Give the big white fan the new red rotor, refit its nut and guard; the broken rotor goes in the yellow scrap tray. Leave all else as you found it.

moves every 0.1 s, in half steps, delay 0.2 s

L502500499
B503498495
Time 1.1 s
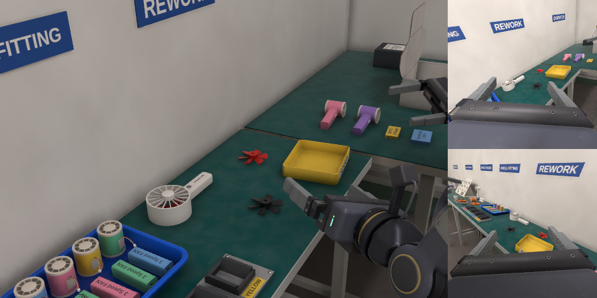C527 R594608505401507488487474596110e641528501 L531600407464507593589533532110e582525338

R502498499 B511492481
B522483463
L496500505 B531475448
B535471439
B536470436
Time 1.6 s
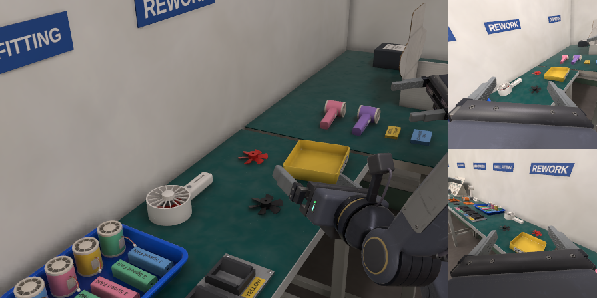C527 R597608513400507496494473596110e643528504 L527600420471507595591533525110e575525345

B533473442
B526479453
B517487469
hold
hold
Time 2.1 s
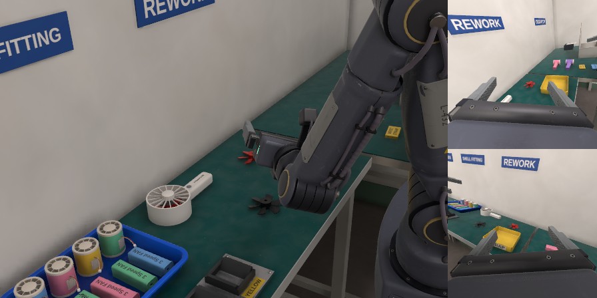C527 R606609537402507516514474596110e650528518 L519600460491507599594533506110e550525378

hold
hold
hold
hold
hold
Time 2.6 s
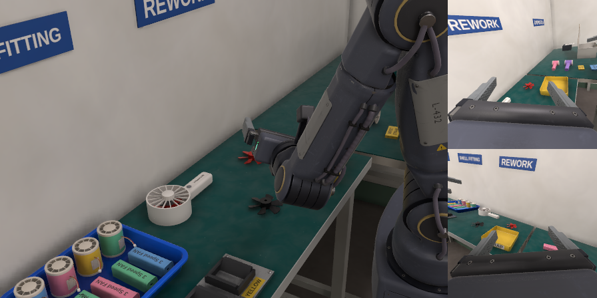C527 R607608537402507517515474595110e651528519 L519600461492507599594533505110e548525381

R497500498 L498498499500500500496
R480504493500496497500 L488492503494498498500
R459508484500490493494 L474486508486496495489
R433514476500484490500 L456478512477494490500
R412518471500480487489 L441474515471492488487
R400522466501478486500 L433474519470490487500
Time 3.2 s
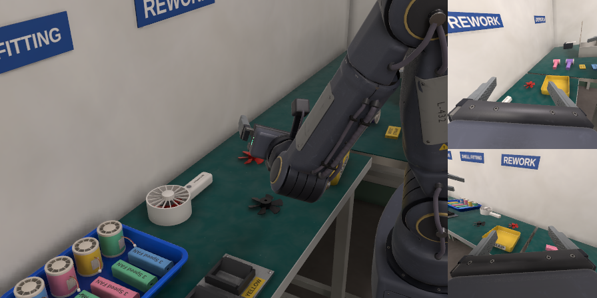C527 R603609536401509514511473596110e650527519 L516599462491512599595532505105e552524380

R395524463502478484496 L428482518465490486492
R397524464501476483500 L428494518465488486500
R395524463501476483495 L427506517465488486492
R395524466501476483500 L429520517467488485500
R395524463501476483496 L429530517467488485492
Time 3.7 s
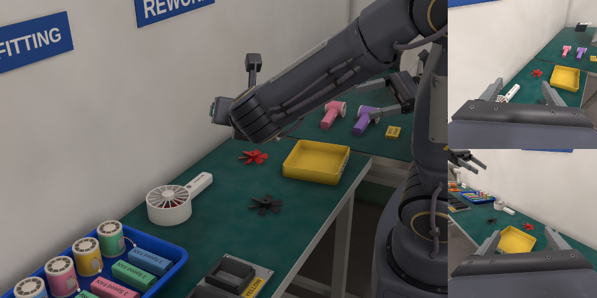C527 R576615527403522493487473595095e646526519 L498594467486541590597522505084e558523378

R397522464502478484500 L431542515465488486500
R397522464502478484496e467538570 L432554514465488486493
R395522463501476483500e453544575 L433566515465488486500
R398522465501476483495 L436576514465490486492
R395522466502476484500 L438586513465490486500
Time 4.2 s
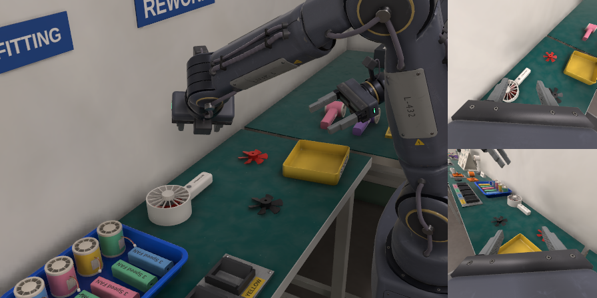C527 R545623516412538471461477589082e638536538 L477605472486571568599510511061e540526394

R395522466502476484495 L439590511468488486496
R395522466502476484500 L448584508471490488500
R398520465502478484496 L461574508474492491500
R398520465501476483500 L478558506482494494500
R398520465501476483495 L492542504490496497500
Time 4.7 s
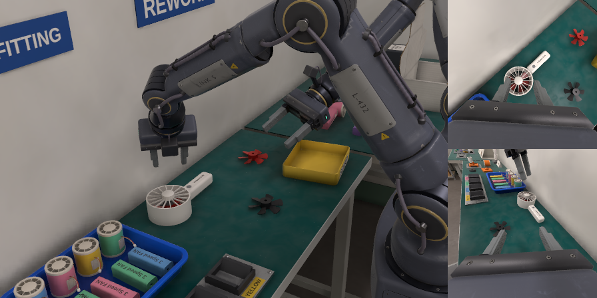C527 R517629507427550453439483577068e612544546 L461628476491590543598501518049e525537418

R400522466501476483500 L500518500
R401522465501474483497 L503504500
R411524465502476484500 L501498498500500500500
R426526469502480487500
R454526478500486490500
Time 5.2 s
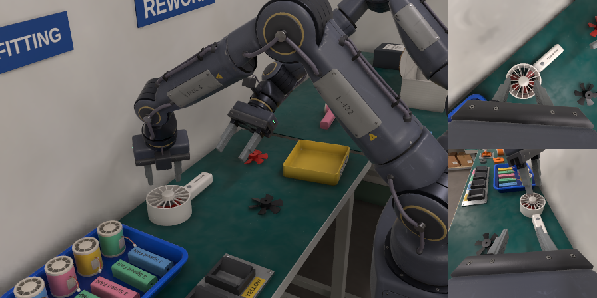C527 R493634499447560440422494562060e584549535 L459635477492593537598500520049e523540422

R478526486499492494500
R493516492500496497500
hold
hold
hold
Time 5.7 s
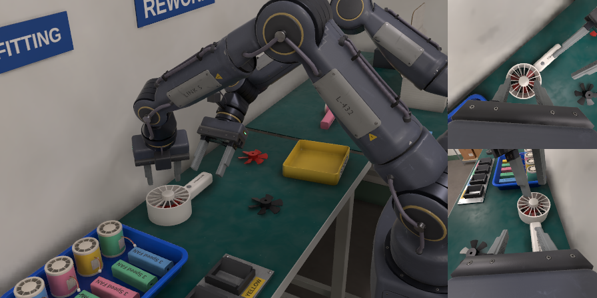C527 R481641493461564434414501552060e569559528 L459635477492593537598500520049e523540422

hold
hold
R503496500 L503498500
L504496501
hold
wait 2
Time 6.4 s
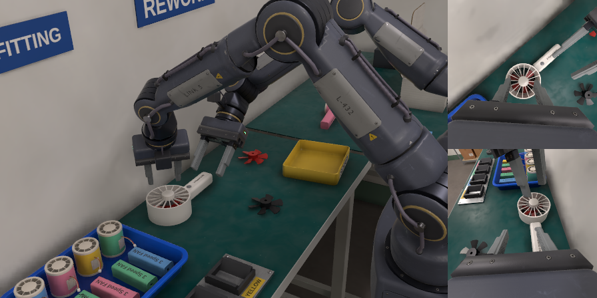C527 R481641493461564434414500552060e569558528 L459635477492593537598500520049e523540422

L504518501
L508538503
L506542505
L504536505500500500460
L500526503500500500460
L502516501500500500460
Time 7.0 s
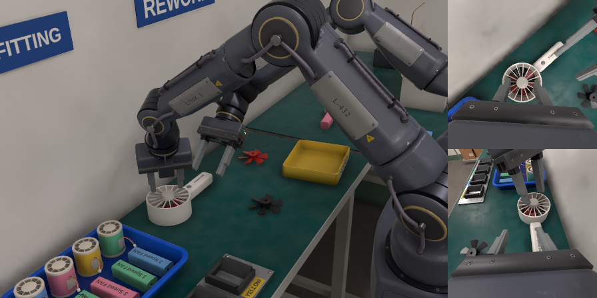C527 R481641493461564434414500552060e569558528 L460641478492593537598500520049e521542423

L502506501
hold
L501498498500500500466
hold
hold
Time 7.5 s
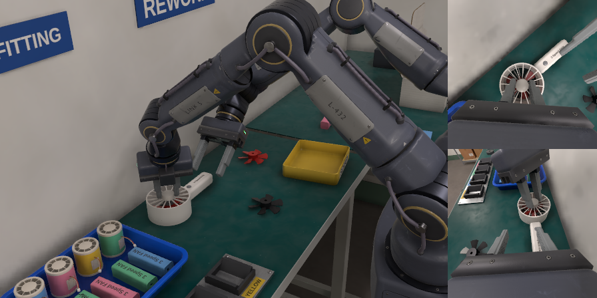C527 R481641493461564434414500552060e569558528 L460645478493593537598500520027e519544425

L503498500
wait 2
L513498492
L527498485
L533498480
L533498480
L529498482
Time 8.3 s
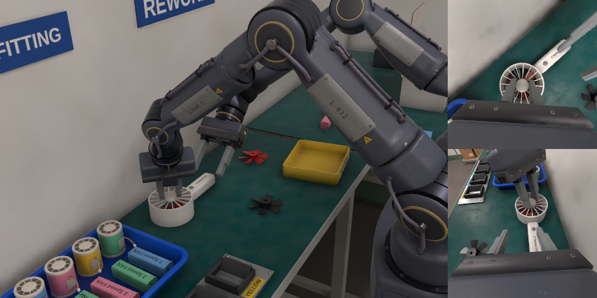C527 R481641493461564434414500552060e569558528 L462646477493593537598500520026e520543423

L527498485
hold
L507498498
hold
hold
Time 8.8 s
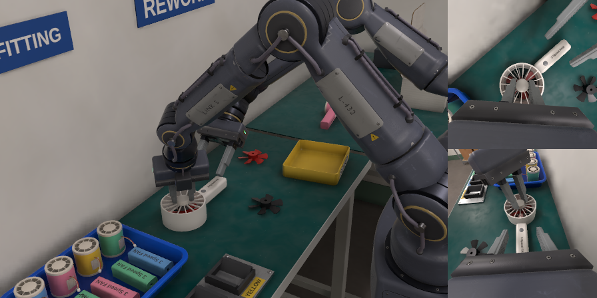C527 R481641493461564434414500552060e569558528 L469646473493593537598500520026e523539420

R501514488
R499530482502500501500
R495544476
R491546478
R492540481
R495528486500500500460
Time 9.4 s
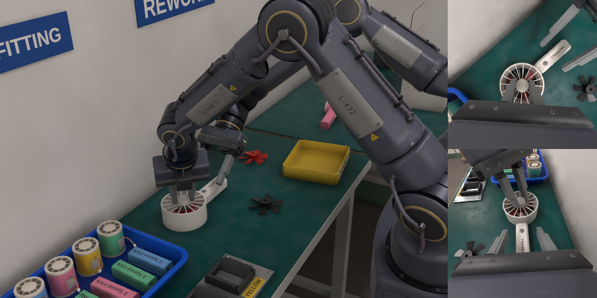C527 R481647490460565435414500552060e567561527 L469646473493593537598500520026e523539420

R496518492500500500460
R498510496500500500460
R501504498
R503500500499500502460
R503498500499502502467
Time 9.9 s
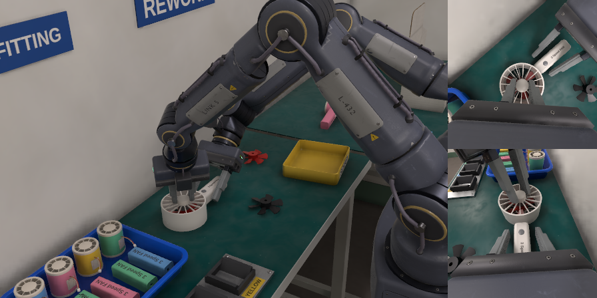C527 R479654487461565435414500552047e563567527 L469646473493593537598500520026e523539420

R502498501500500500500
hold
hold
hold
R501502498 L501496498
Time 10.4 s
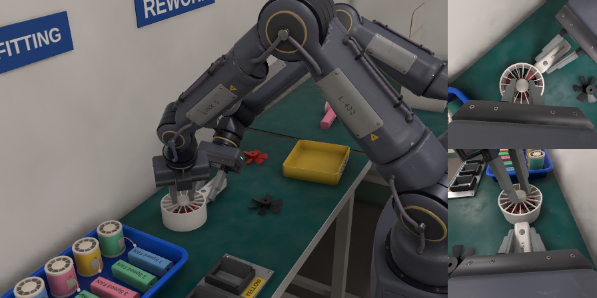C527 R479654487460564434414500552031e563567527 L469646473493593537598500521026e523539420

R501506498 L502492497
R501510498 L502486497
R501514498 L502480497
R502516501 L502476497
R502520501 L503472500
L501468498
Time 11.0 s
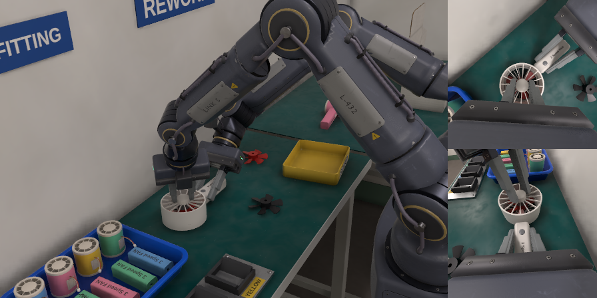C527 R479654487460563433414500551031e563568527 L469645472492593536598501521027e524538420

L501470496
L500474500
L500472503
L502476501
L500480500
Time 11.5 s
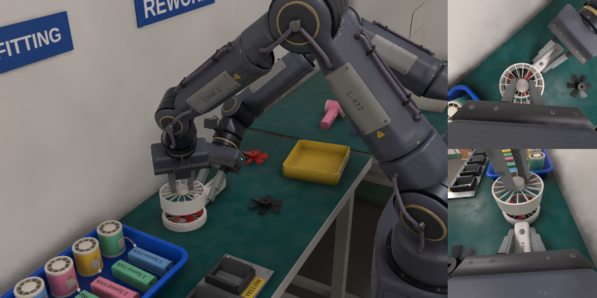C527 R479655487460563434414500551031e563568527 L469637472493593537598500520026e527536418

hold
L501494498
L501498498
hold
hold
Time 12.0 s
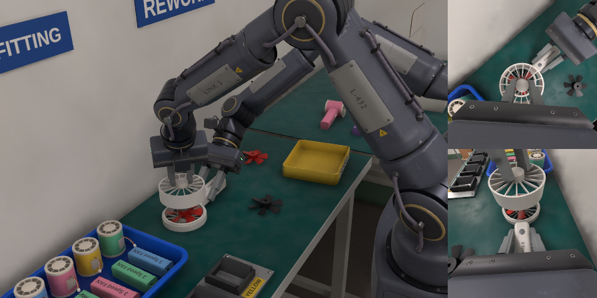C527 R479655487460563434414500551031e563568527 L469634472493593537598500520026e528535418

hold
R503510500 L516498492
R503504500 L533496483
R503502500 L553494470
L567492461
L577494455
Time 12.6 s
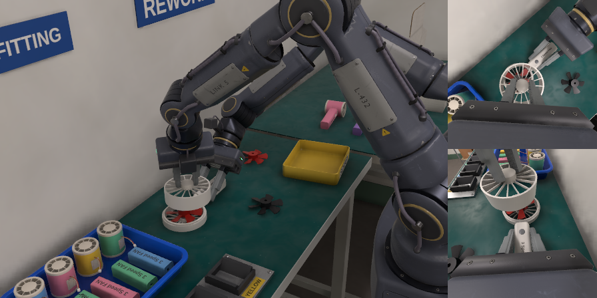C527 R479655487460563434414500551031e563568527 L473634470493593537598500520026e530533416

L581500453
L567520461
L549542472
L527554485
L512556494
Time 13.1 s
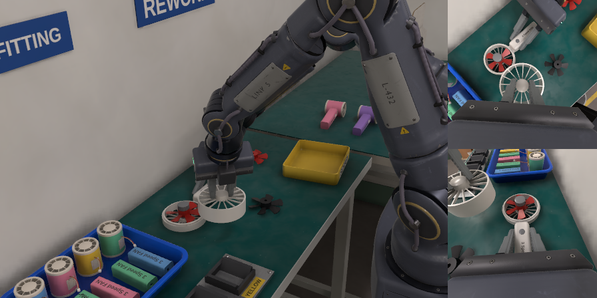C527 R479655487460563434414500552031e563568527 L492636459492593537598500520026e540526405

L501546498
L501534498500500500520
L503518500
L502508501
L502502501
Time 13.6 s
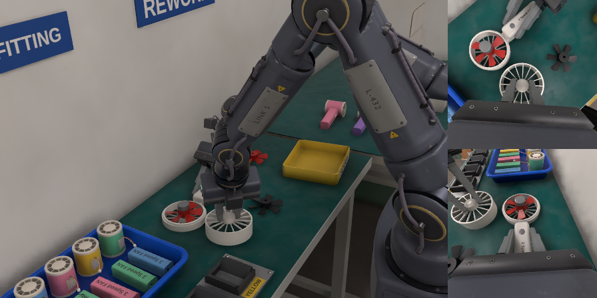C527 R478654487460563434414500552031e563568527 L494648458493593537598500520026e533530407

hold
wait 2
R503502500503500500500
hold
hold
L501488498497506500500
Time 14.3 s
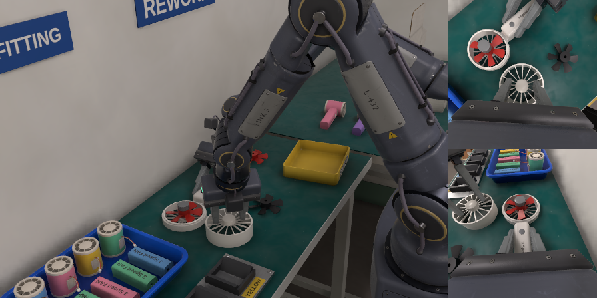C527 R479654487460563434415500552031e563568527 L494649458493593537598500520046e532530407

L501476498493514502500
L498468503490522503500
L491466506488526503500
L478474513485530503500
L467486520485534503497
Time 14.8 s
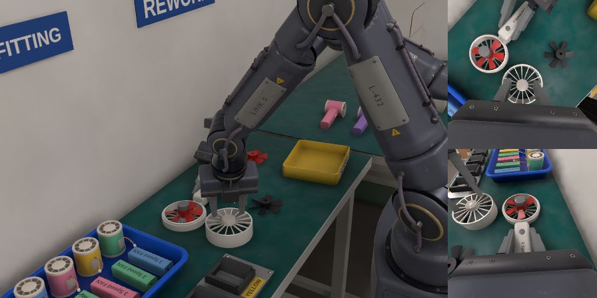C527 R478654487460564434415500552031e563568527 L493644458496595532600502508046e535529408

L458494526485534503500
L454498528486534505500
L453500529486534505500
L453500529485534503500
R502502497 L454498528485534503500
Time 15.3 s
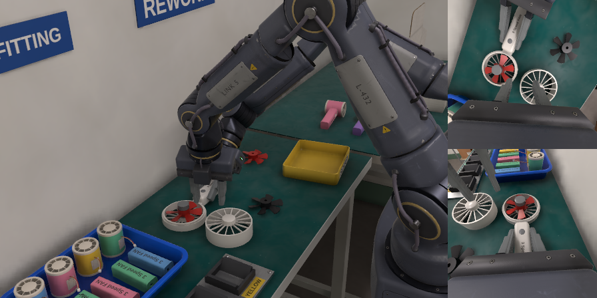C527 R478655487460564434415500552031e563568528 L483642464501598520597504477043e532532417

L455500526486532505497
L461506521488530506500
L471514515489526504500
L484522508490522503500
L493526502493516502500
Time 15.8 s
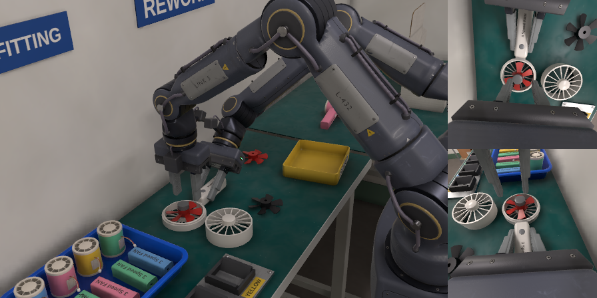C527 R479655487459564434415500552031e563567527 L470643471501600505585502447040e524542430

L497526500496512502500
L501524498496518502500
L501514498496550502500
L501504498499586502500
L501498498500604500500
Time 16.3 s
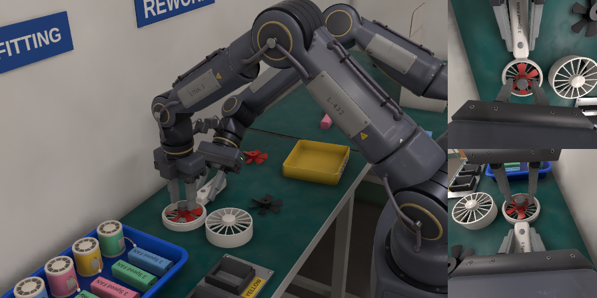C527 R479655487460564434415500552031e563567527 L469650472500600500570500428040e521547433

L503498500501604498500
L503498500500606500500
L501498498500608500500
L501498498500608500500
L501498498500606500500
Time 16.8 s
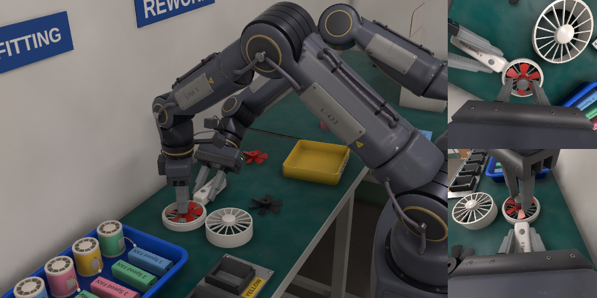C527 R479655487460564434415500552031e563567527 L469650472500600500490500401040e518547428

L503500500500606500500
L503500500500606500500
L501500498500606500500e477518475
L501498498500606500500
L501498498500608500500
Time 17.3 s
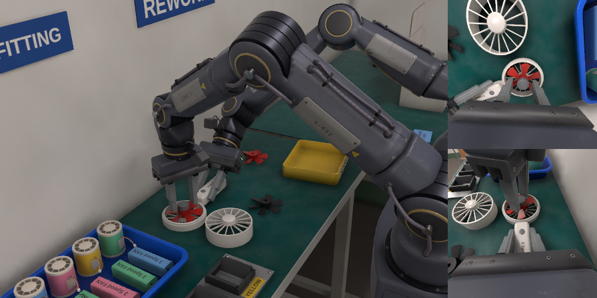C527 R479655487460564434415499552031e563567527 L469650472500600500411500454040e513550421

L503498500500608500500
L502500501500606500500
L502498501500606500500
L503498500500608500500
L501498498500606500500
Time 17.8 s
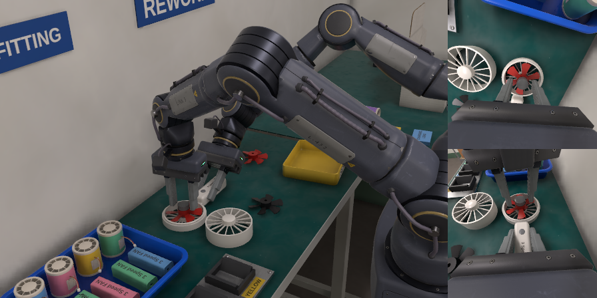C527 R479655487460564434415499552031e563567527 L469650472500600500413500549040e508554415

L501500498500604500500
L503498500500606500500
L503498500500608500500
L501498498500606500500
L500500500500608500500
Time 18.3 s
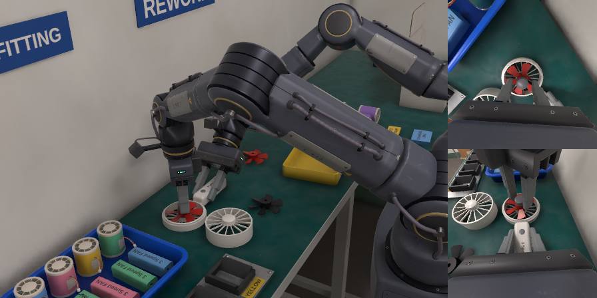C527 R479655487460564435415499552031e563567527 L469650472500600500492500600040e505558410

L503500500500606500500
L503498500500584500500e487522488
L501498498500558500500
L500498500500530500500
hold
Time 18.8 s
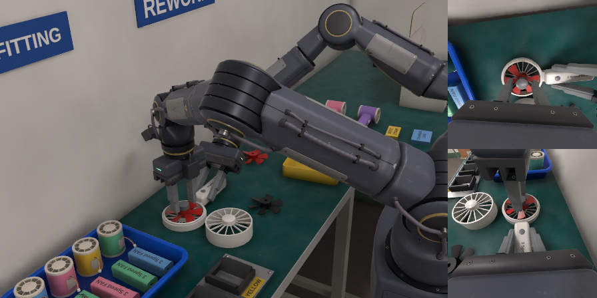C527 R479655487460564435415499552031e563567527 L469650471500600499575501567040e501563406

hold
hold
L503500500502500501493
L503500500503500500460
hold
hold
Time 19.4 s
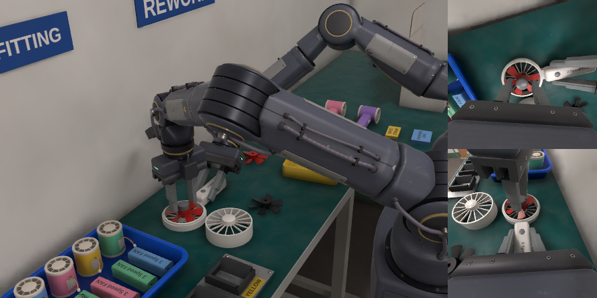C527 R479655487460564435415499552031e563567527 L469650472500600500578500563040e501563405

hold
hold
hold
L503498500500492500500
L503498500500452500500
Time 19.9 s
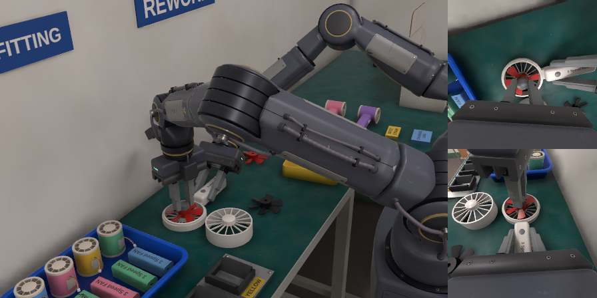C527 R479655487460564434415500552031e563567527 L469650471500600500577500563023e501563405

L502498501500410500500
L502498501500388500500
L502498501500388500500
L503498500498388499500
L503498500500386500500
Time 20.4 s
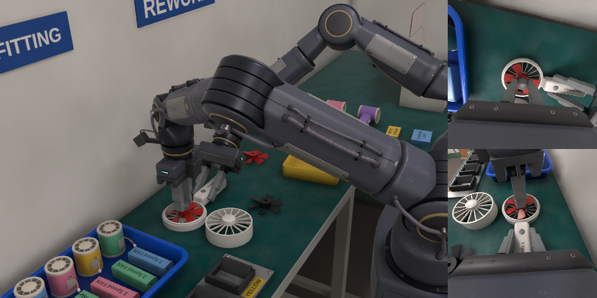C527 R479655487460564434414500552031e563567527 L469650471500600501534500594023e503560407

L503498500500384500500
L503500500498384499500
L503500500498386499500
L503500500500390500500
L503500500500388500500e508492519
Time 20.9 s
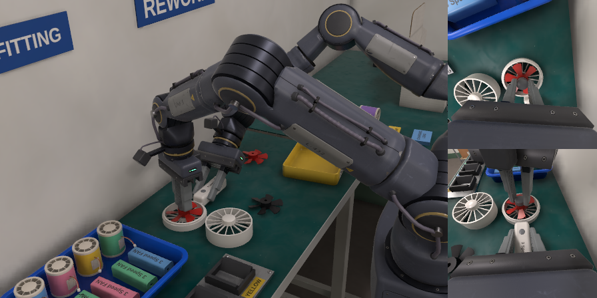C527 R479655487460564434415500552031e563568527 L469650472500600500428500569023e508554414

L503500500498386499500
L503500500500384500500
L503500500500386500500
L503500500501390498500
L503500500501386498500
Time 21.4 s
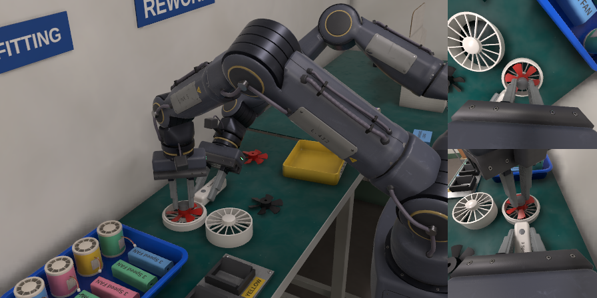C527 R479655487460564434415500552031e563567527 L469650472499600500404499472023e512550419

L503500500500388500500
L501500498500386500500
L501500498501386498500
L501500498500388500500
L501500498500388500500
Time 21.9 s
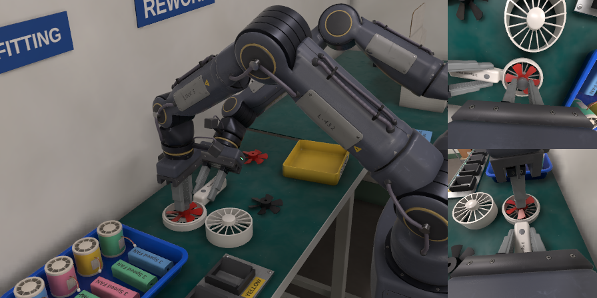C527 R479655487460564434415500552031e563567527 L469650472500600500466500406023e516548425

L501500498500386500500
L501500498500384500500
L501500498500386500500
L501500498500388500500
L501500498500386500500
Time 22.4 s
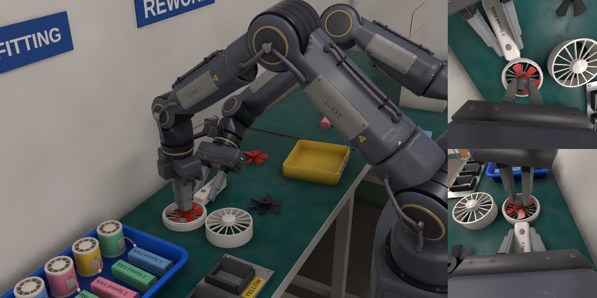C527 R479655487460564434415500552031e563568527 L469650472500600500572500431023e522546434

L501500498500386500500
L501500498499388502500
L501500498499386502500e517508531
L501500498500392500500
L501500498500416500500
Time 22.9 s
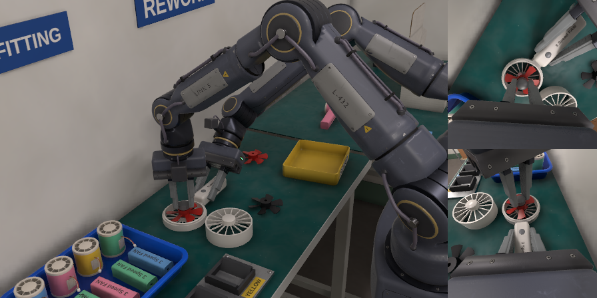C527 R479655487460564434415500552031e563568528 L469650472500600500599500517023e526546441

L501500498500444500513
L501500498500470500500
L501500498500486500500
L501500498500494500500
hold
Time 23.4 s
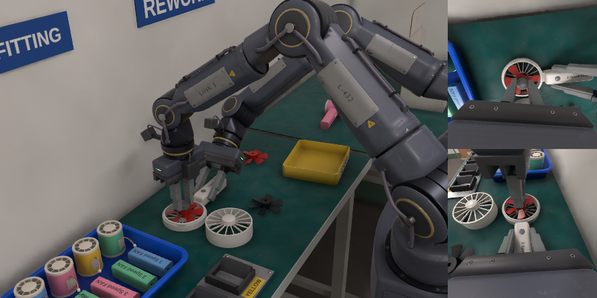C527 R479655487460564434415500552031e563568527 L469650472500600500566500575023e530548445

hold
hold
hold
hold
L501500498500546500500
L501500498500594500500
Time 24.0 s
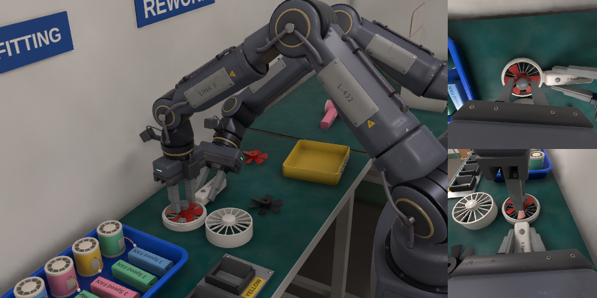C527 R479655487460564434415500552031e563568527 L469650472500600500565500576036e530548445

L500498500500612500500
L502498501500614500500
L503498500500614500500
L501498498500614500500
L501498498500614500500
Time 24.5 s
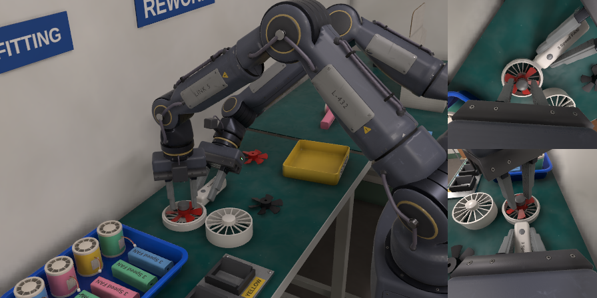C527 R479655487460564434415500552031e563567527 L469650472500600500600500501036e526547440

L501498498500614500500
L503498500500612500500
L503500500500616500500
L501500498501614498500
L501498498501612498500
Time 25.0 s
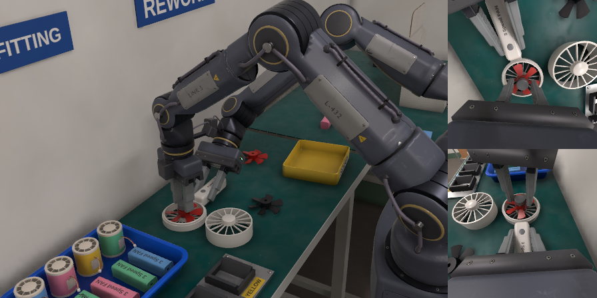C527 R479655487460564434415500552031e563567527 L469650472500600500541500409036e519547430

L501498498500612500500
L503498500500614500500
L503498500500614500500
L501498498500614500500
L503500500500612500500
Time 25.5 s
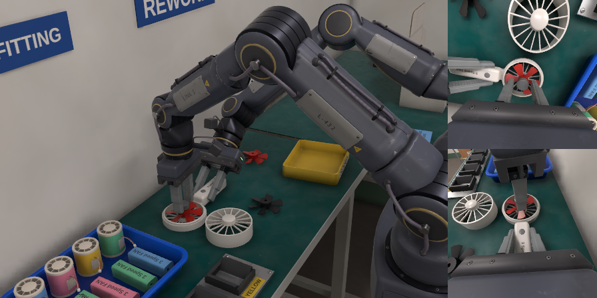C527 R479655487460564434415500552031e563567527 L469650472500600500442500419036e514549423

L502500501500612500500
L503500500500612500500
L501498498500612500500
L501498498500612500500e478520473
L500498500502612501500
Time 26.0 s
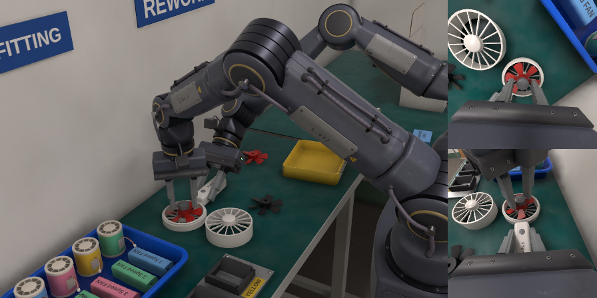C527 R479655487460564434415499552031e563567527 L469650472500600500400500510036e510552417

L501500498500612500500
L503500500500612500500
L503498500500614500500
L503498500500614500500
L503498500500614500500
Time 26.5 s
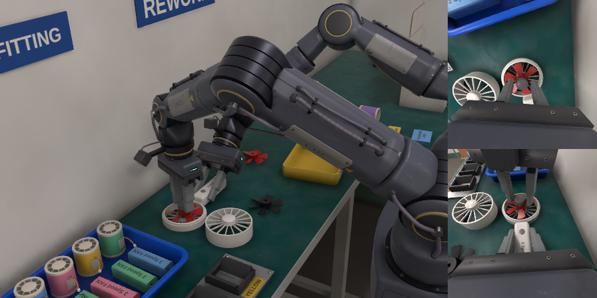C527 R479655487460564434415499552031e563567527 L469650472500600500449500586036e506556412

L501498498500612500500
L502498501500610500500
L502500501500608500500
L502500501500584500500
L501498498500554500464
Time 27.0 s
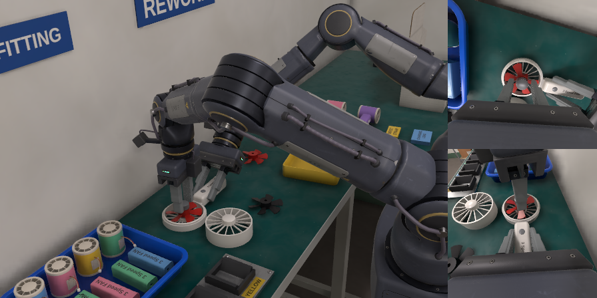C527 R479655487460564434415500552031e563567527 L469650472500600500548500588036e503560408

L503498500500530500500
L503500500500514500500
L500500500500506500500
L502498501
hold
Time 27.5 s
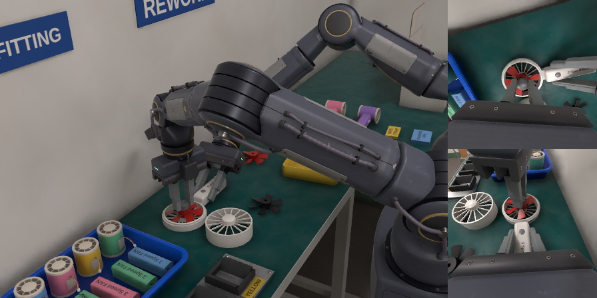C527 R479655487460564435415500552031e563567527 L469650471500600499577501563024e501563406

hold
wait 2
L503498500503454500500
L503500500503406500500e505492506
L503498500500390500500
L503500500500388500500
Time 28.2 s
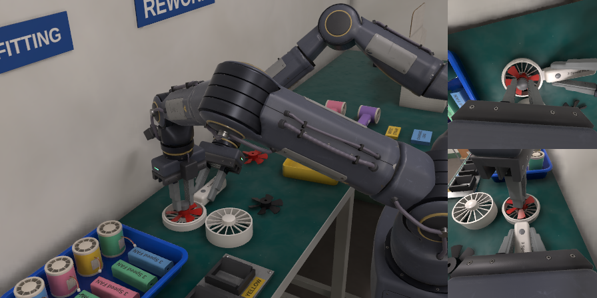C527 R479655487460564434415500552031e563567527 L469650472500600500568500573024e502562406

L503500500500386500500
L503500500500386500500
L503500500500388500500
L503500500500384500500
L502500501500386500500
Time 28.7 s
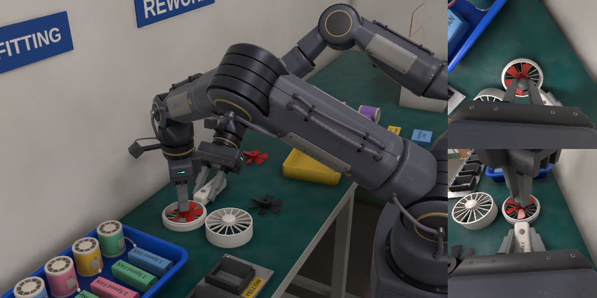C527 R479655487460564434415500552031e563567527 L469650471500600500473500596024e505557410

L502500501500386500500
L502500501500388500500
L502500501500386500500
L502500501500386500500e511492518
L502500501500388500500
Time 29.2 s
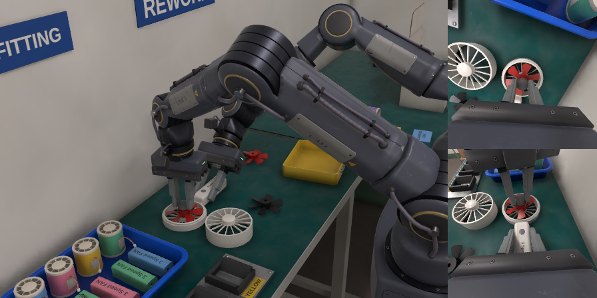C527 R479655487460564434415500552031e563568527 L469650471500600500401500513024e510552417

L502500501500388500500
L502500501500388500500
L502500501500386500500
L502500501500386500500
L503500500500386500500
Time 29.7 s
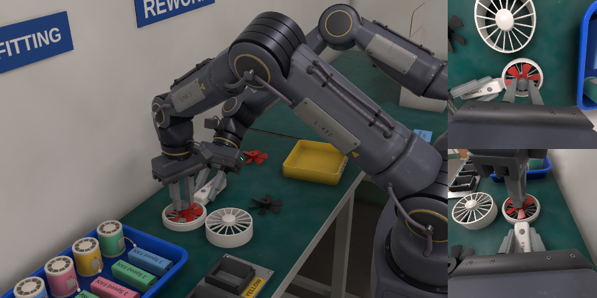C527 R479655487460564434415500552031e563568527 L469650472500600500431500428024e513550421

L501500498500386500500
L501500498500388500500
L501500498500388500500
L501500498500388500500
L501500498499388502500
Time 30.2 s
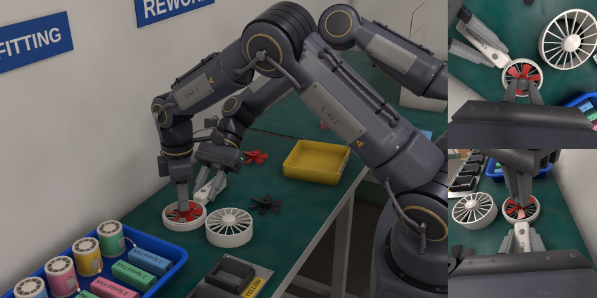C527 R479655487460564434415500552031e563568527 L469650472500600500528500404024e518547429

L501500498499388502500
L501500498500388500500
L501500498500388500500
L501500498500386500500e515506529
L501500498500384500500
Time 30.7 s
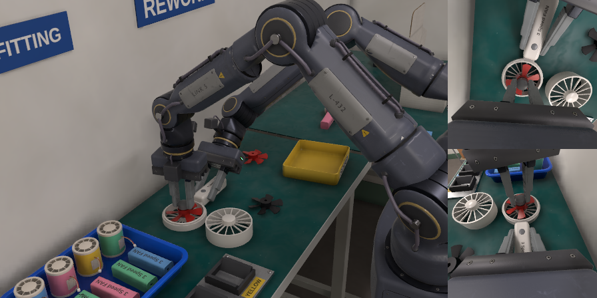C527 R479655487460564434415500552031e563568527 L469650472500600500599500485024e525546438

L501502498500392500500
L501500498500418500500
L501502498498448499513
L501502498500470500500
L501502498500484500500
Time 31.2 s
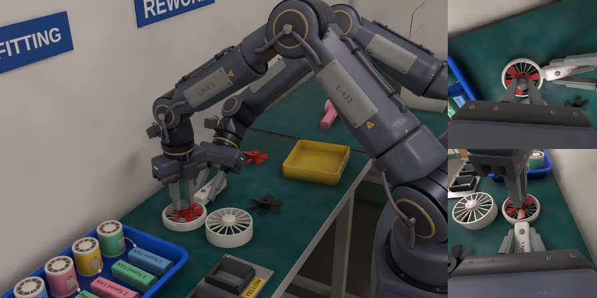C527 R479655487460564434415500552031e563568527 L469649472500600500573500568024e529548445

hold
hold
hold
hold
hold
L503498500500546500500
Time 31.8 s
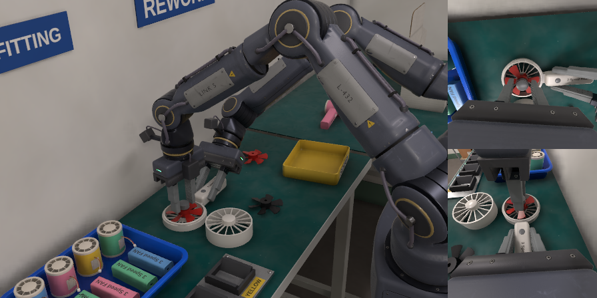C527 R479655487460564434415500552031e563568527 L469650472500600500565500576037e529548446

L503498500500594500500
L501498498500614500500
L501498498500612500500
L501498498500612500500
L501498498500614500500
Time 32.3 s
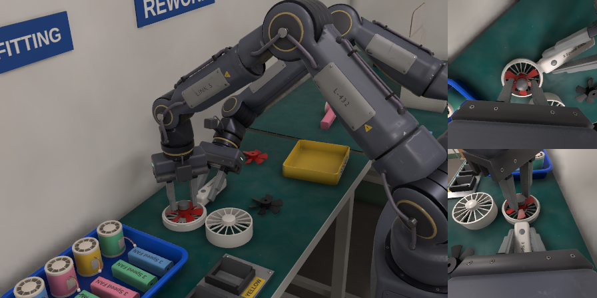C527 R479655487460564434415500552031e563568527 L469650472500600500598500522037e527547441

L501498498500612500500
L501498498500612500500
L503498500501612498500
L503500500501612498500
L500500500500612500500
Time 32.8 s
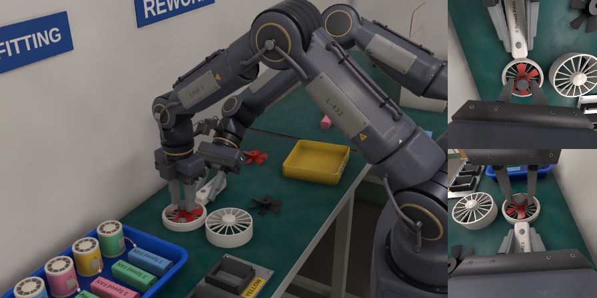C527 R479655487460564434415500552031e563567527 L469650472500600500559500419037e520547431

L501498498500612500500
L503498500500614500500
L503498500500612500500
L503500500500614500500e476516469
L501498498500612500500
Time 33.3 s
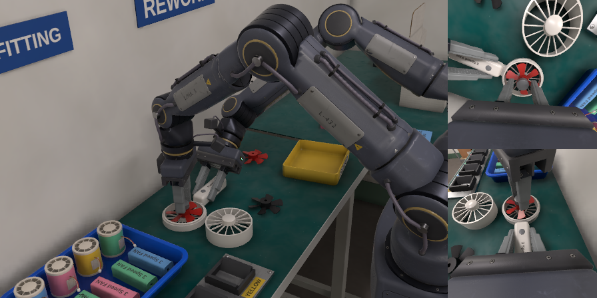C527 R479655487460564434415500552031e563567527 L469650472500600500470500405037e516548426

L501498498500612500500
L502498501500614500500
L501500498500612500500
L501500498500614500500
L503500500500614500500
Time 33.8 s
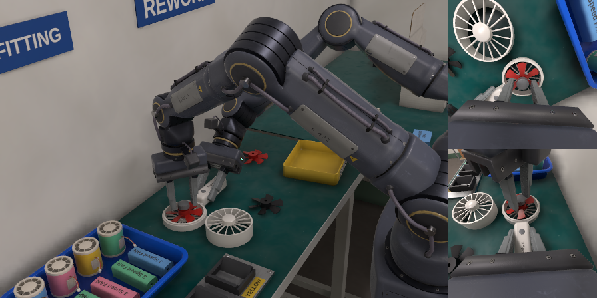C527 R479655487460564434415500552031e563568527 L469650472500600500402500478037e511551418

L503498500500612500500
L501498498500614500500
L500498500500612500500
L502498501500614500500
L503500500500614500500
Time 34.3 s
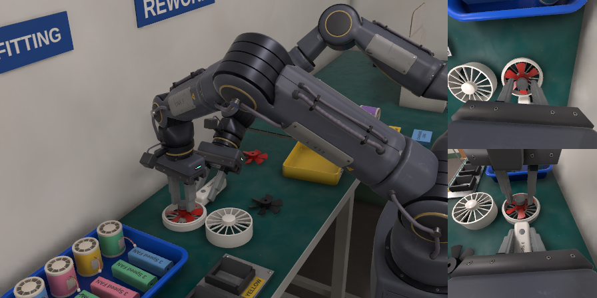C527 R479655487460564434415500552031e563568527 L469650472500600500432500574037e507555413

L501500498500612500500
L503498500500610500500
L502498501503614500500
L503498500501608498500
L501498498500586500500e487522488
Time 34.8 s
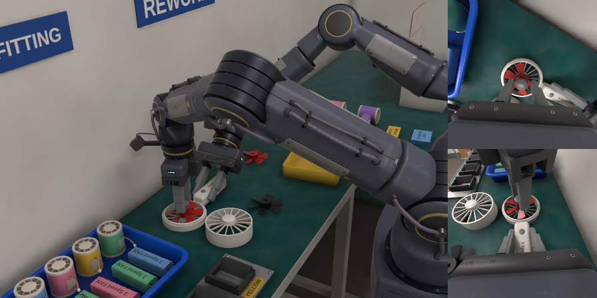C527 R479655487460564434415500552031e563568527 L469650472500600500529500596037e504560409

L503498500500554500464
L503498500500530500500
L502498501502514501500
hold
L504500501500502500500
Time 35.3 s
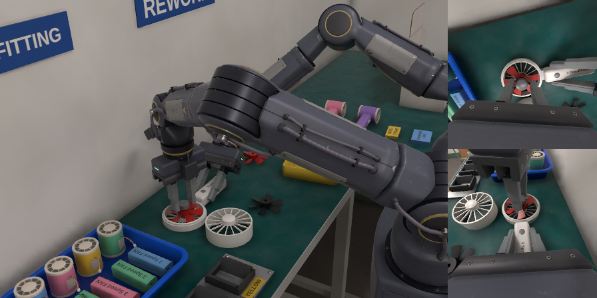C527 R479655487460564434415500552031e563568527 L469650472500600500577500564027e501563405

hold
hold
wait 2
L503500500500452500500
L503500500500406500500
L503500500500386500500
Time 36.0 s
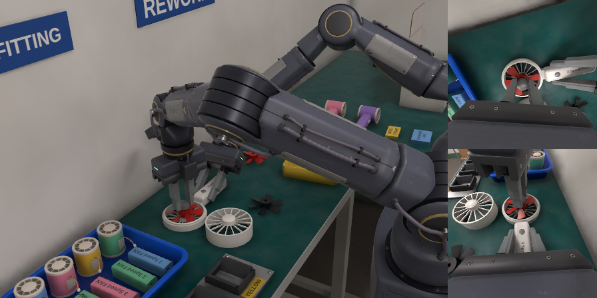C527 R479655487460564434414500552031e563568527 L469650472500600500576500566024e502563406

L503500500500388500500
L504500501500384500500
L503500502500386500500
L503500502500386500500
L503500502500388500500e509490517
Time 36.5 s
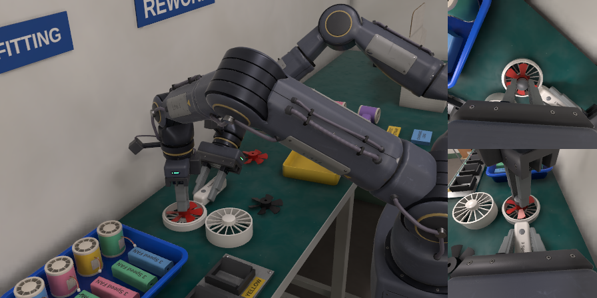C527 R479655487460564434414500552031e563568527 L469650471500600500493500600024e504558409

L503500502500386500500
L503500502501386498500
L503500502501386498500
L503500502500388500500
L502500504500388500500
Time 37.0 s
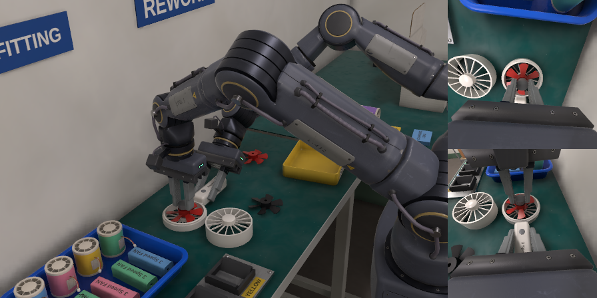C527 R479655487460564434415500552031e563568527 L469650471500600500410500543024e508554414

L500500503500386500500
L500500503500388500500
L500500503500386500500
L500500503502386501500
L500500503502386501500
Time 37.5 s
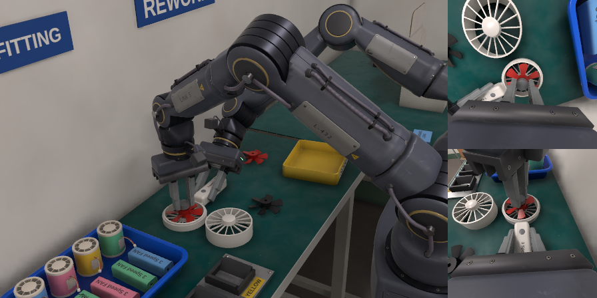C527 R479655487460564434415500552031e563568527 L469649471500600499417500444024e513550420

L500500503502388501500
L500500500500384500500
L500500500500384500500
L500500500500386500500
L500500500499388502500e513498525
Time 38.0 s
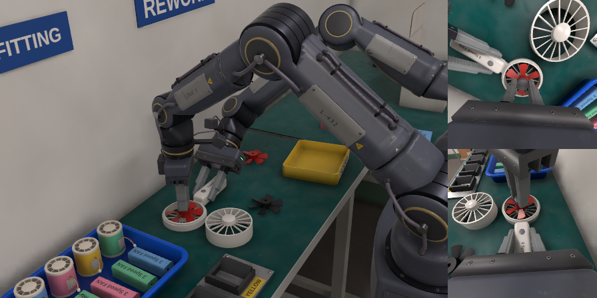C527 R479655487460564434415500552031e563568527 L469649472500600500506500400024e517548427

L500500500499384502500
L501502498500388500500
L501502498500386500500
L501502498499388502500
L501502498500388500500
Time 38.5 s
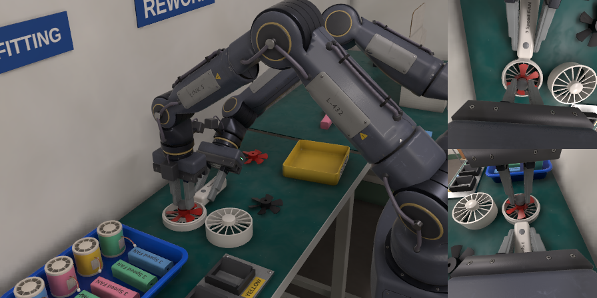C527 R479655487460563434415500552031e563568528 L469649472500600500594500466024e523546436

L501502498500388500500
L502502497500392500500
R501502498 L502502497500414500500
R500504497 L502500497498440499500
L503496500498468499500
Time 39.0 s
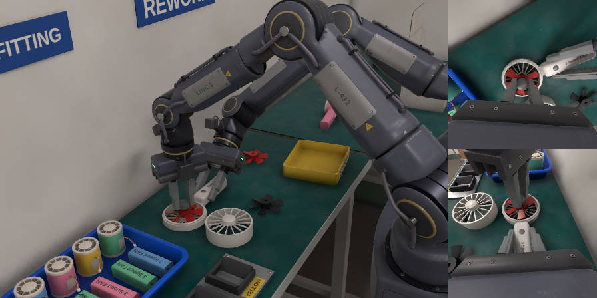C527 R479655487460563434415500552031e563568528 L469649472500600501584500555024e528547443

L503494500
L503494500
hold
hold
R501502498501502498521 L501488498
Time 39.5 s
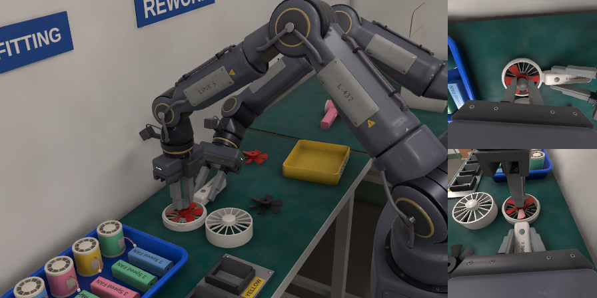C527 R479655487460564434414500552031e563568527 L469649472500600500565500576024e530547445

R503500500 L501478498
L501466498502500501500
R503498500 L503460492504502505500
L509462464507504508500
R500494500 L515468434512506511500
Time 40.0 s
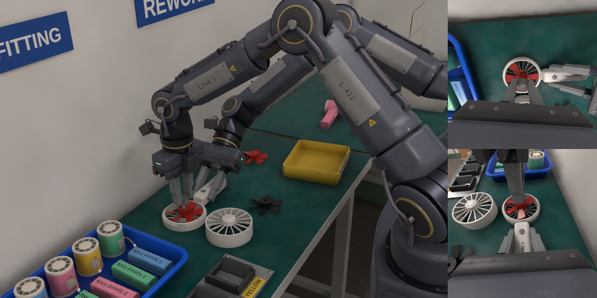C527 R479655487460564434415500552038e563567527 L469644472500600501565500576024e532544443

R501480498 L521480410515508514500
R500462497503500500500 L525492401513508515500
R494452488508502496500 L525498401512508514500
R487452475514506491496 L524498403513508512500
R478468463522508484500 L522498411513508512500
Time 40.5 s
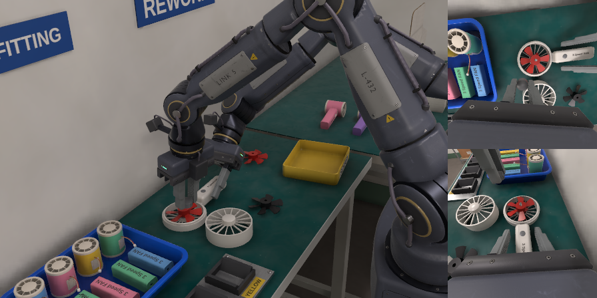C527 R478650487460565436415500552052e564562524 L474638452488599512570500571024e538529422

R476486456527510481494 L521496420512506511500
R474498455527510481500 L515496441507504508500
R476498456527510481500 L511498463504502505500
R479502461526510482500 L506500482502502504500
R485504471521508486500
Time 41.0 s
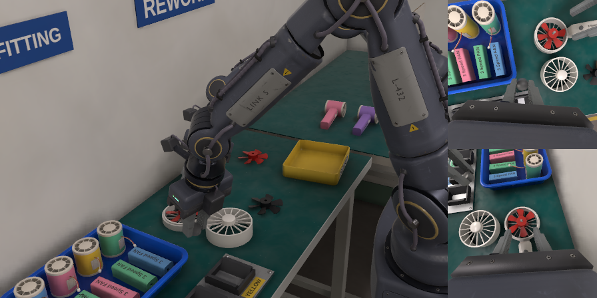C527 R473644478466581452419501558046e560556505 L478638432480595522574500567024e542525404

R492510484516506489500
R498516496512504494500
hold
hold
hold
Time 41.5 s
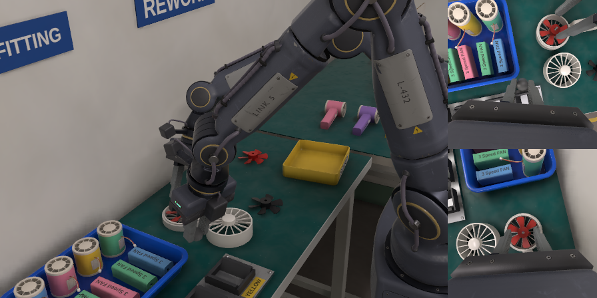C527 R469647471475592470423500563046e555560487 L479638430479595523574500567024e542525401

hold
R501510498
R501520498498500499493
R500520500
R500512500
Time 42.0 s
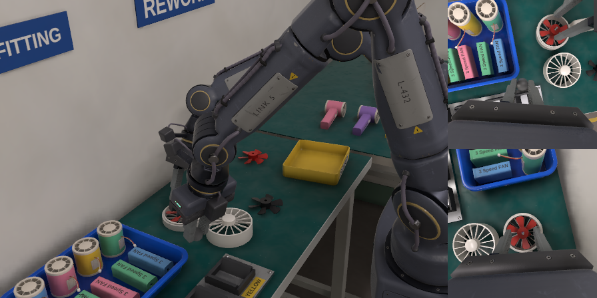C527 R469649471475592470423499563046e555561487 L479638430479595523574500567024e542525401

R503506500
R503500500
R502498501500500500493
hold
R502498501500500500493
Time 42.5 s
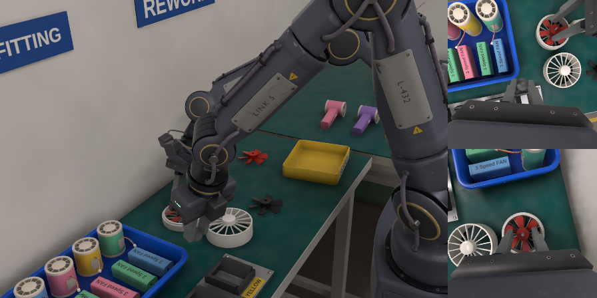C527 R468651471475592470423500563033e554563487 L479638430479595523574500567024e542525401

R503498500
R503498500500500500493
hold
hold
R503492500
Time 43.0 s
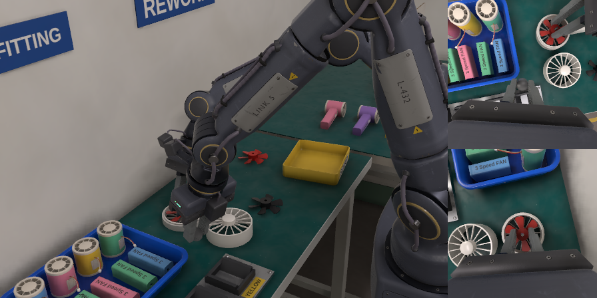C527 R468652471476592470423501563026e554563487 L479638430479595523574500567024e542525401

R503488500
R503480502
R503474502
R502466501
R503462500
R503456500500504500500
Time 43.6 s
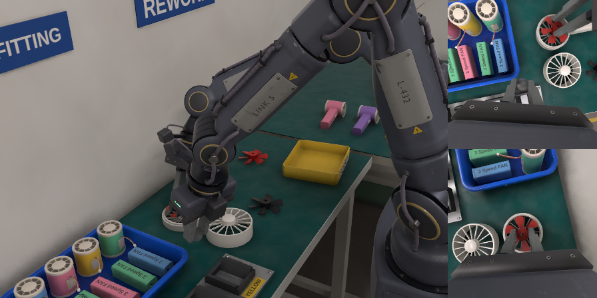C527 R468648471476592470423500563026e555561487 L479638430479595523574500567024e542525401

R508452503500508500500
R531452519500512500500
R557456538500514500500
R580472551500516500500
R594488559500516500500
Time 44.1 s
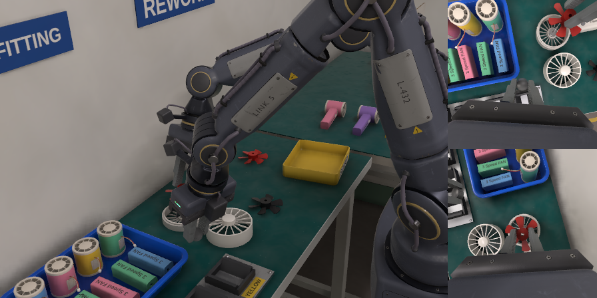C527 R471637472474592471426500567026e559554486 L479638430479595523574500567024e542525401

R598498562500516500500
R597500561500516500500
R600500564501516498500
R598498562501516498500
R598498562501516498500
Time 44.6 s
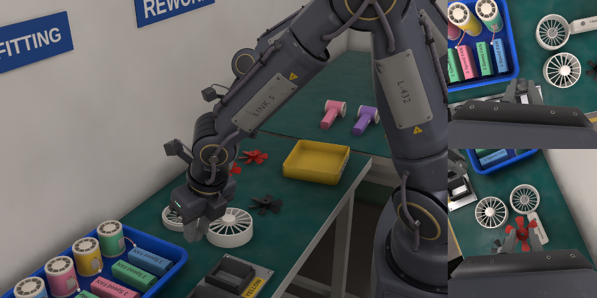C527 R494633487469592475437500578026e577536494 L479638430479595523574500567024e542525401

R598500562500516500500
R597500561500514500500
R597500561498516499500
R600500561500516497500
R595500560501516498500
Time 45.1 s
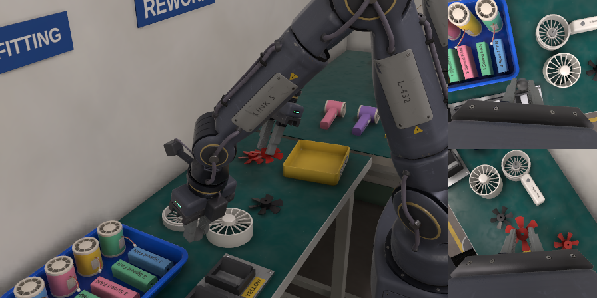C527 R519633504466592480449500586026e595526503 L479638430479595523574500567024e542525401

R595500560500516500500
R594506559500516500500
R575524547501514498500
R551540532501512498500
R523544515501508498500
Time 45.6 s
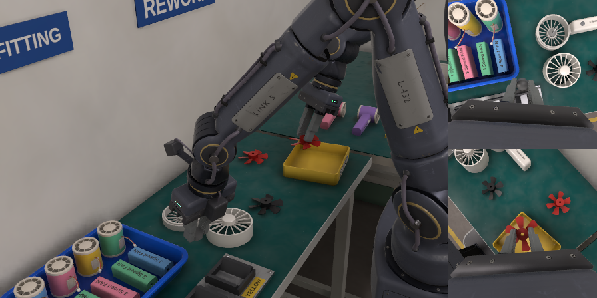C527 R546634521463592486464500593026e617522511 L479638430479595523574500567024e542525401

R511538506500506500500
R503520500
R501506498
hold
hold
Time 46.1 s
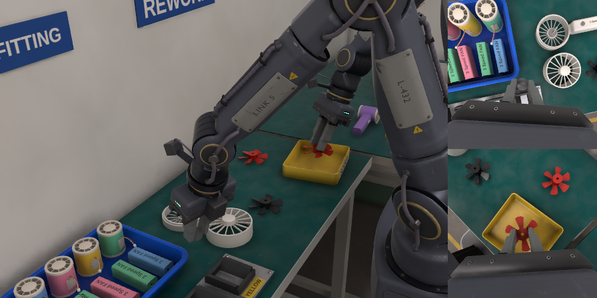C527 R551643524463592488469500595026e613524514 L479638430479595523574500567024e542525401

R500520500
R500540500
R499544502
R502534501500500500518
R503522500
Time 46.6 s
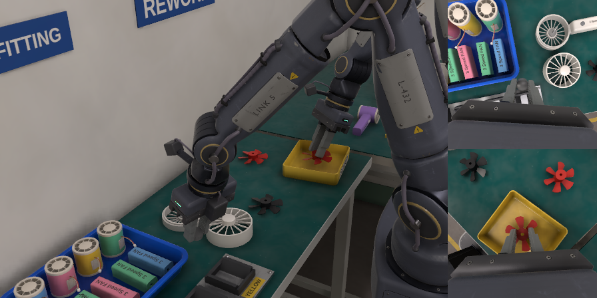C527 R551650524463592488469501595026e608527520 L479638430479595523574500567024e542525401

R501512498
hold
hold
hold
hold
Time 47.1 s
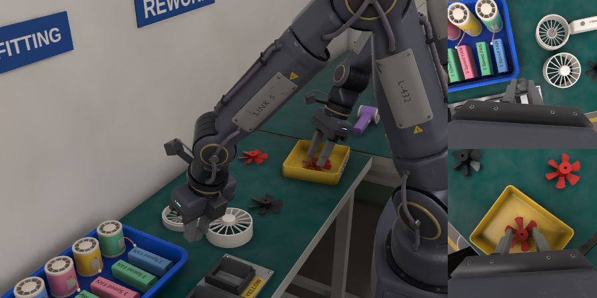C527 R551653524463592488469501595044e606529523 L479638430479595523574500567024e542525401

hold
R503480500
R499458502
R482442507503500500500
R461442515501500498500
R432458526
R412484533501500498500
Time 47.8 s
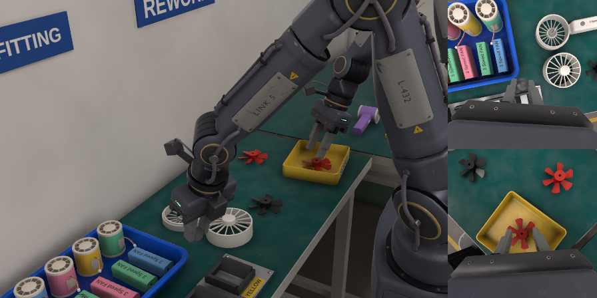C527 R549646525463592488469500595044e609525516 L479638430479595523574500567024e542525401

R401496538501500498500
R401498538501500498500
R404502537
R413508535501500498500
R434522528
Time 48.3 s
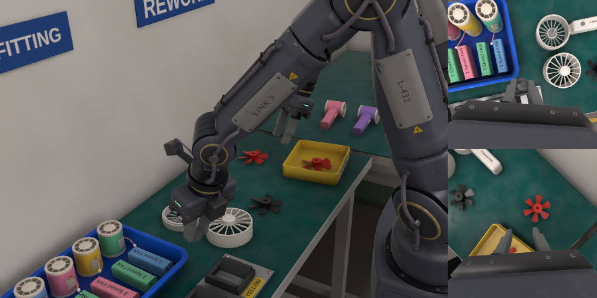C527 R524641535466593489469500595044e589532512 L479638430479595523574500567024e542525401

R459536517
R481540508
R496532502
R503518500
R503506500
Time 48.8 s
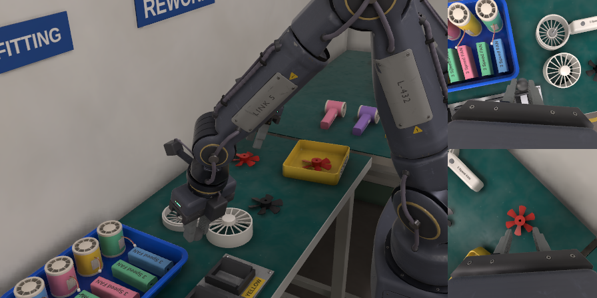C527 R511648540466594489469500595044e579540515 L479638430479595523574500567024e542525401

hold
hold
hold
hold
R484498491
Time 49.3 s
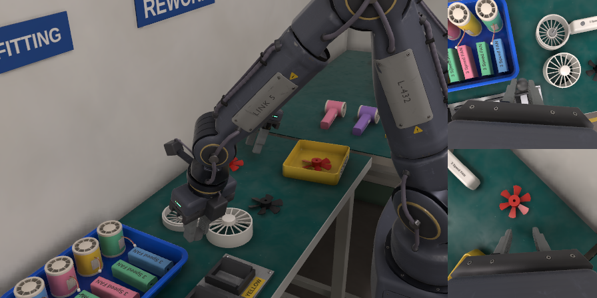C527 R511651540466593489469500595044e578541516 L479638430479595523574500567024e542525401

R466498479
R449498468500500503500
R441498468
R447498470
R465500481499500502500
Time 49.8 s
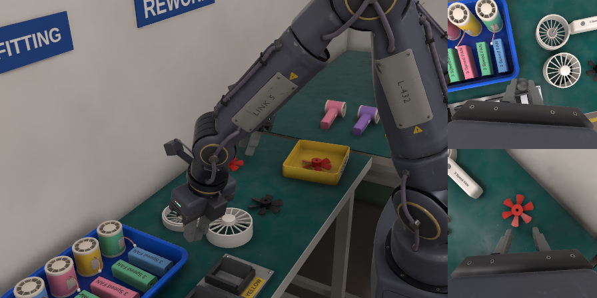C527 R504650536466593489469500595044e574543513 L479638430479595523574500567024e542525401

R482508491
R492518497499500502493
R498518499
R500512500
hold
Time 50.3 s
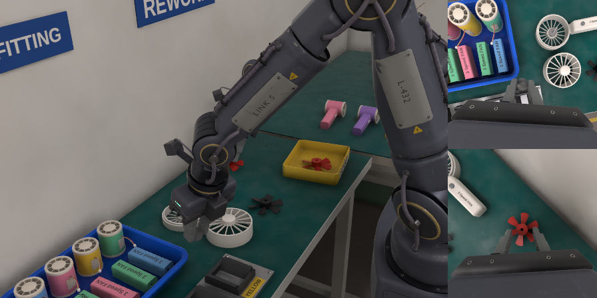C527 R495653531465593488469500595044e568548510 L479638430479595523574500567024e542525401

R503500500502500501493
hold
R503498500500500500493
hold
R503500500500500500493
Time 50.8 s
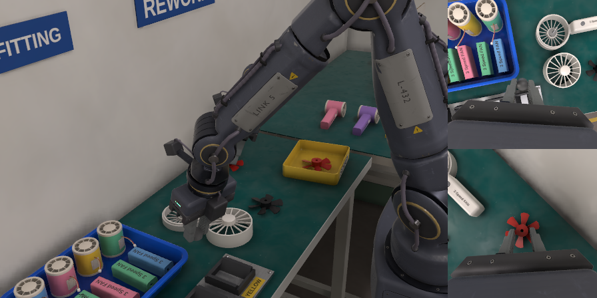C527 R495654532464593489469500595031e568548510 L479638430479595523574500567024e542525401

hold
R501498498500500500493
R501498498500500500504
R500496500
R502480501500498500500
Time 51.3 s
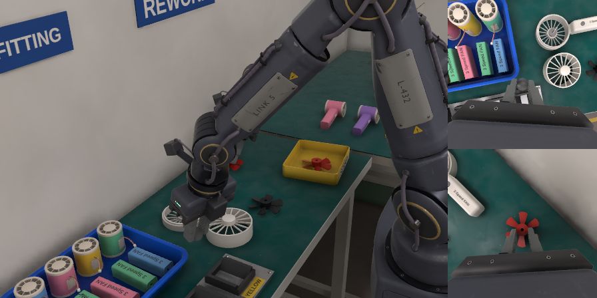C527 R495654531464593489469500595024e568548510 L479638430479595523574500567024e542525401

R503460500500496500500
R501434498500494500500
R499418492500492500500
R489418469500488500500
R478436443500486500500
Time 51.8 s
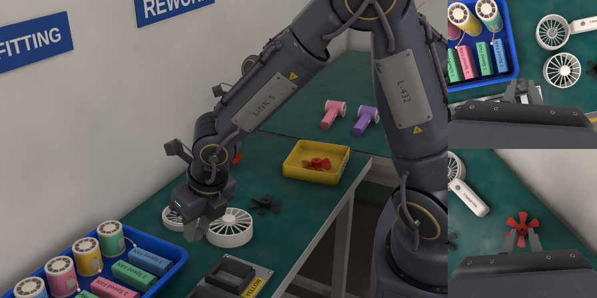C527 R495647531465593488467500594024e571545509 L479638430479595523574500567024e542525401

R466462419500488500500
R462486408500490500500
R461498403500490500500
R461498403500488500500
R460498404499490502500
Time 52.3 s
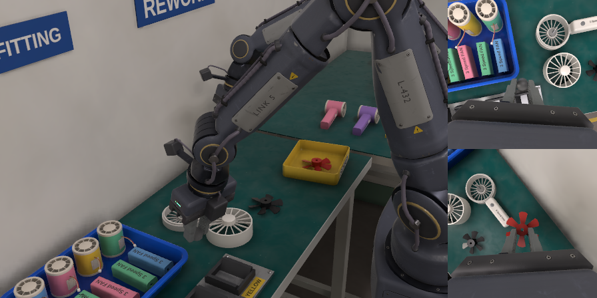C527 R488633515466593484457500590024e572541499 L479638430479595523574500567024e542525401

R461500403499490502500
R460498404499490502500
R460498404500488500500
R463506409500490500500
R469516421499490502500
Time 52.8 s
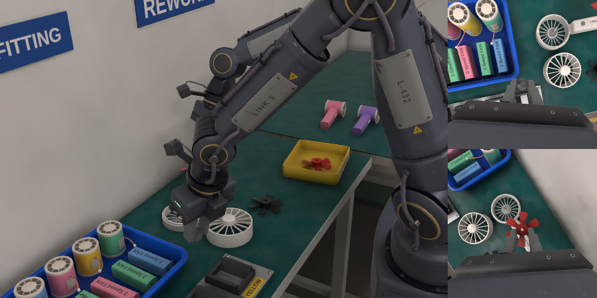C527 R476633487468593480448500585024e564547485 L479638430479595523574500567024e542525401

R482528451499492502500
R493536477
R499536494500498500500
R502528501500498500500
R503516502
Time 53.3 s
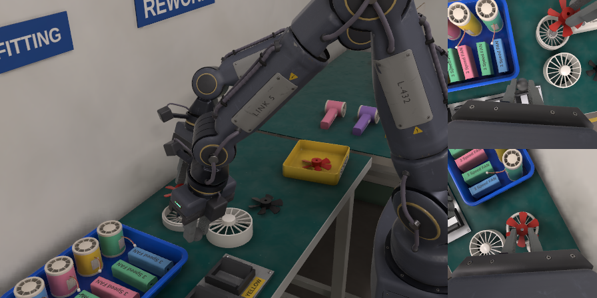C527 R470639472470593478442500581024e560553480 L479638430479595523574500567024e542525401

hold
hold
hold
R503502500
R506506499
R506508499
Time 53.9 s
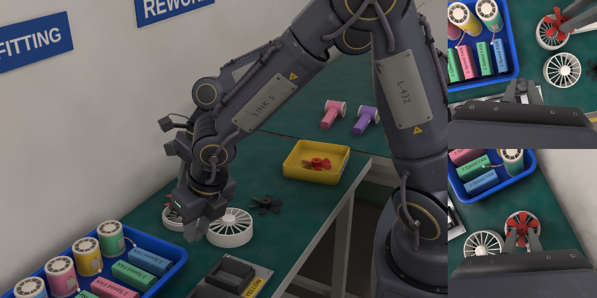C527 R470643472470593478441500581024e559555480 L479638430479595523574500567024e542525401

R503508500
R502510501
R502510501
R503506500
R503504500
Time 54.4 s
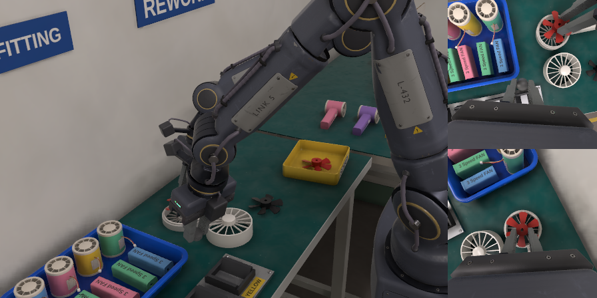C527 R470646472470593478441500581024e558556480 L479638430479595523574500567024e542525401

hold
hold
hold
R502504501
R502512501
R503516500
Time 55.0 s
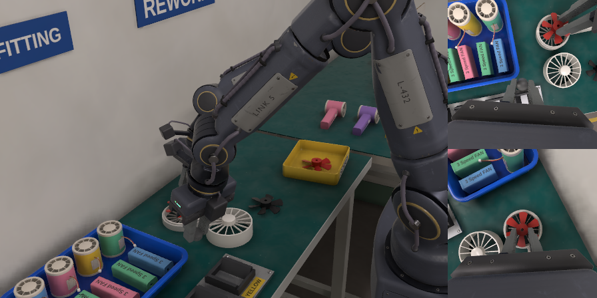C527 R470647472470593478441500581024e558557480 L479638430479595523574500567024e542525401

R504514501500500500520
R504510501
R502504501
R502500501
hold
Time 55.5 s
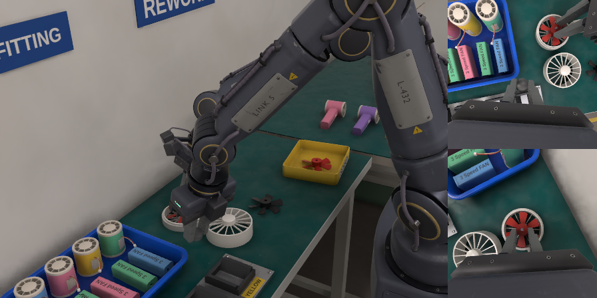C527 R470651472470593478441500581028e556558480 L479638430479595523574500567024e542525401

hold
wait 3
R501484498496494505500
R503470500491490508503
R507464508486486512500
R514466518482482517507
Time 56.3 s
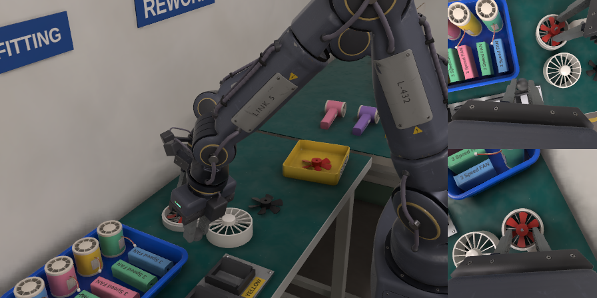C527 R470650472469592477440500580044e557558481 L479638430479595523574500567024e542525401

R522478537478478519500
R529492547477476520505
R533500555477476520500
R535502557478476519504
R531506551481478518500
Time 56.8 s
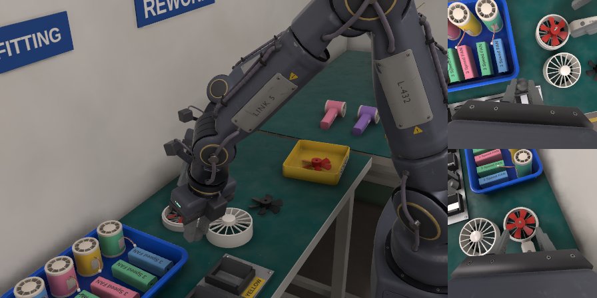C527 R474644479462582456427502568056e562553502 L479638430479595523574500567024e542525401

R525508539482482517500
R515512519485486513500
R503516502491490508500
R500512497496494505500
hold
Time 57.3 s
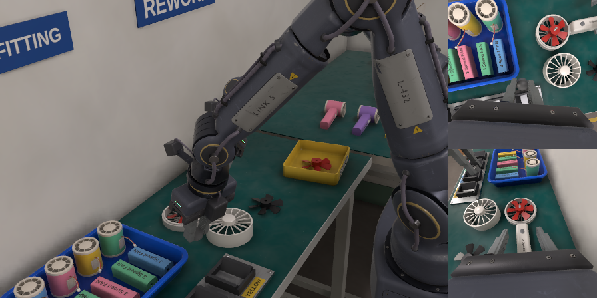C527 R480646490460566437416500554060e567560525 L479638430479595523574500567024e542525401

hold
hold
R500512493 L498498519497498498500
R497524488500502500500 L493500540495496494500
R495530486 L487502563492496491500
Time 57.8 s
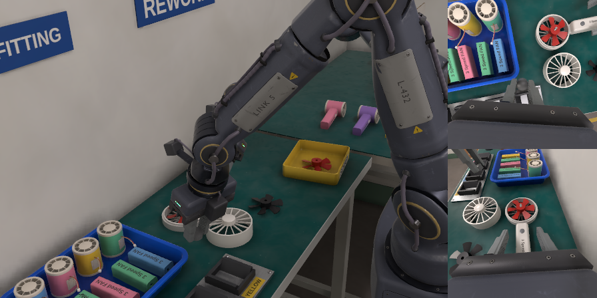C527 R480648490460564434414500551060e566562527 L479638430479595523574500567024e542525401

R496524489500500500460 L482502579488494489500
R498516493500500500460 L483502592487492488500e480532595
R500508497500500500460 L482502597487492488500
R501502498 L479502597487492488500
L479504597487492488500
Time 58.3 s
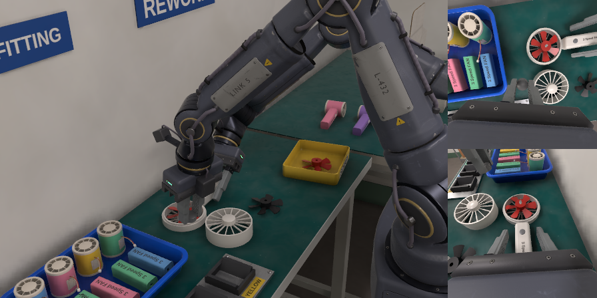C527 R479654487460564435414500552060e563566526 L475639448487598514571500570024e538529420

R501500498500500500460 L484514581488494489500
R501498498500500500468 L488522559490494490500
L494528531493496492500
L500528510498498496500
L501516498
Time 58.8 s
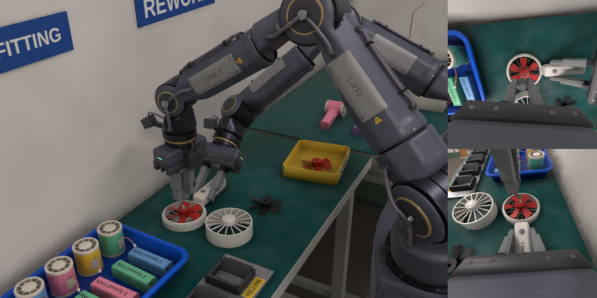C527 R479655487460564435415500552031e563567526 L469642470498600501566500575024e533543442

L501504498500500500500
hold
R503498500 L501498498
hold
hold
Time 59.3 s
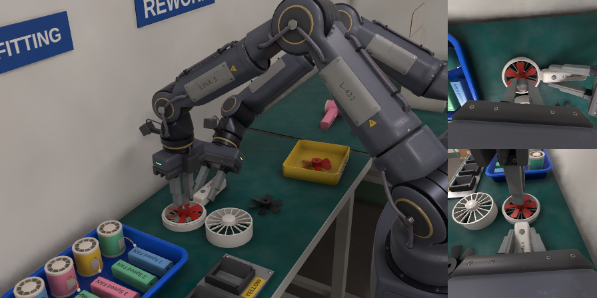C527 R478654487460564435415500552031e563567526 L469646472500600500565500576024e531546444

hold
R501500498 L500502497
R501502498 L500506497
L500510497
L501510498
L501510498
L503508500
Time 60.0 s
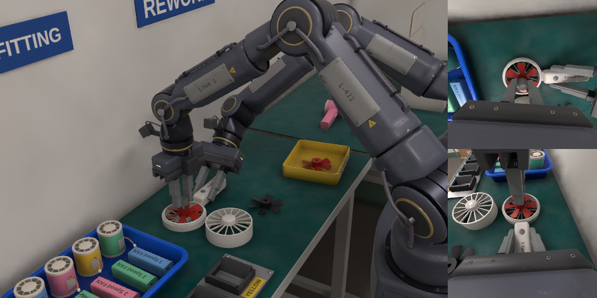C527 R478655487460564435414500552031e563567526 L469648471500600500565500576024e530547445

L501508498
L501504498500508500500
L501504498500546500500
L501504498500588500500
L501504498500610500500
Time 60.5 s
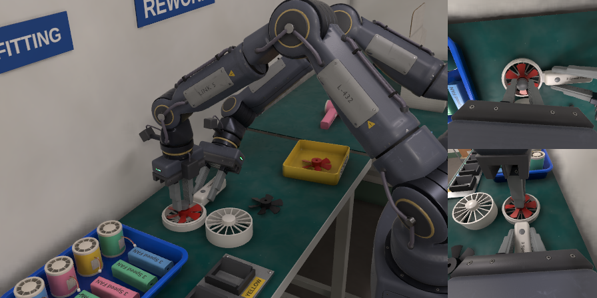C527 R479655487460564434414500552031e563567526 L469649471500600500567500574024e529548445

L501504498500616500500
L501504498500614500500
L501504498500612500500
L500504497500616500500
L500504497500616500500
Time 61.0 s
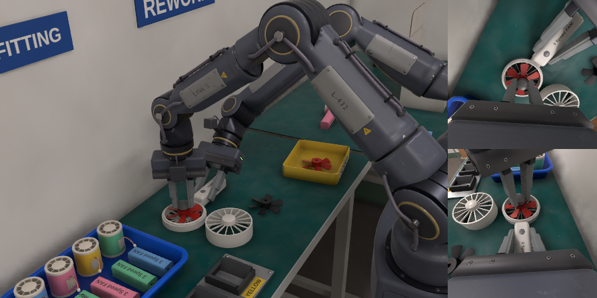C527 R479655487460564434414500552031e563567526 L469649471500600500600500491024e524547437

L500504497500616500500
L498504499500616500500
L498504499502614501500
L498504499502616501500
L498504499500614500500
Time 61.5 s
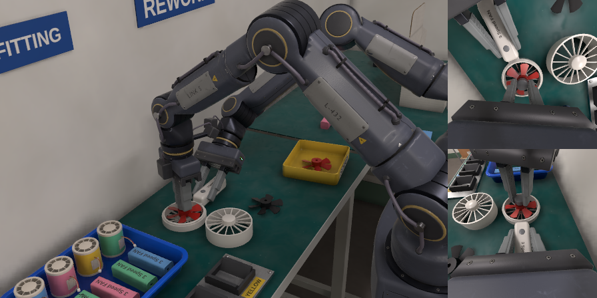C527 R479654487460564434415500552031e563567526 L469649471500600500542500409024e519547430

L498504499502614501500
L500504500502616501500
L500504500500614500500e473518472
L499504502500612500500
L499504502502616501500
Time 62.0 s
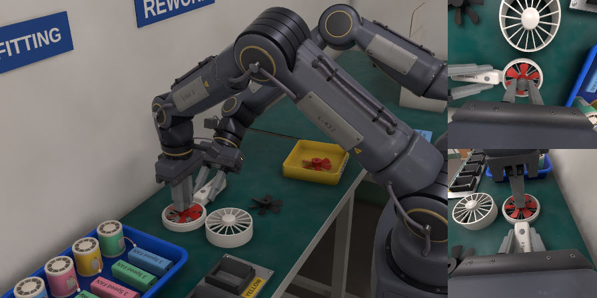C527 R479654487460564434415500552031e563567526 L469649471500600500442500419024e514549422

L500504500502614501500
L500504500500616500500
L502504501500614500500
L502504501500616500500
L502504501500616500500
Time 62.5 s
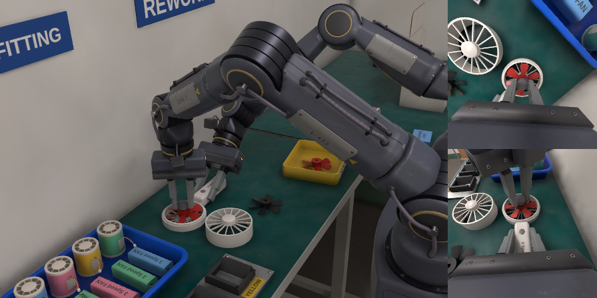C527 R479654487460564434415500552031e563567527 L469650471500600500400500508024e509553416

L502504501501614498500
L502504501501616498500
L503504500500614500500
L503504500500616500500
L503502500500614500500
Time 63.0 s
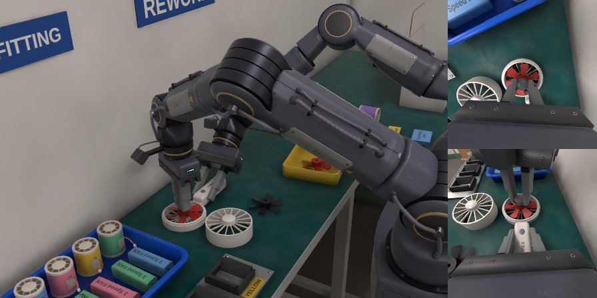C527 R478654487460564434415500552031e563567527 L469650471500600500458500591024e505557411

L503502500500616500500
L503502500500612500500e483528482
L503502500500588500500
L501502498500562500500
L501502498500534500500
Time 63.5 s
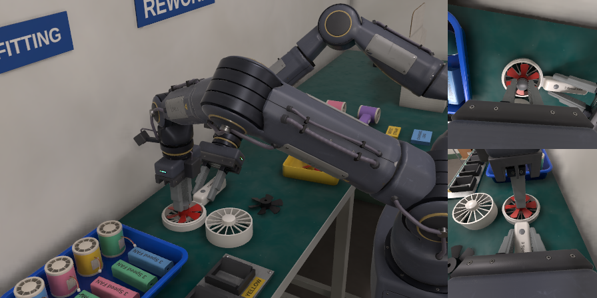C527 R478654487460564434415500552031e563567527 L469650471500600500556500583024e502562406

hold
hold
L502502497500500500512
hold
hold
hold
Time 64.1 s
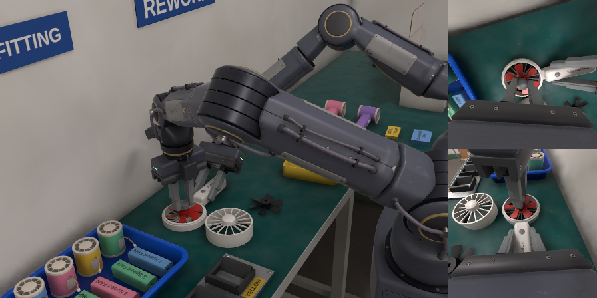C527 R478654487460564434415500552031e563567527 L469650472500600500577500563024e501564405

hold
hold
L502498501500492500500
L502498501500454500500
L502498501500412500500
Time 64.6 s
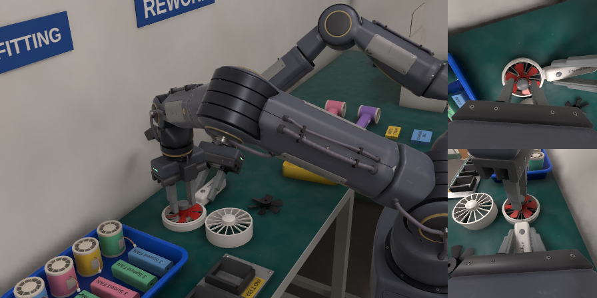C527 R478654487460564434415500552031e563567527 L469650471500600500577500563036e501564405

L503498500500390500500
L501498498500386500500
L501498498500388500500
L501498498500386500500
L503498500499388502500
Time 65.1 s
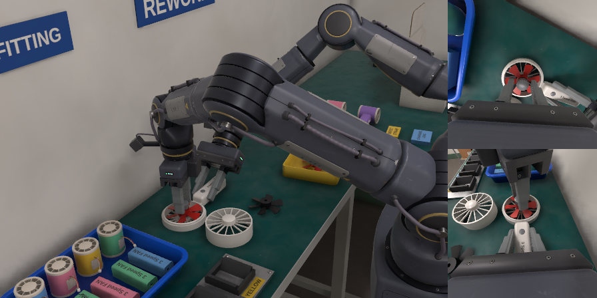C527 R478655487460564434415500552031e563567526 L469650471500600500514500599036e503560408

L503498500500386500500e509490517
L502500501500384500500
L501500498500386500500
L502498501500390500500
L501498498500386500500
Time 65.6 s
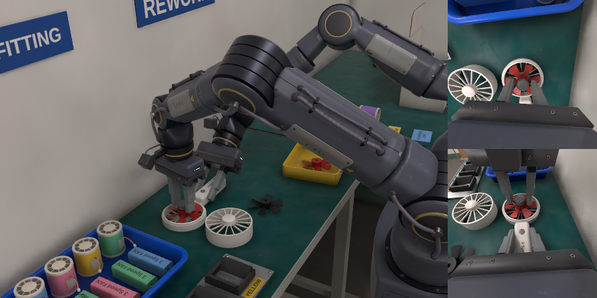C527 R478655487460564434415500552031e563567526 L469650471500600500420500561036e507555412

L501498498500388500500
L503498500500386500500
L503498500500386500500
L503498500500386500500
L501498498500386500500
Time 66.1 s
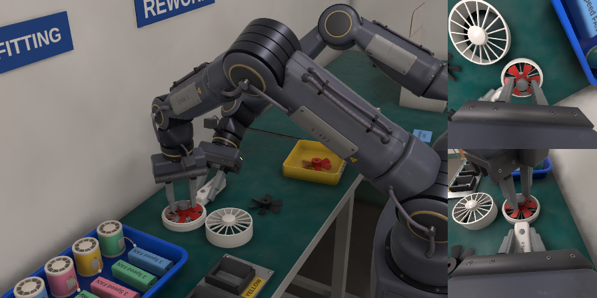C527 R478655487460564434415500552031e563567526 L469650471500600500411500454036e512550420

L501500498500384500500
L502500501500384500500
L502498501500386500500
L501498498500390500500
L501498498500390500500e511498521
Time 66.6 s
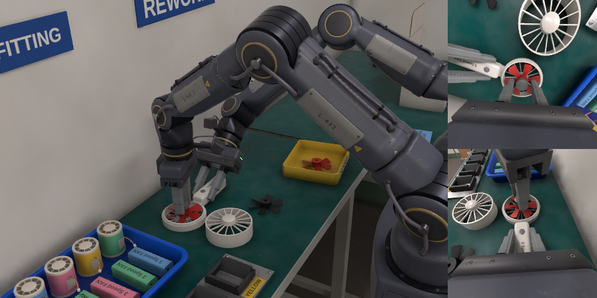C527 R478655487460564434414500552031e563567526 L469650471500600500487500401036e516548426

L503498500500388500500
L501498498500388500500
L501500498500386500500
L501500498500388500500
L503498500500388500500
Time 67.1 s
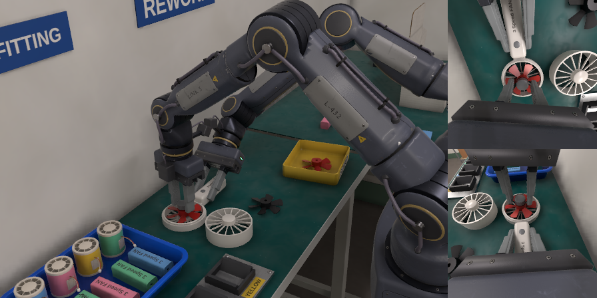C527 R478655487460564434414500552031e563567526 L469650471500600500579500439036e521547432

L503498500500388500500
L503498500499386502500
L501498498499392502500
L501496498500416500500
L501498498500446500464
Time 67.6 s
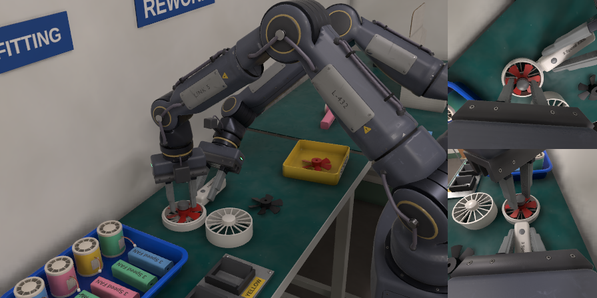C527 R478655487460564434414500552031e563567526 L469650471500600500593500537036e526547441

L500498500500470500500
L501498498500484500500
L501498498
hold
hold
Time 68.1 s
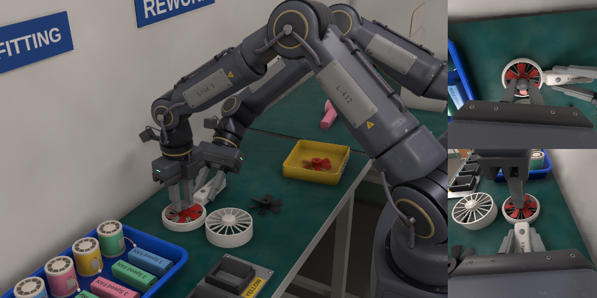C527 R478655487460564434415500552031e563567526 L469650471501600500565500576024e529548445

hold
hold
L501498498500546503500
L501498498500594503500
L501498498500612500500
L501498498500614500500
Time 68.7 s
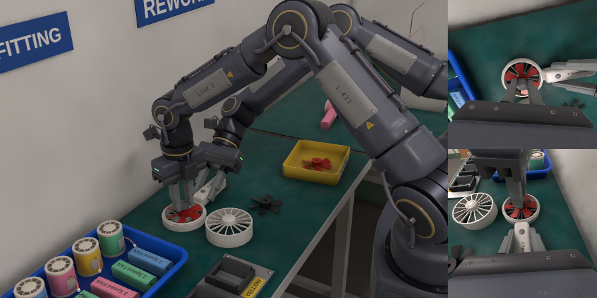C527 R478655487460564434415500552031e563567526 L469650471500600500586500551024e527547442

L501498498500612500500
L501498498500614500500
L501498498500614500500
L501498498500612500500
L501498498500614500500
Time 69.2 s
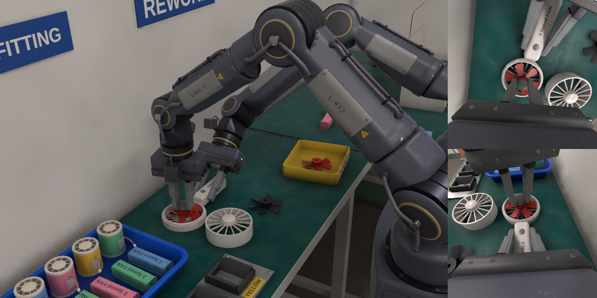C527 R478655487460564434415500552031e563567526 L469650471500600500587500451024e522547434

L501498498500612500500
L501498498500614500500
L500498500500612500500e474510468
L500498500500614500500
L500498500500614500500
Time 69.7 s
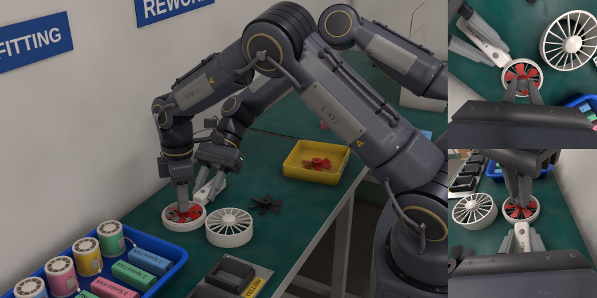C527 R478655487460564434415500552031e563567526 L469650471500600500512500401024e518547428

L503498500500612500500
L503498500500614500500
L503498500500616500500
L503498500500612500500
L502496501500614500500
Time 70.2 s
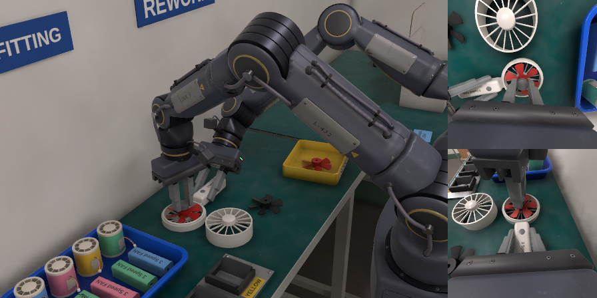C527 R478655487460564434415500552031e563567526 L469650471500600500414500449024e512550419

L502496501500614500500
L502498501500614500500
L503496500500612500500
L503496500500612500500
L503496500500614500500
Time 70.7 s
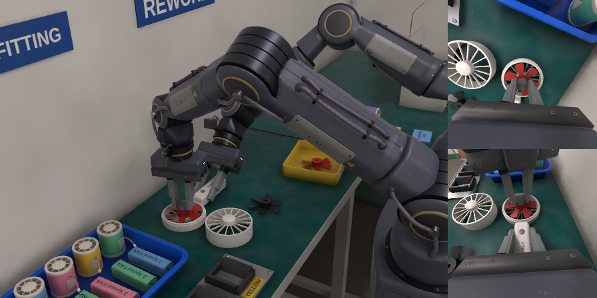C527 R478655487460564434415500552031e563567527 L469650471500600500413500549024e507554414

L503496500500612500500
L503496500500614500500
L502496501500614500500e482528481
L502496501500612500500
L502496501500614500500
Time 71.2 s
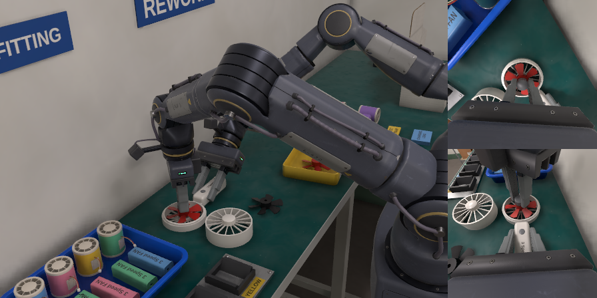C527 R479655487460564434415500552031e563567527 L469650471500600500488500599024e505558410

L503496500500608500500
L503496500500582500500
L503496500500554500513
L503496500500530500500
L501496498500516500500
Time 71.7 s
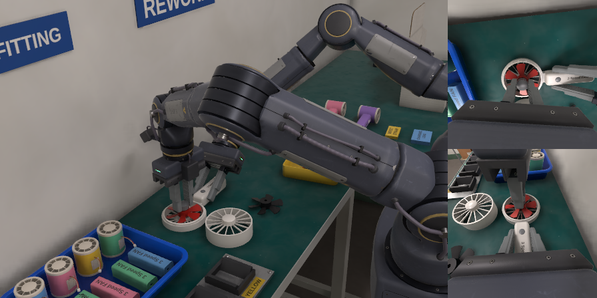C527 R478655487460563434415500552031e563567527 L469650471500600500570500571024e501563405

hold
hold
hold
L502500501
hold
hold
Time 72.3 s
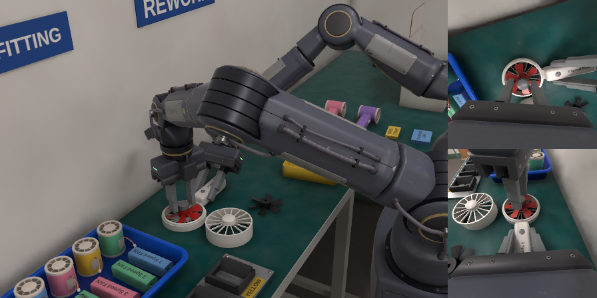C527 R478655487460564434415500552031e563567526 L469650471500600500577500563037e501564405

hold
L503498500500454500500
L503498500500406500500
L503498500500388500500
L501498498500388500500
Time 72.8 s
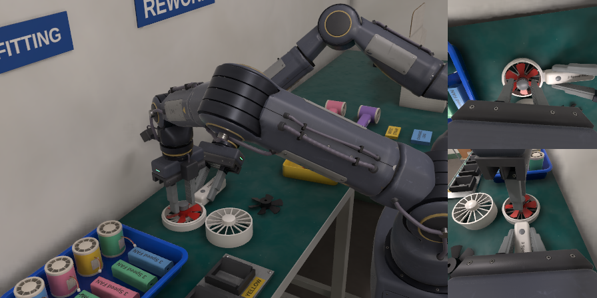C527 R478655487460564434415500552031e563567527 L469650471500600500552500585037e502562406

L501498498500388500500
L503498500500386500500e508488516
L503498500500388500500
L503498500500386500500
L500498500500386500500
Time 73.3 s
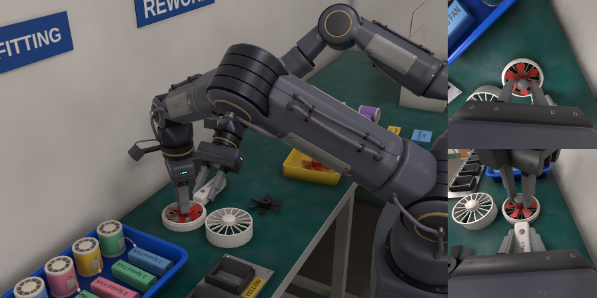C527 R478655487460564434415500552031e563567526 L469650471500600501463500593037e505558409

L500498500500386500500
L501498498500386500500
L503498500500386500500
L503498500498388499500
L503498500500386500500
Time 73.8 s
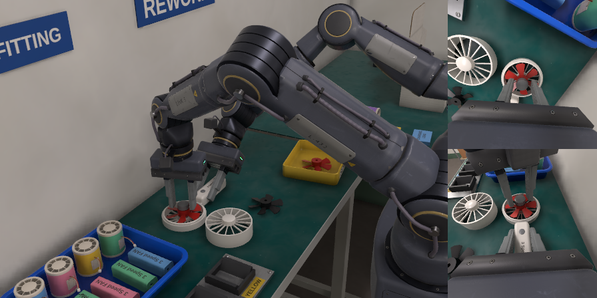C527 R478655487460564434415500552031e563567527 L469650471500600501401500514037e509553415

L503498500500386500500
L501498498500386500500
L500500500500388500500
L503500500500388500500e511496521
L503498500500386500500
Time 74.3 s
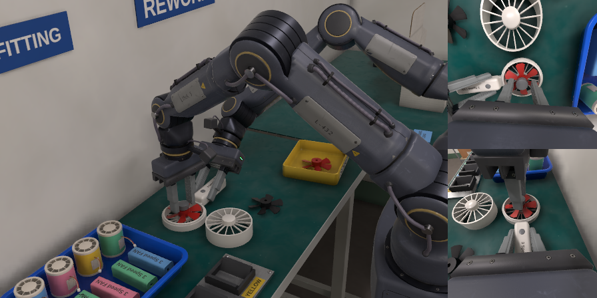C527 R478655487460564434415500552031e563567526 L469650471500600500438500421037e513549421

L501498498500386500500
L502498501500388500500
L501498498500386500500
L501498498500384500500
L501498498500386500500
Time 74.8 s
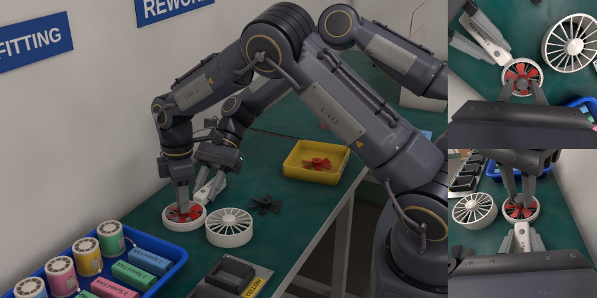C527 R478655487460564434414500552031e563567526 L469650471500600500537500407037e518547428

L503498500500386500500
L503500500500390500500
L503500500500388500500
L501498498500388500500
L501498498500388500500
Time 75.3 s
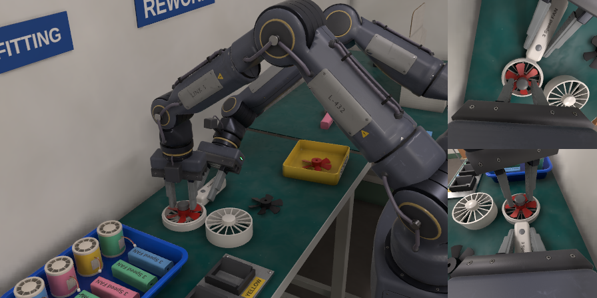C527 R479655487460564434414500552031e563567526 L469650471500600500599500486037e523546436

L501500498499392502500
L503498500499416502500
L503498500500448500464
L501498498500470500500
L501500498500486500500
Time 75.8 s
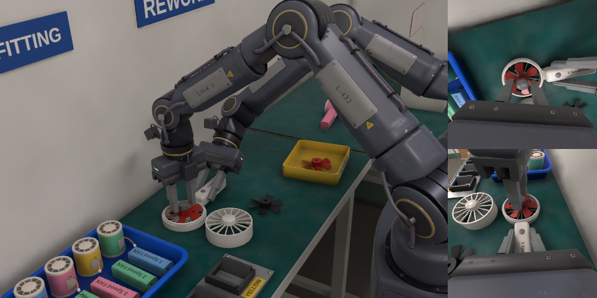C527 R479655487460564434414500552031e563567526 L469650471500600500573500569037e528547444

L503500500500494500500
hold
hold
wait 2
L500500500500546500500
L500500500500594500500
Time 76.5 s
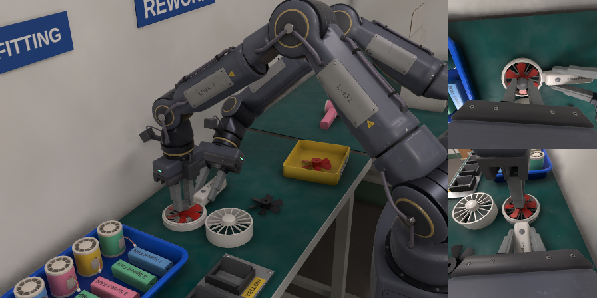C527 R479655487460564434414500552031e563567526 L469650471500600500565500576024e529548445

L501500498502614501500
L501500498502614501500e473498462
L501500498500612500500
L501500498500614500500
L501500498500612500500
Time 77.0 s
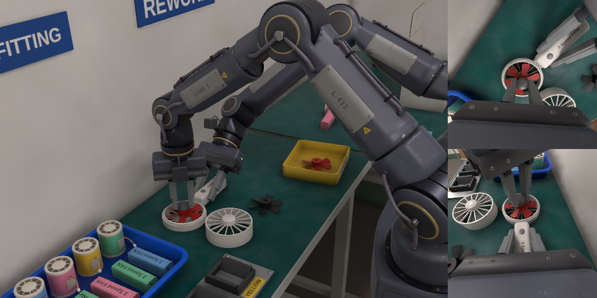C527 R479655487460564434415500552031e563567526 L469650471500600500599500490024e524546437

L501500498500614500500
L501498498500614500500
L501498498500614500500
L501498498500614500500
L501498498500614500500
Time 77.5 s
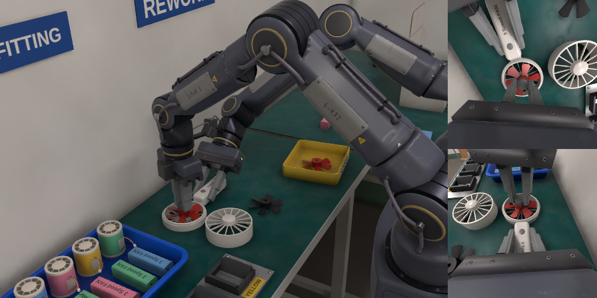C527 R479655487460564434414500552031e563567526 L469650471500600500551500414024e520547430

L501498498500614500500
L500498500500612500500
L500498500500610500500
L503498500500614500500
L503498500500614500500
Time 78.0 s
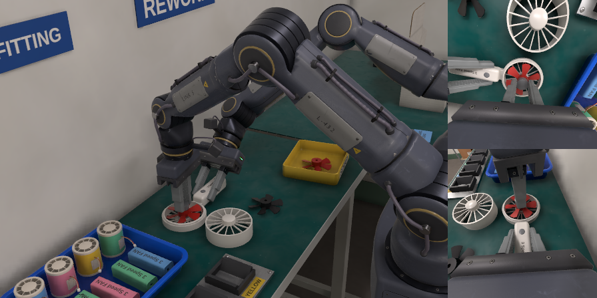C527 R478655487460564434415500552031e563567526 L469650471500600500443500418024e514549422

L503498500500614500500
L503498500500614500500
L503498500500612500500e478520476
L500498500500612500500
L500498500500612500500
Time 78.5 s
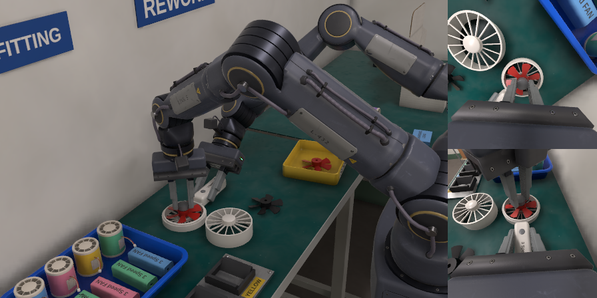C527 R479655487460564434415500552031e563567526 L469650471500600500401500510024e509553415

L500498500500614500500
L503498500500614500500
L503498500500614500500
L503498500500616500500
L503498500500612500500
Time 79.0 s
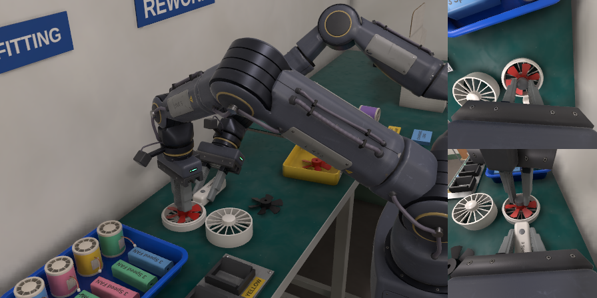C527 R478655487460564434415500552031e563567527 L469650471500600500449500586023e506556411

L503498500500612500500
L502498501500612500500
L502498501500610500500
L502498501500590500500e487524488
L503498500500562500500
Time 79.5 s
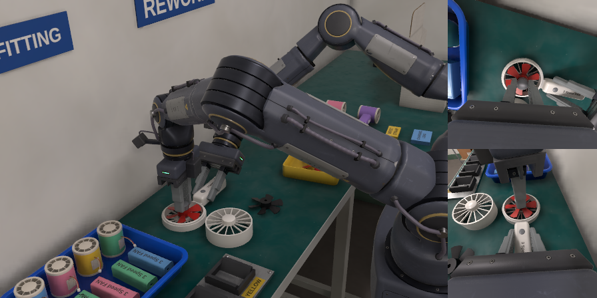C527 R478655487459564434415500553031e563567527 L469650471500600500556500583024e502562406

L503498500500534500500
L503498500500516500500
hold
hold
L503498500500502500514
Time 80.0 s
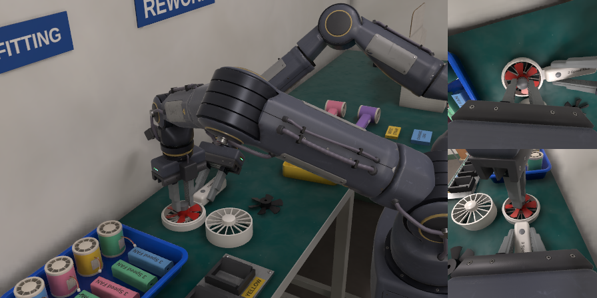C527 R478655487459564435415500553031e563567527 L469650471500600500577500564024e501564405

hold
hold
hold
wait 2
L501496498
L500482500503496502500
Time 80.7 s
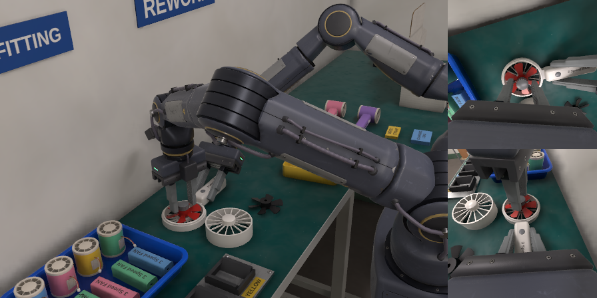C527 R478655487460564434415500552031e563567526 L469650471500600500577500563038e501564405

L503466500505490506500
L515458494508484509500
L531462483509480512505
L551476469510476513500
L569488459513474515508
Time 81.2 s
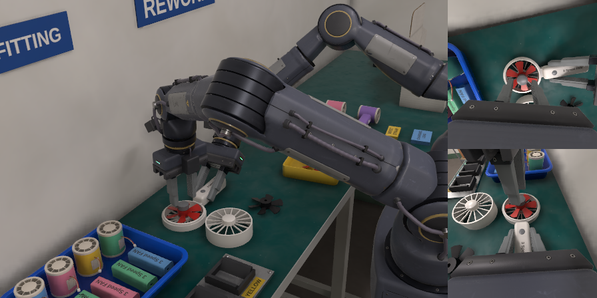C527 R478655487460564434414500552031e563567526 L471643470495600504572501570038e505556400

L578496454513474515500
L578500454512476514500
L566506462510478513500
L556512470509480512500
L532518481507486508500
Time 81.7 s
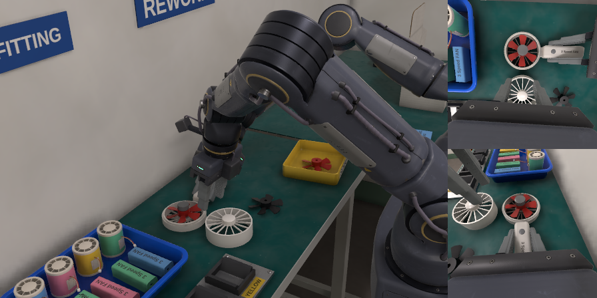C527 R479655487460564434415500552031e563567526 L487641461481597512556501583046e518542390

L512522494505492504503
L503514500502496501500
hold
hold
hold
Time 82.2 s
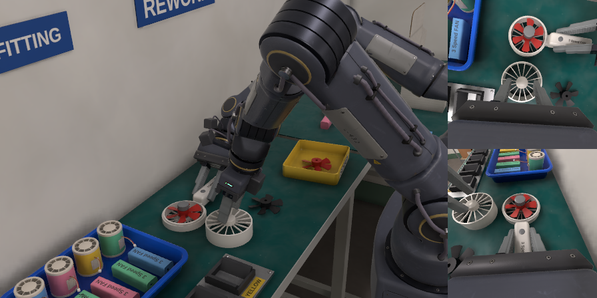C527 R478655487460564434414500552031e563567526 L494646457473595514546500589049e522538391

hold
L501500498
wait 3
L500508503
L498518503500500500460
L499518502500500500460
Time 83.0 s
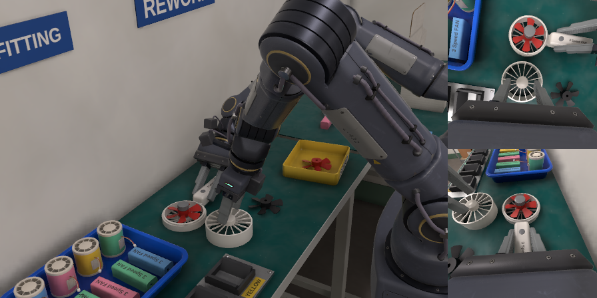C527 R479655487460564434415500552031e563567526 L494646456473595514546500589049e522538391

L500510500500500500460
hold
L500500500500500500460
hold
hold
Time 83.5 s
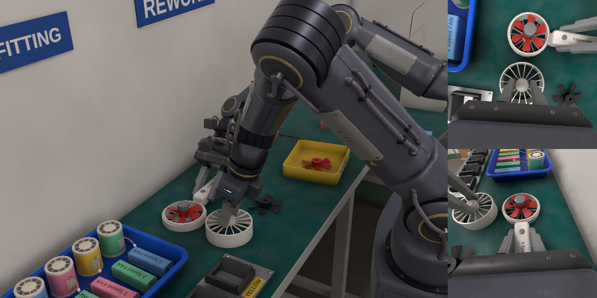C527 R479655487460564434414500552031e563567526 L493649457473595514546500589028e520540392

hold
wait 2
L503482500
L503464500
L499440502
L488430506
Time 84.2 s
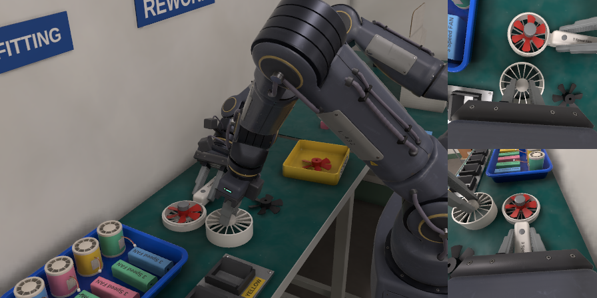C527 R479655487460564434414500552031e563567526 L493647457473595514546500589026e522538391

L463438522499498502500
L438460538e470520513
L422482549
L421498548
L429504544502498501500
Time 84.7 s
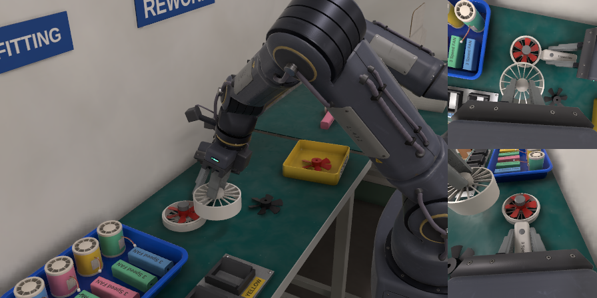C527 R479655487460564434415500552031e563567526 L486633462473595513545501589026e523538390

L441510535
L463516522
L486520509
L500512503
L503504500
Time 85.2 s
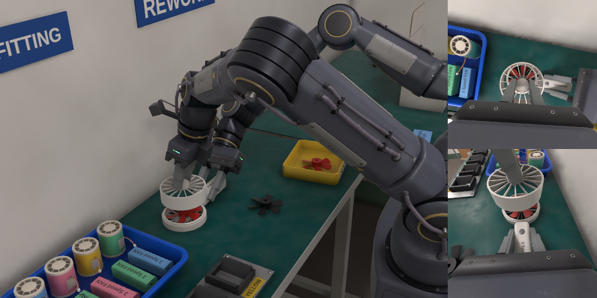C527 R478655487460564434415500552031e563567527 L468636472473595513544500590026e512548398

hold
hold
L501508498
R501502498 L502518497
L502528497
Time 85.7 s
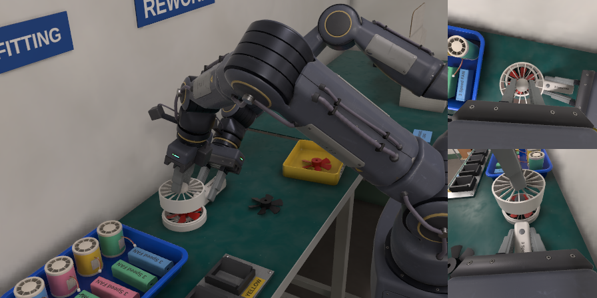C527 R479655487460564434415500552031e563567527 L468638472472595514544500590026e511548398

L503530500
L502526501
L502520501
L500518500
L500520500
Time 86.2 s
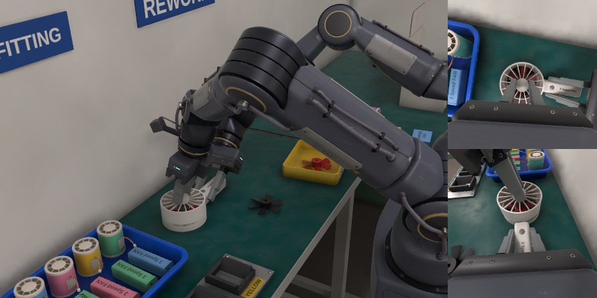C527 R478655487460564434415500552031e563567526 L468645472473595514544500590026e509550400

L500528500
L498536499
L497540500
L497540500
R500500500500500500500 L500500500500500500500
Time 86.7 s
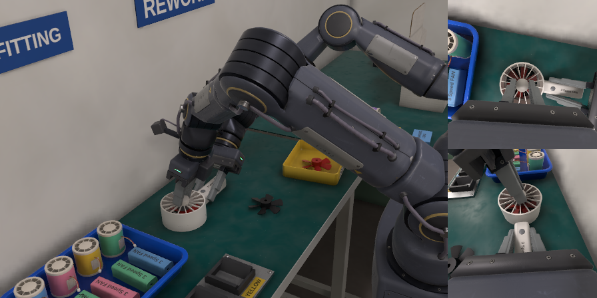C527 R478655487460564434415500552031e562568526 L468646472471595514544500590027e509551401

hold
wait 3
R500504500 L503498500501500498500
R500508500 L504496498
L504494498501502498500
hold
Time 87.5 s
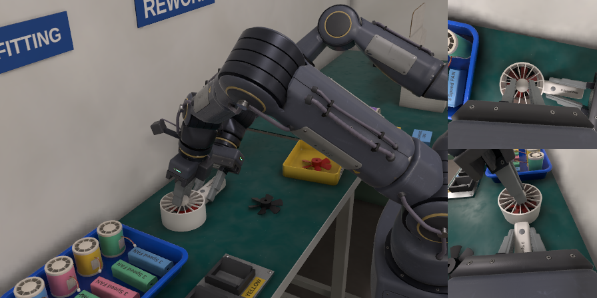C527 R478655487460563434415500552031e563568527 L468646472471595513544501590026e509551401

hold
R500504500 L503498500
R502502501500500500524 L502500501501502498529
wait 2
L503500500501500498500
R500500500
hold
L502500501
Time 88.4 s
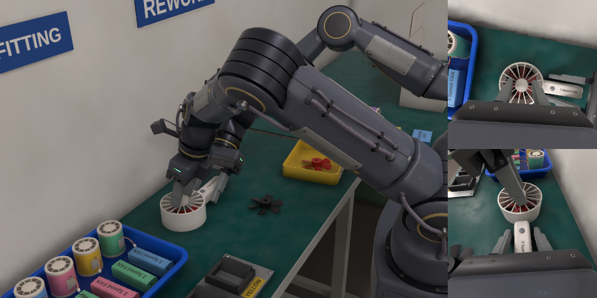C527 R478655487460563434414500552055e562568527 L468646472472595513544500590055e509551401

hold
R502496501 L502496501
R505482506 L504482501
R512466511 L508464499
R522446517505500496500 L517442491
R532436517510500493506 L526428482500500503508
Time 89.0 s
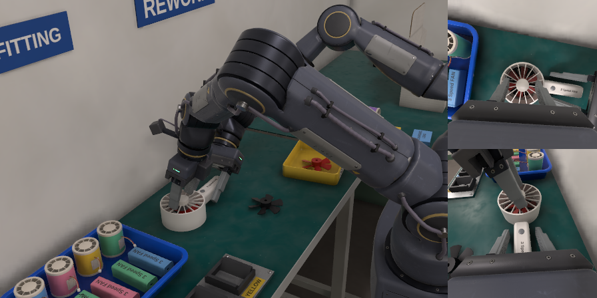C527 R478653488460563434414500552055e564565527 L468644472473595514544500590055e510549400

R542440507518500489500 L542424472502500504500
R550448498527500485510 L552428464502500504513
R553454493529500482500 L553438463502500504500
R553456493529500482513 L547448468502500504500
R548464494525500484500 L534462478
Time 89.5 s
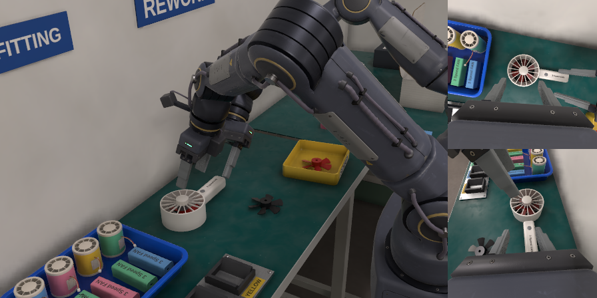C527 R488638490466576445415500552058e573546516 L478626465470594515544500590068e524536389

R539468495522500487500 L522476487502500501500
R530476497516500489500 L512488494
R520484497510500493500
R511492498505500496500
R506496499
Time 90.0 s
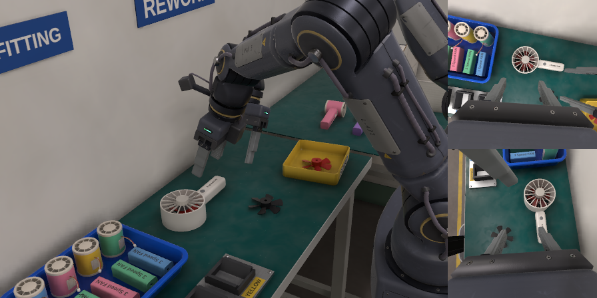C527 R498630489476589461415500552068e579537506 L484618461468593517545499590068e531532385

hold
hold
hold
hold
R501500498
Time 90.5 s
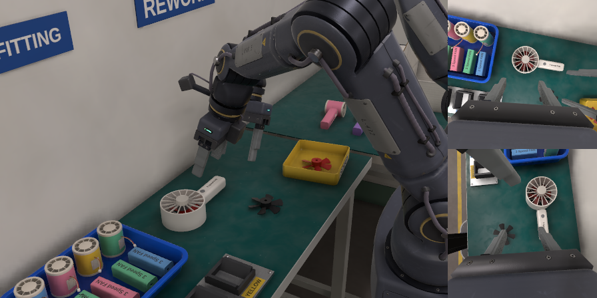C527 R499629489477590463415500552068e580536504 L484618461468593517545499590068e531532385

hold
hold
hold
hold
hold
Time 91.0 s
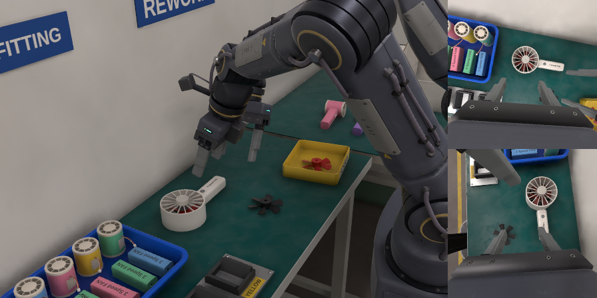C527 R499630488477590463415500552068e579536504 L484618461468593517545499590068e531532385

done
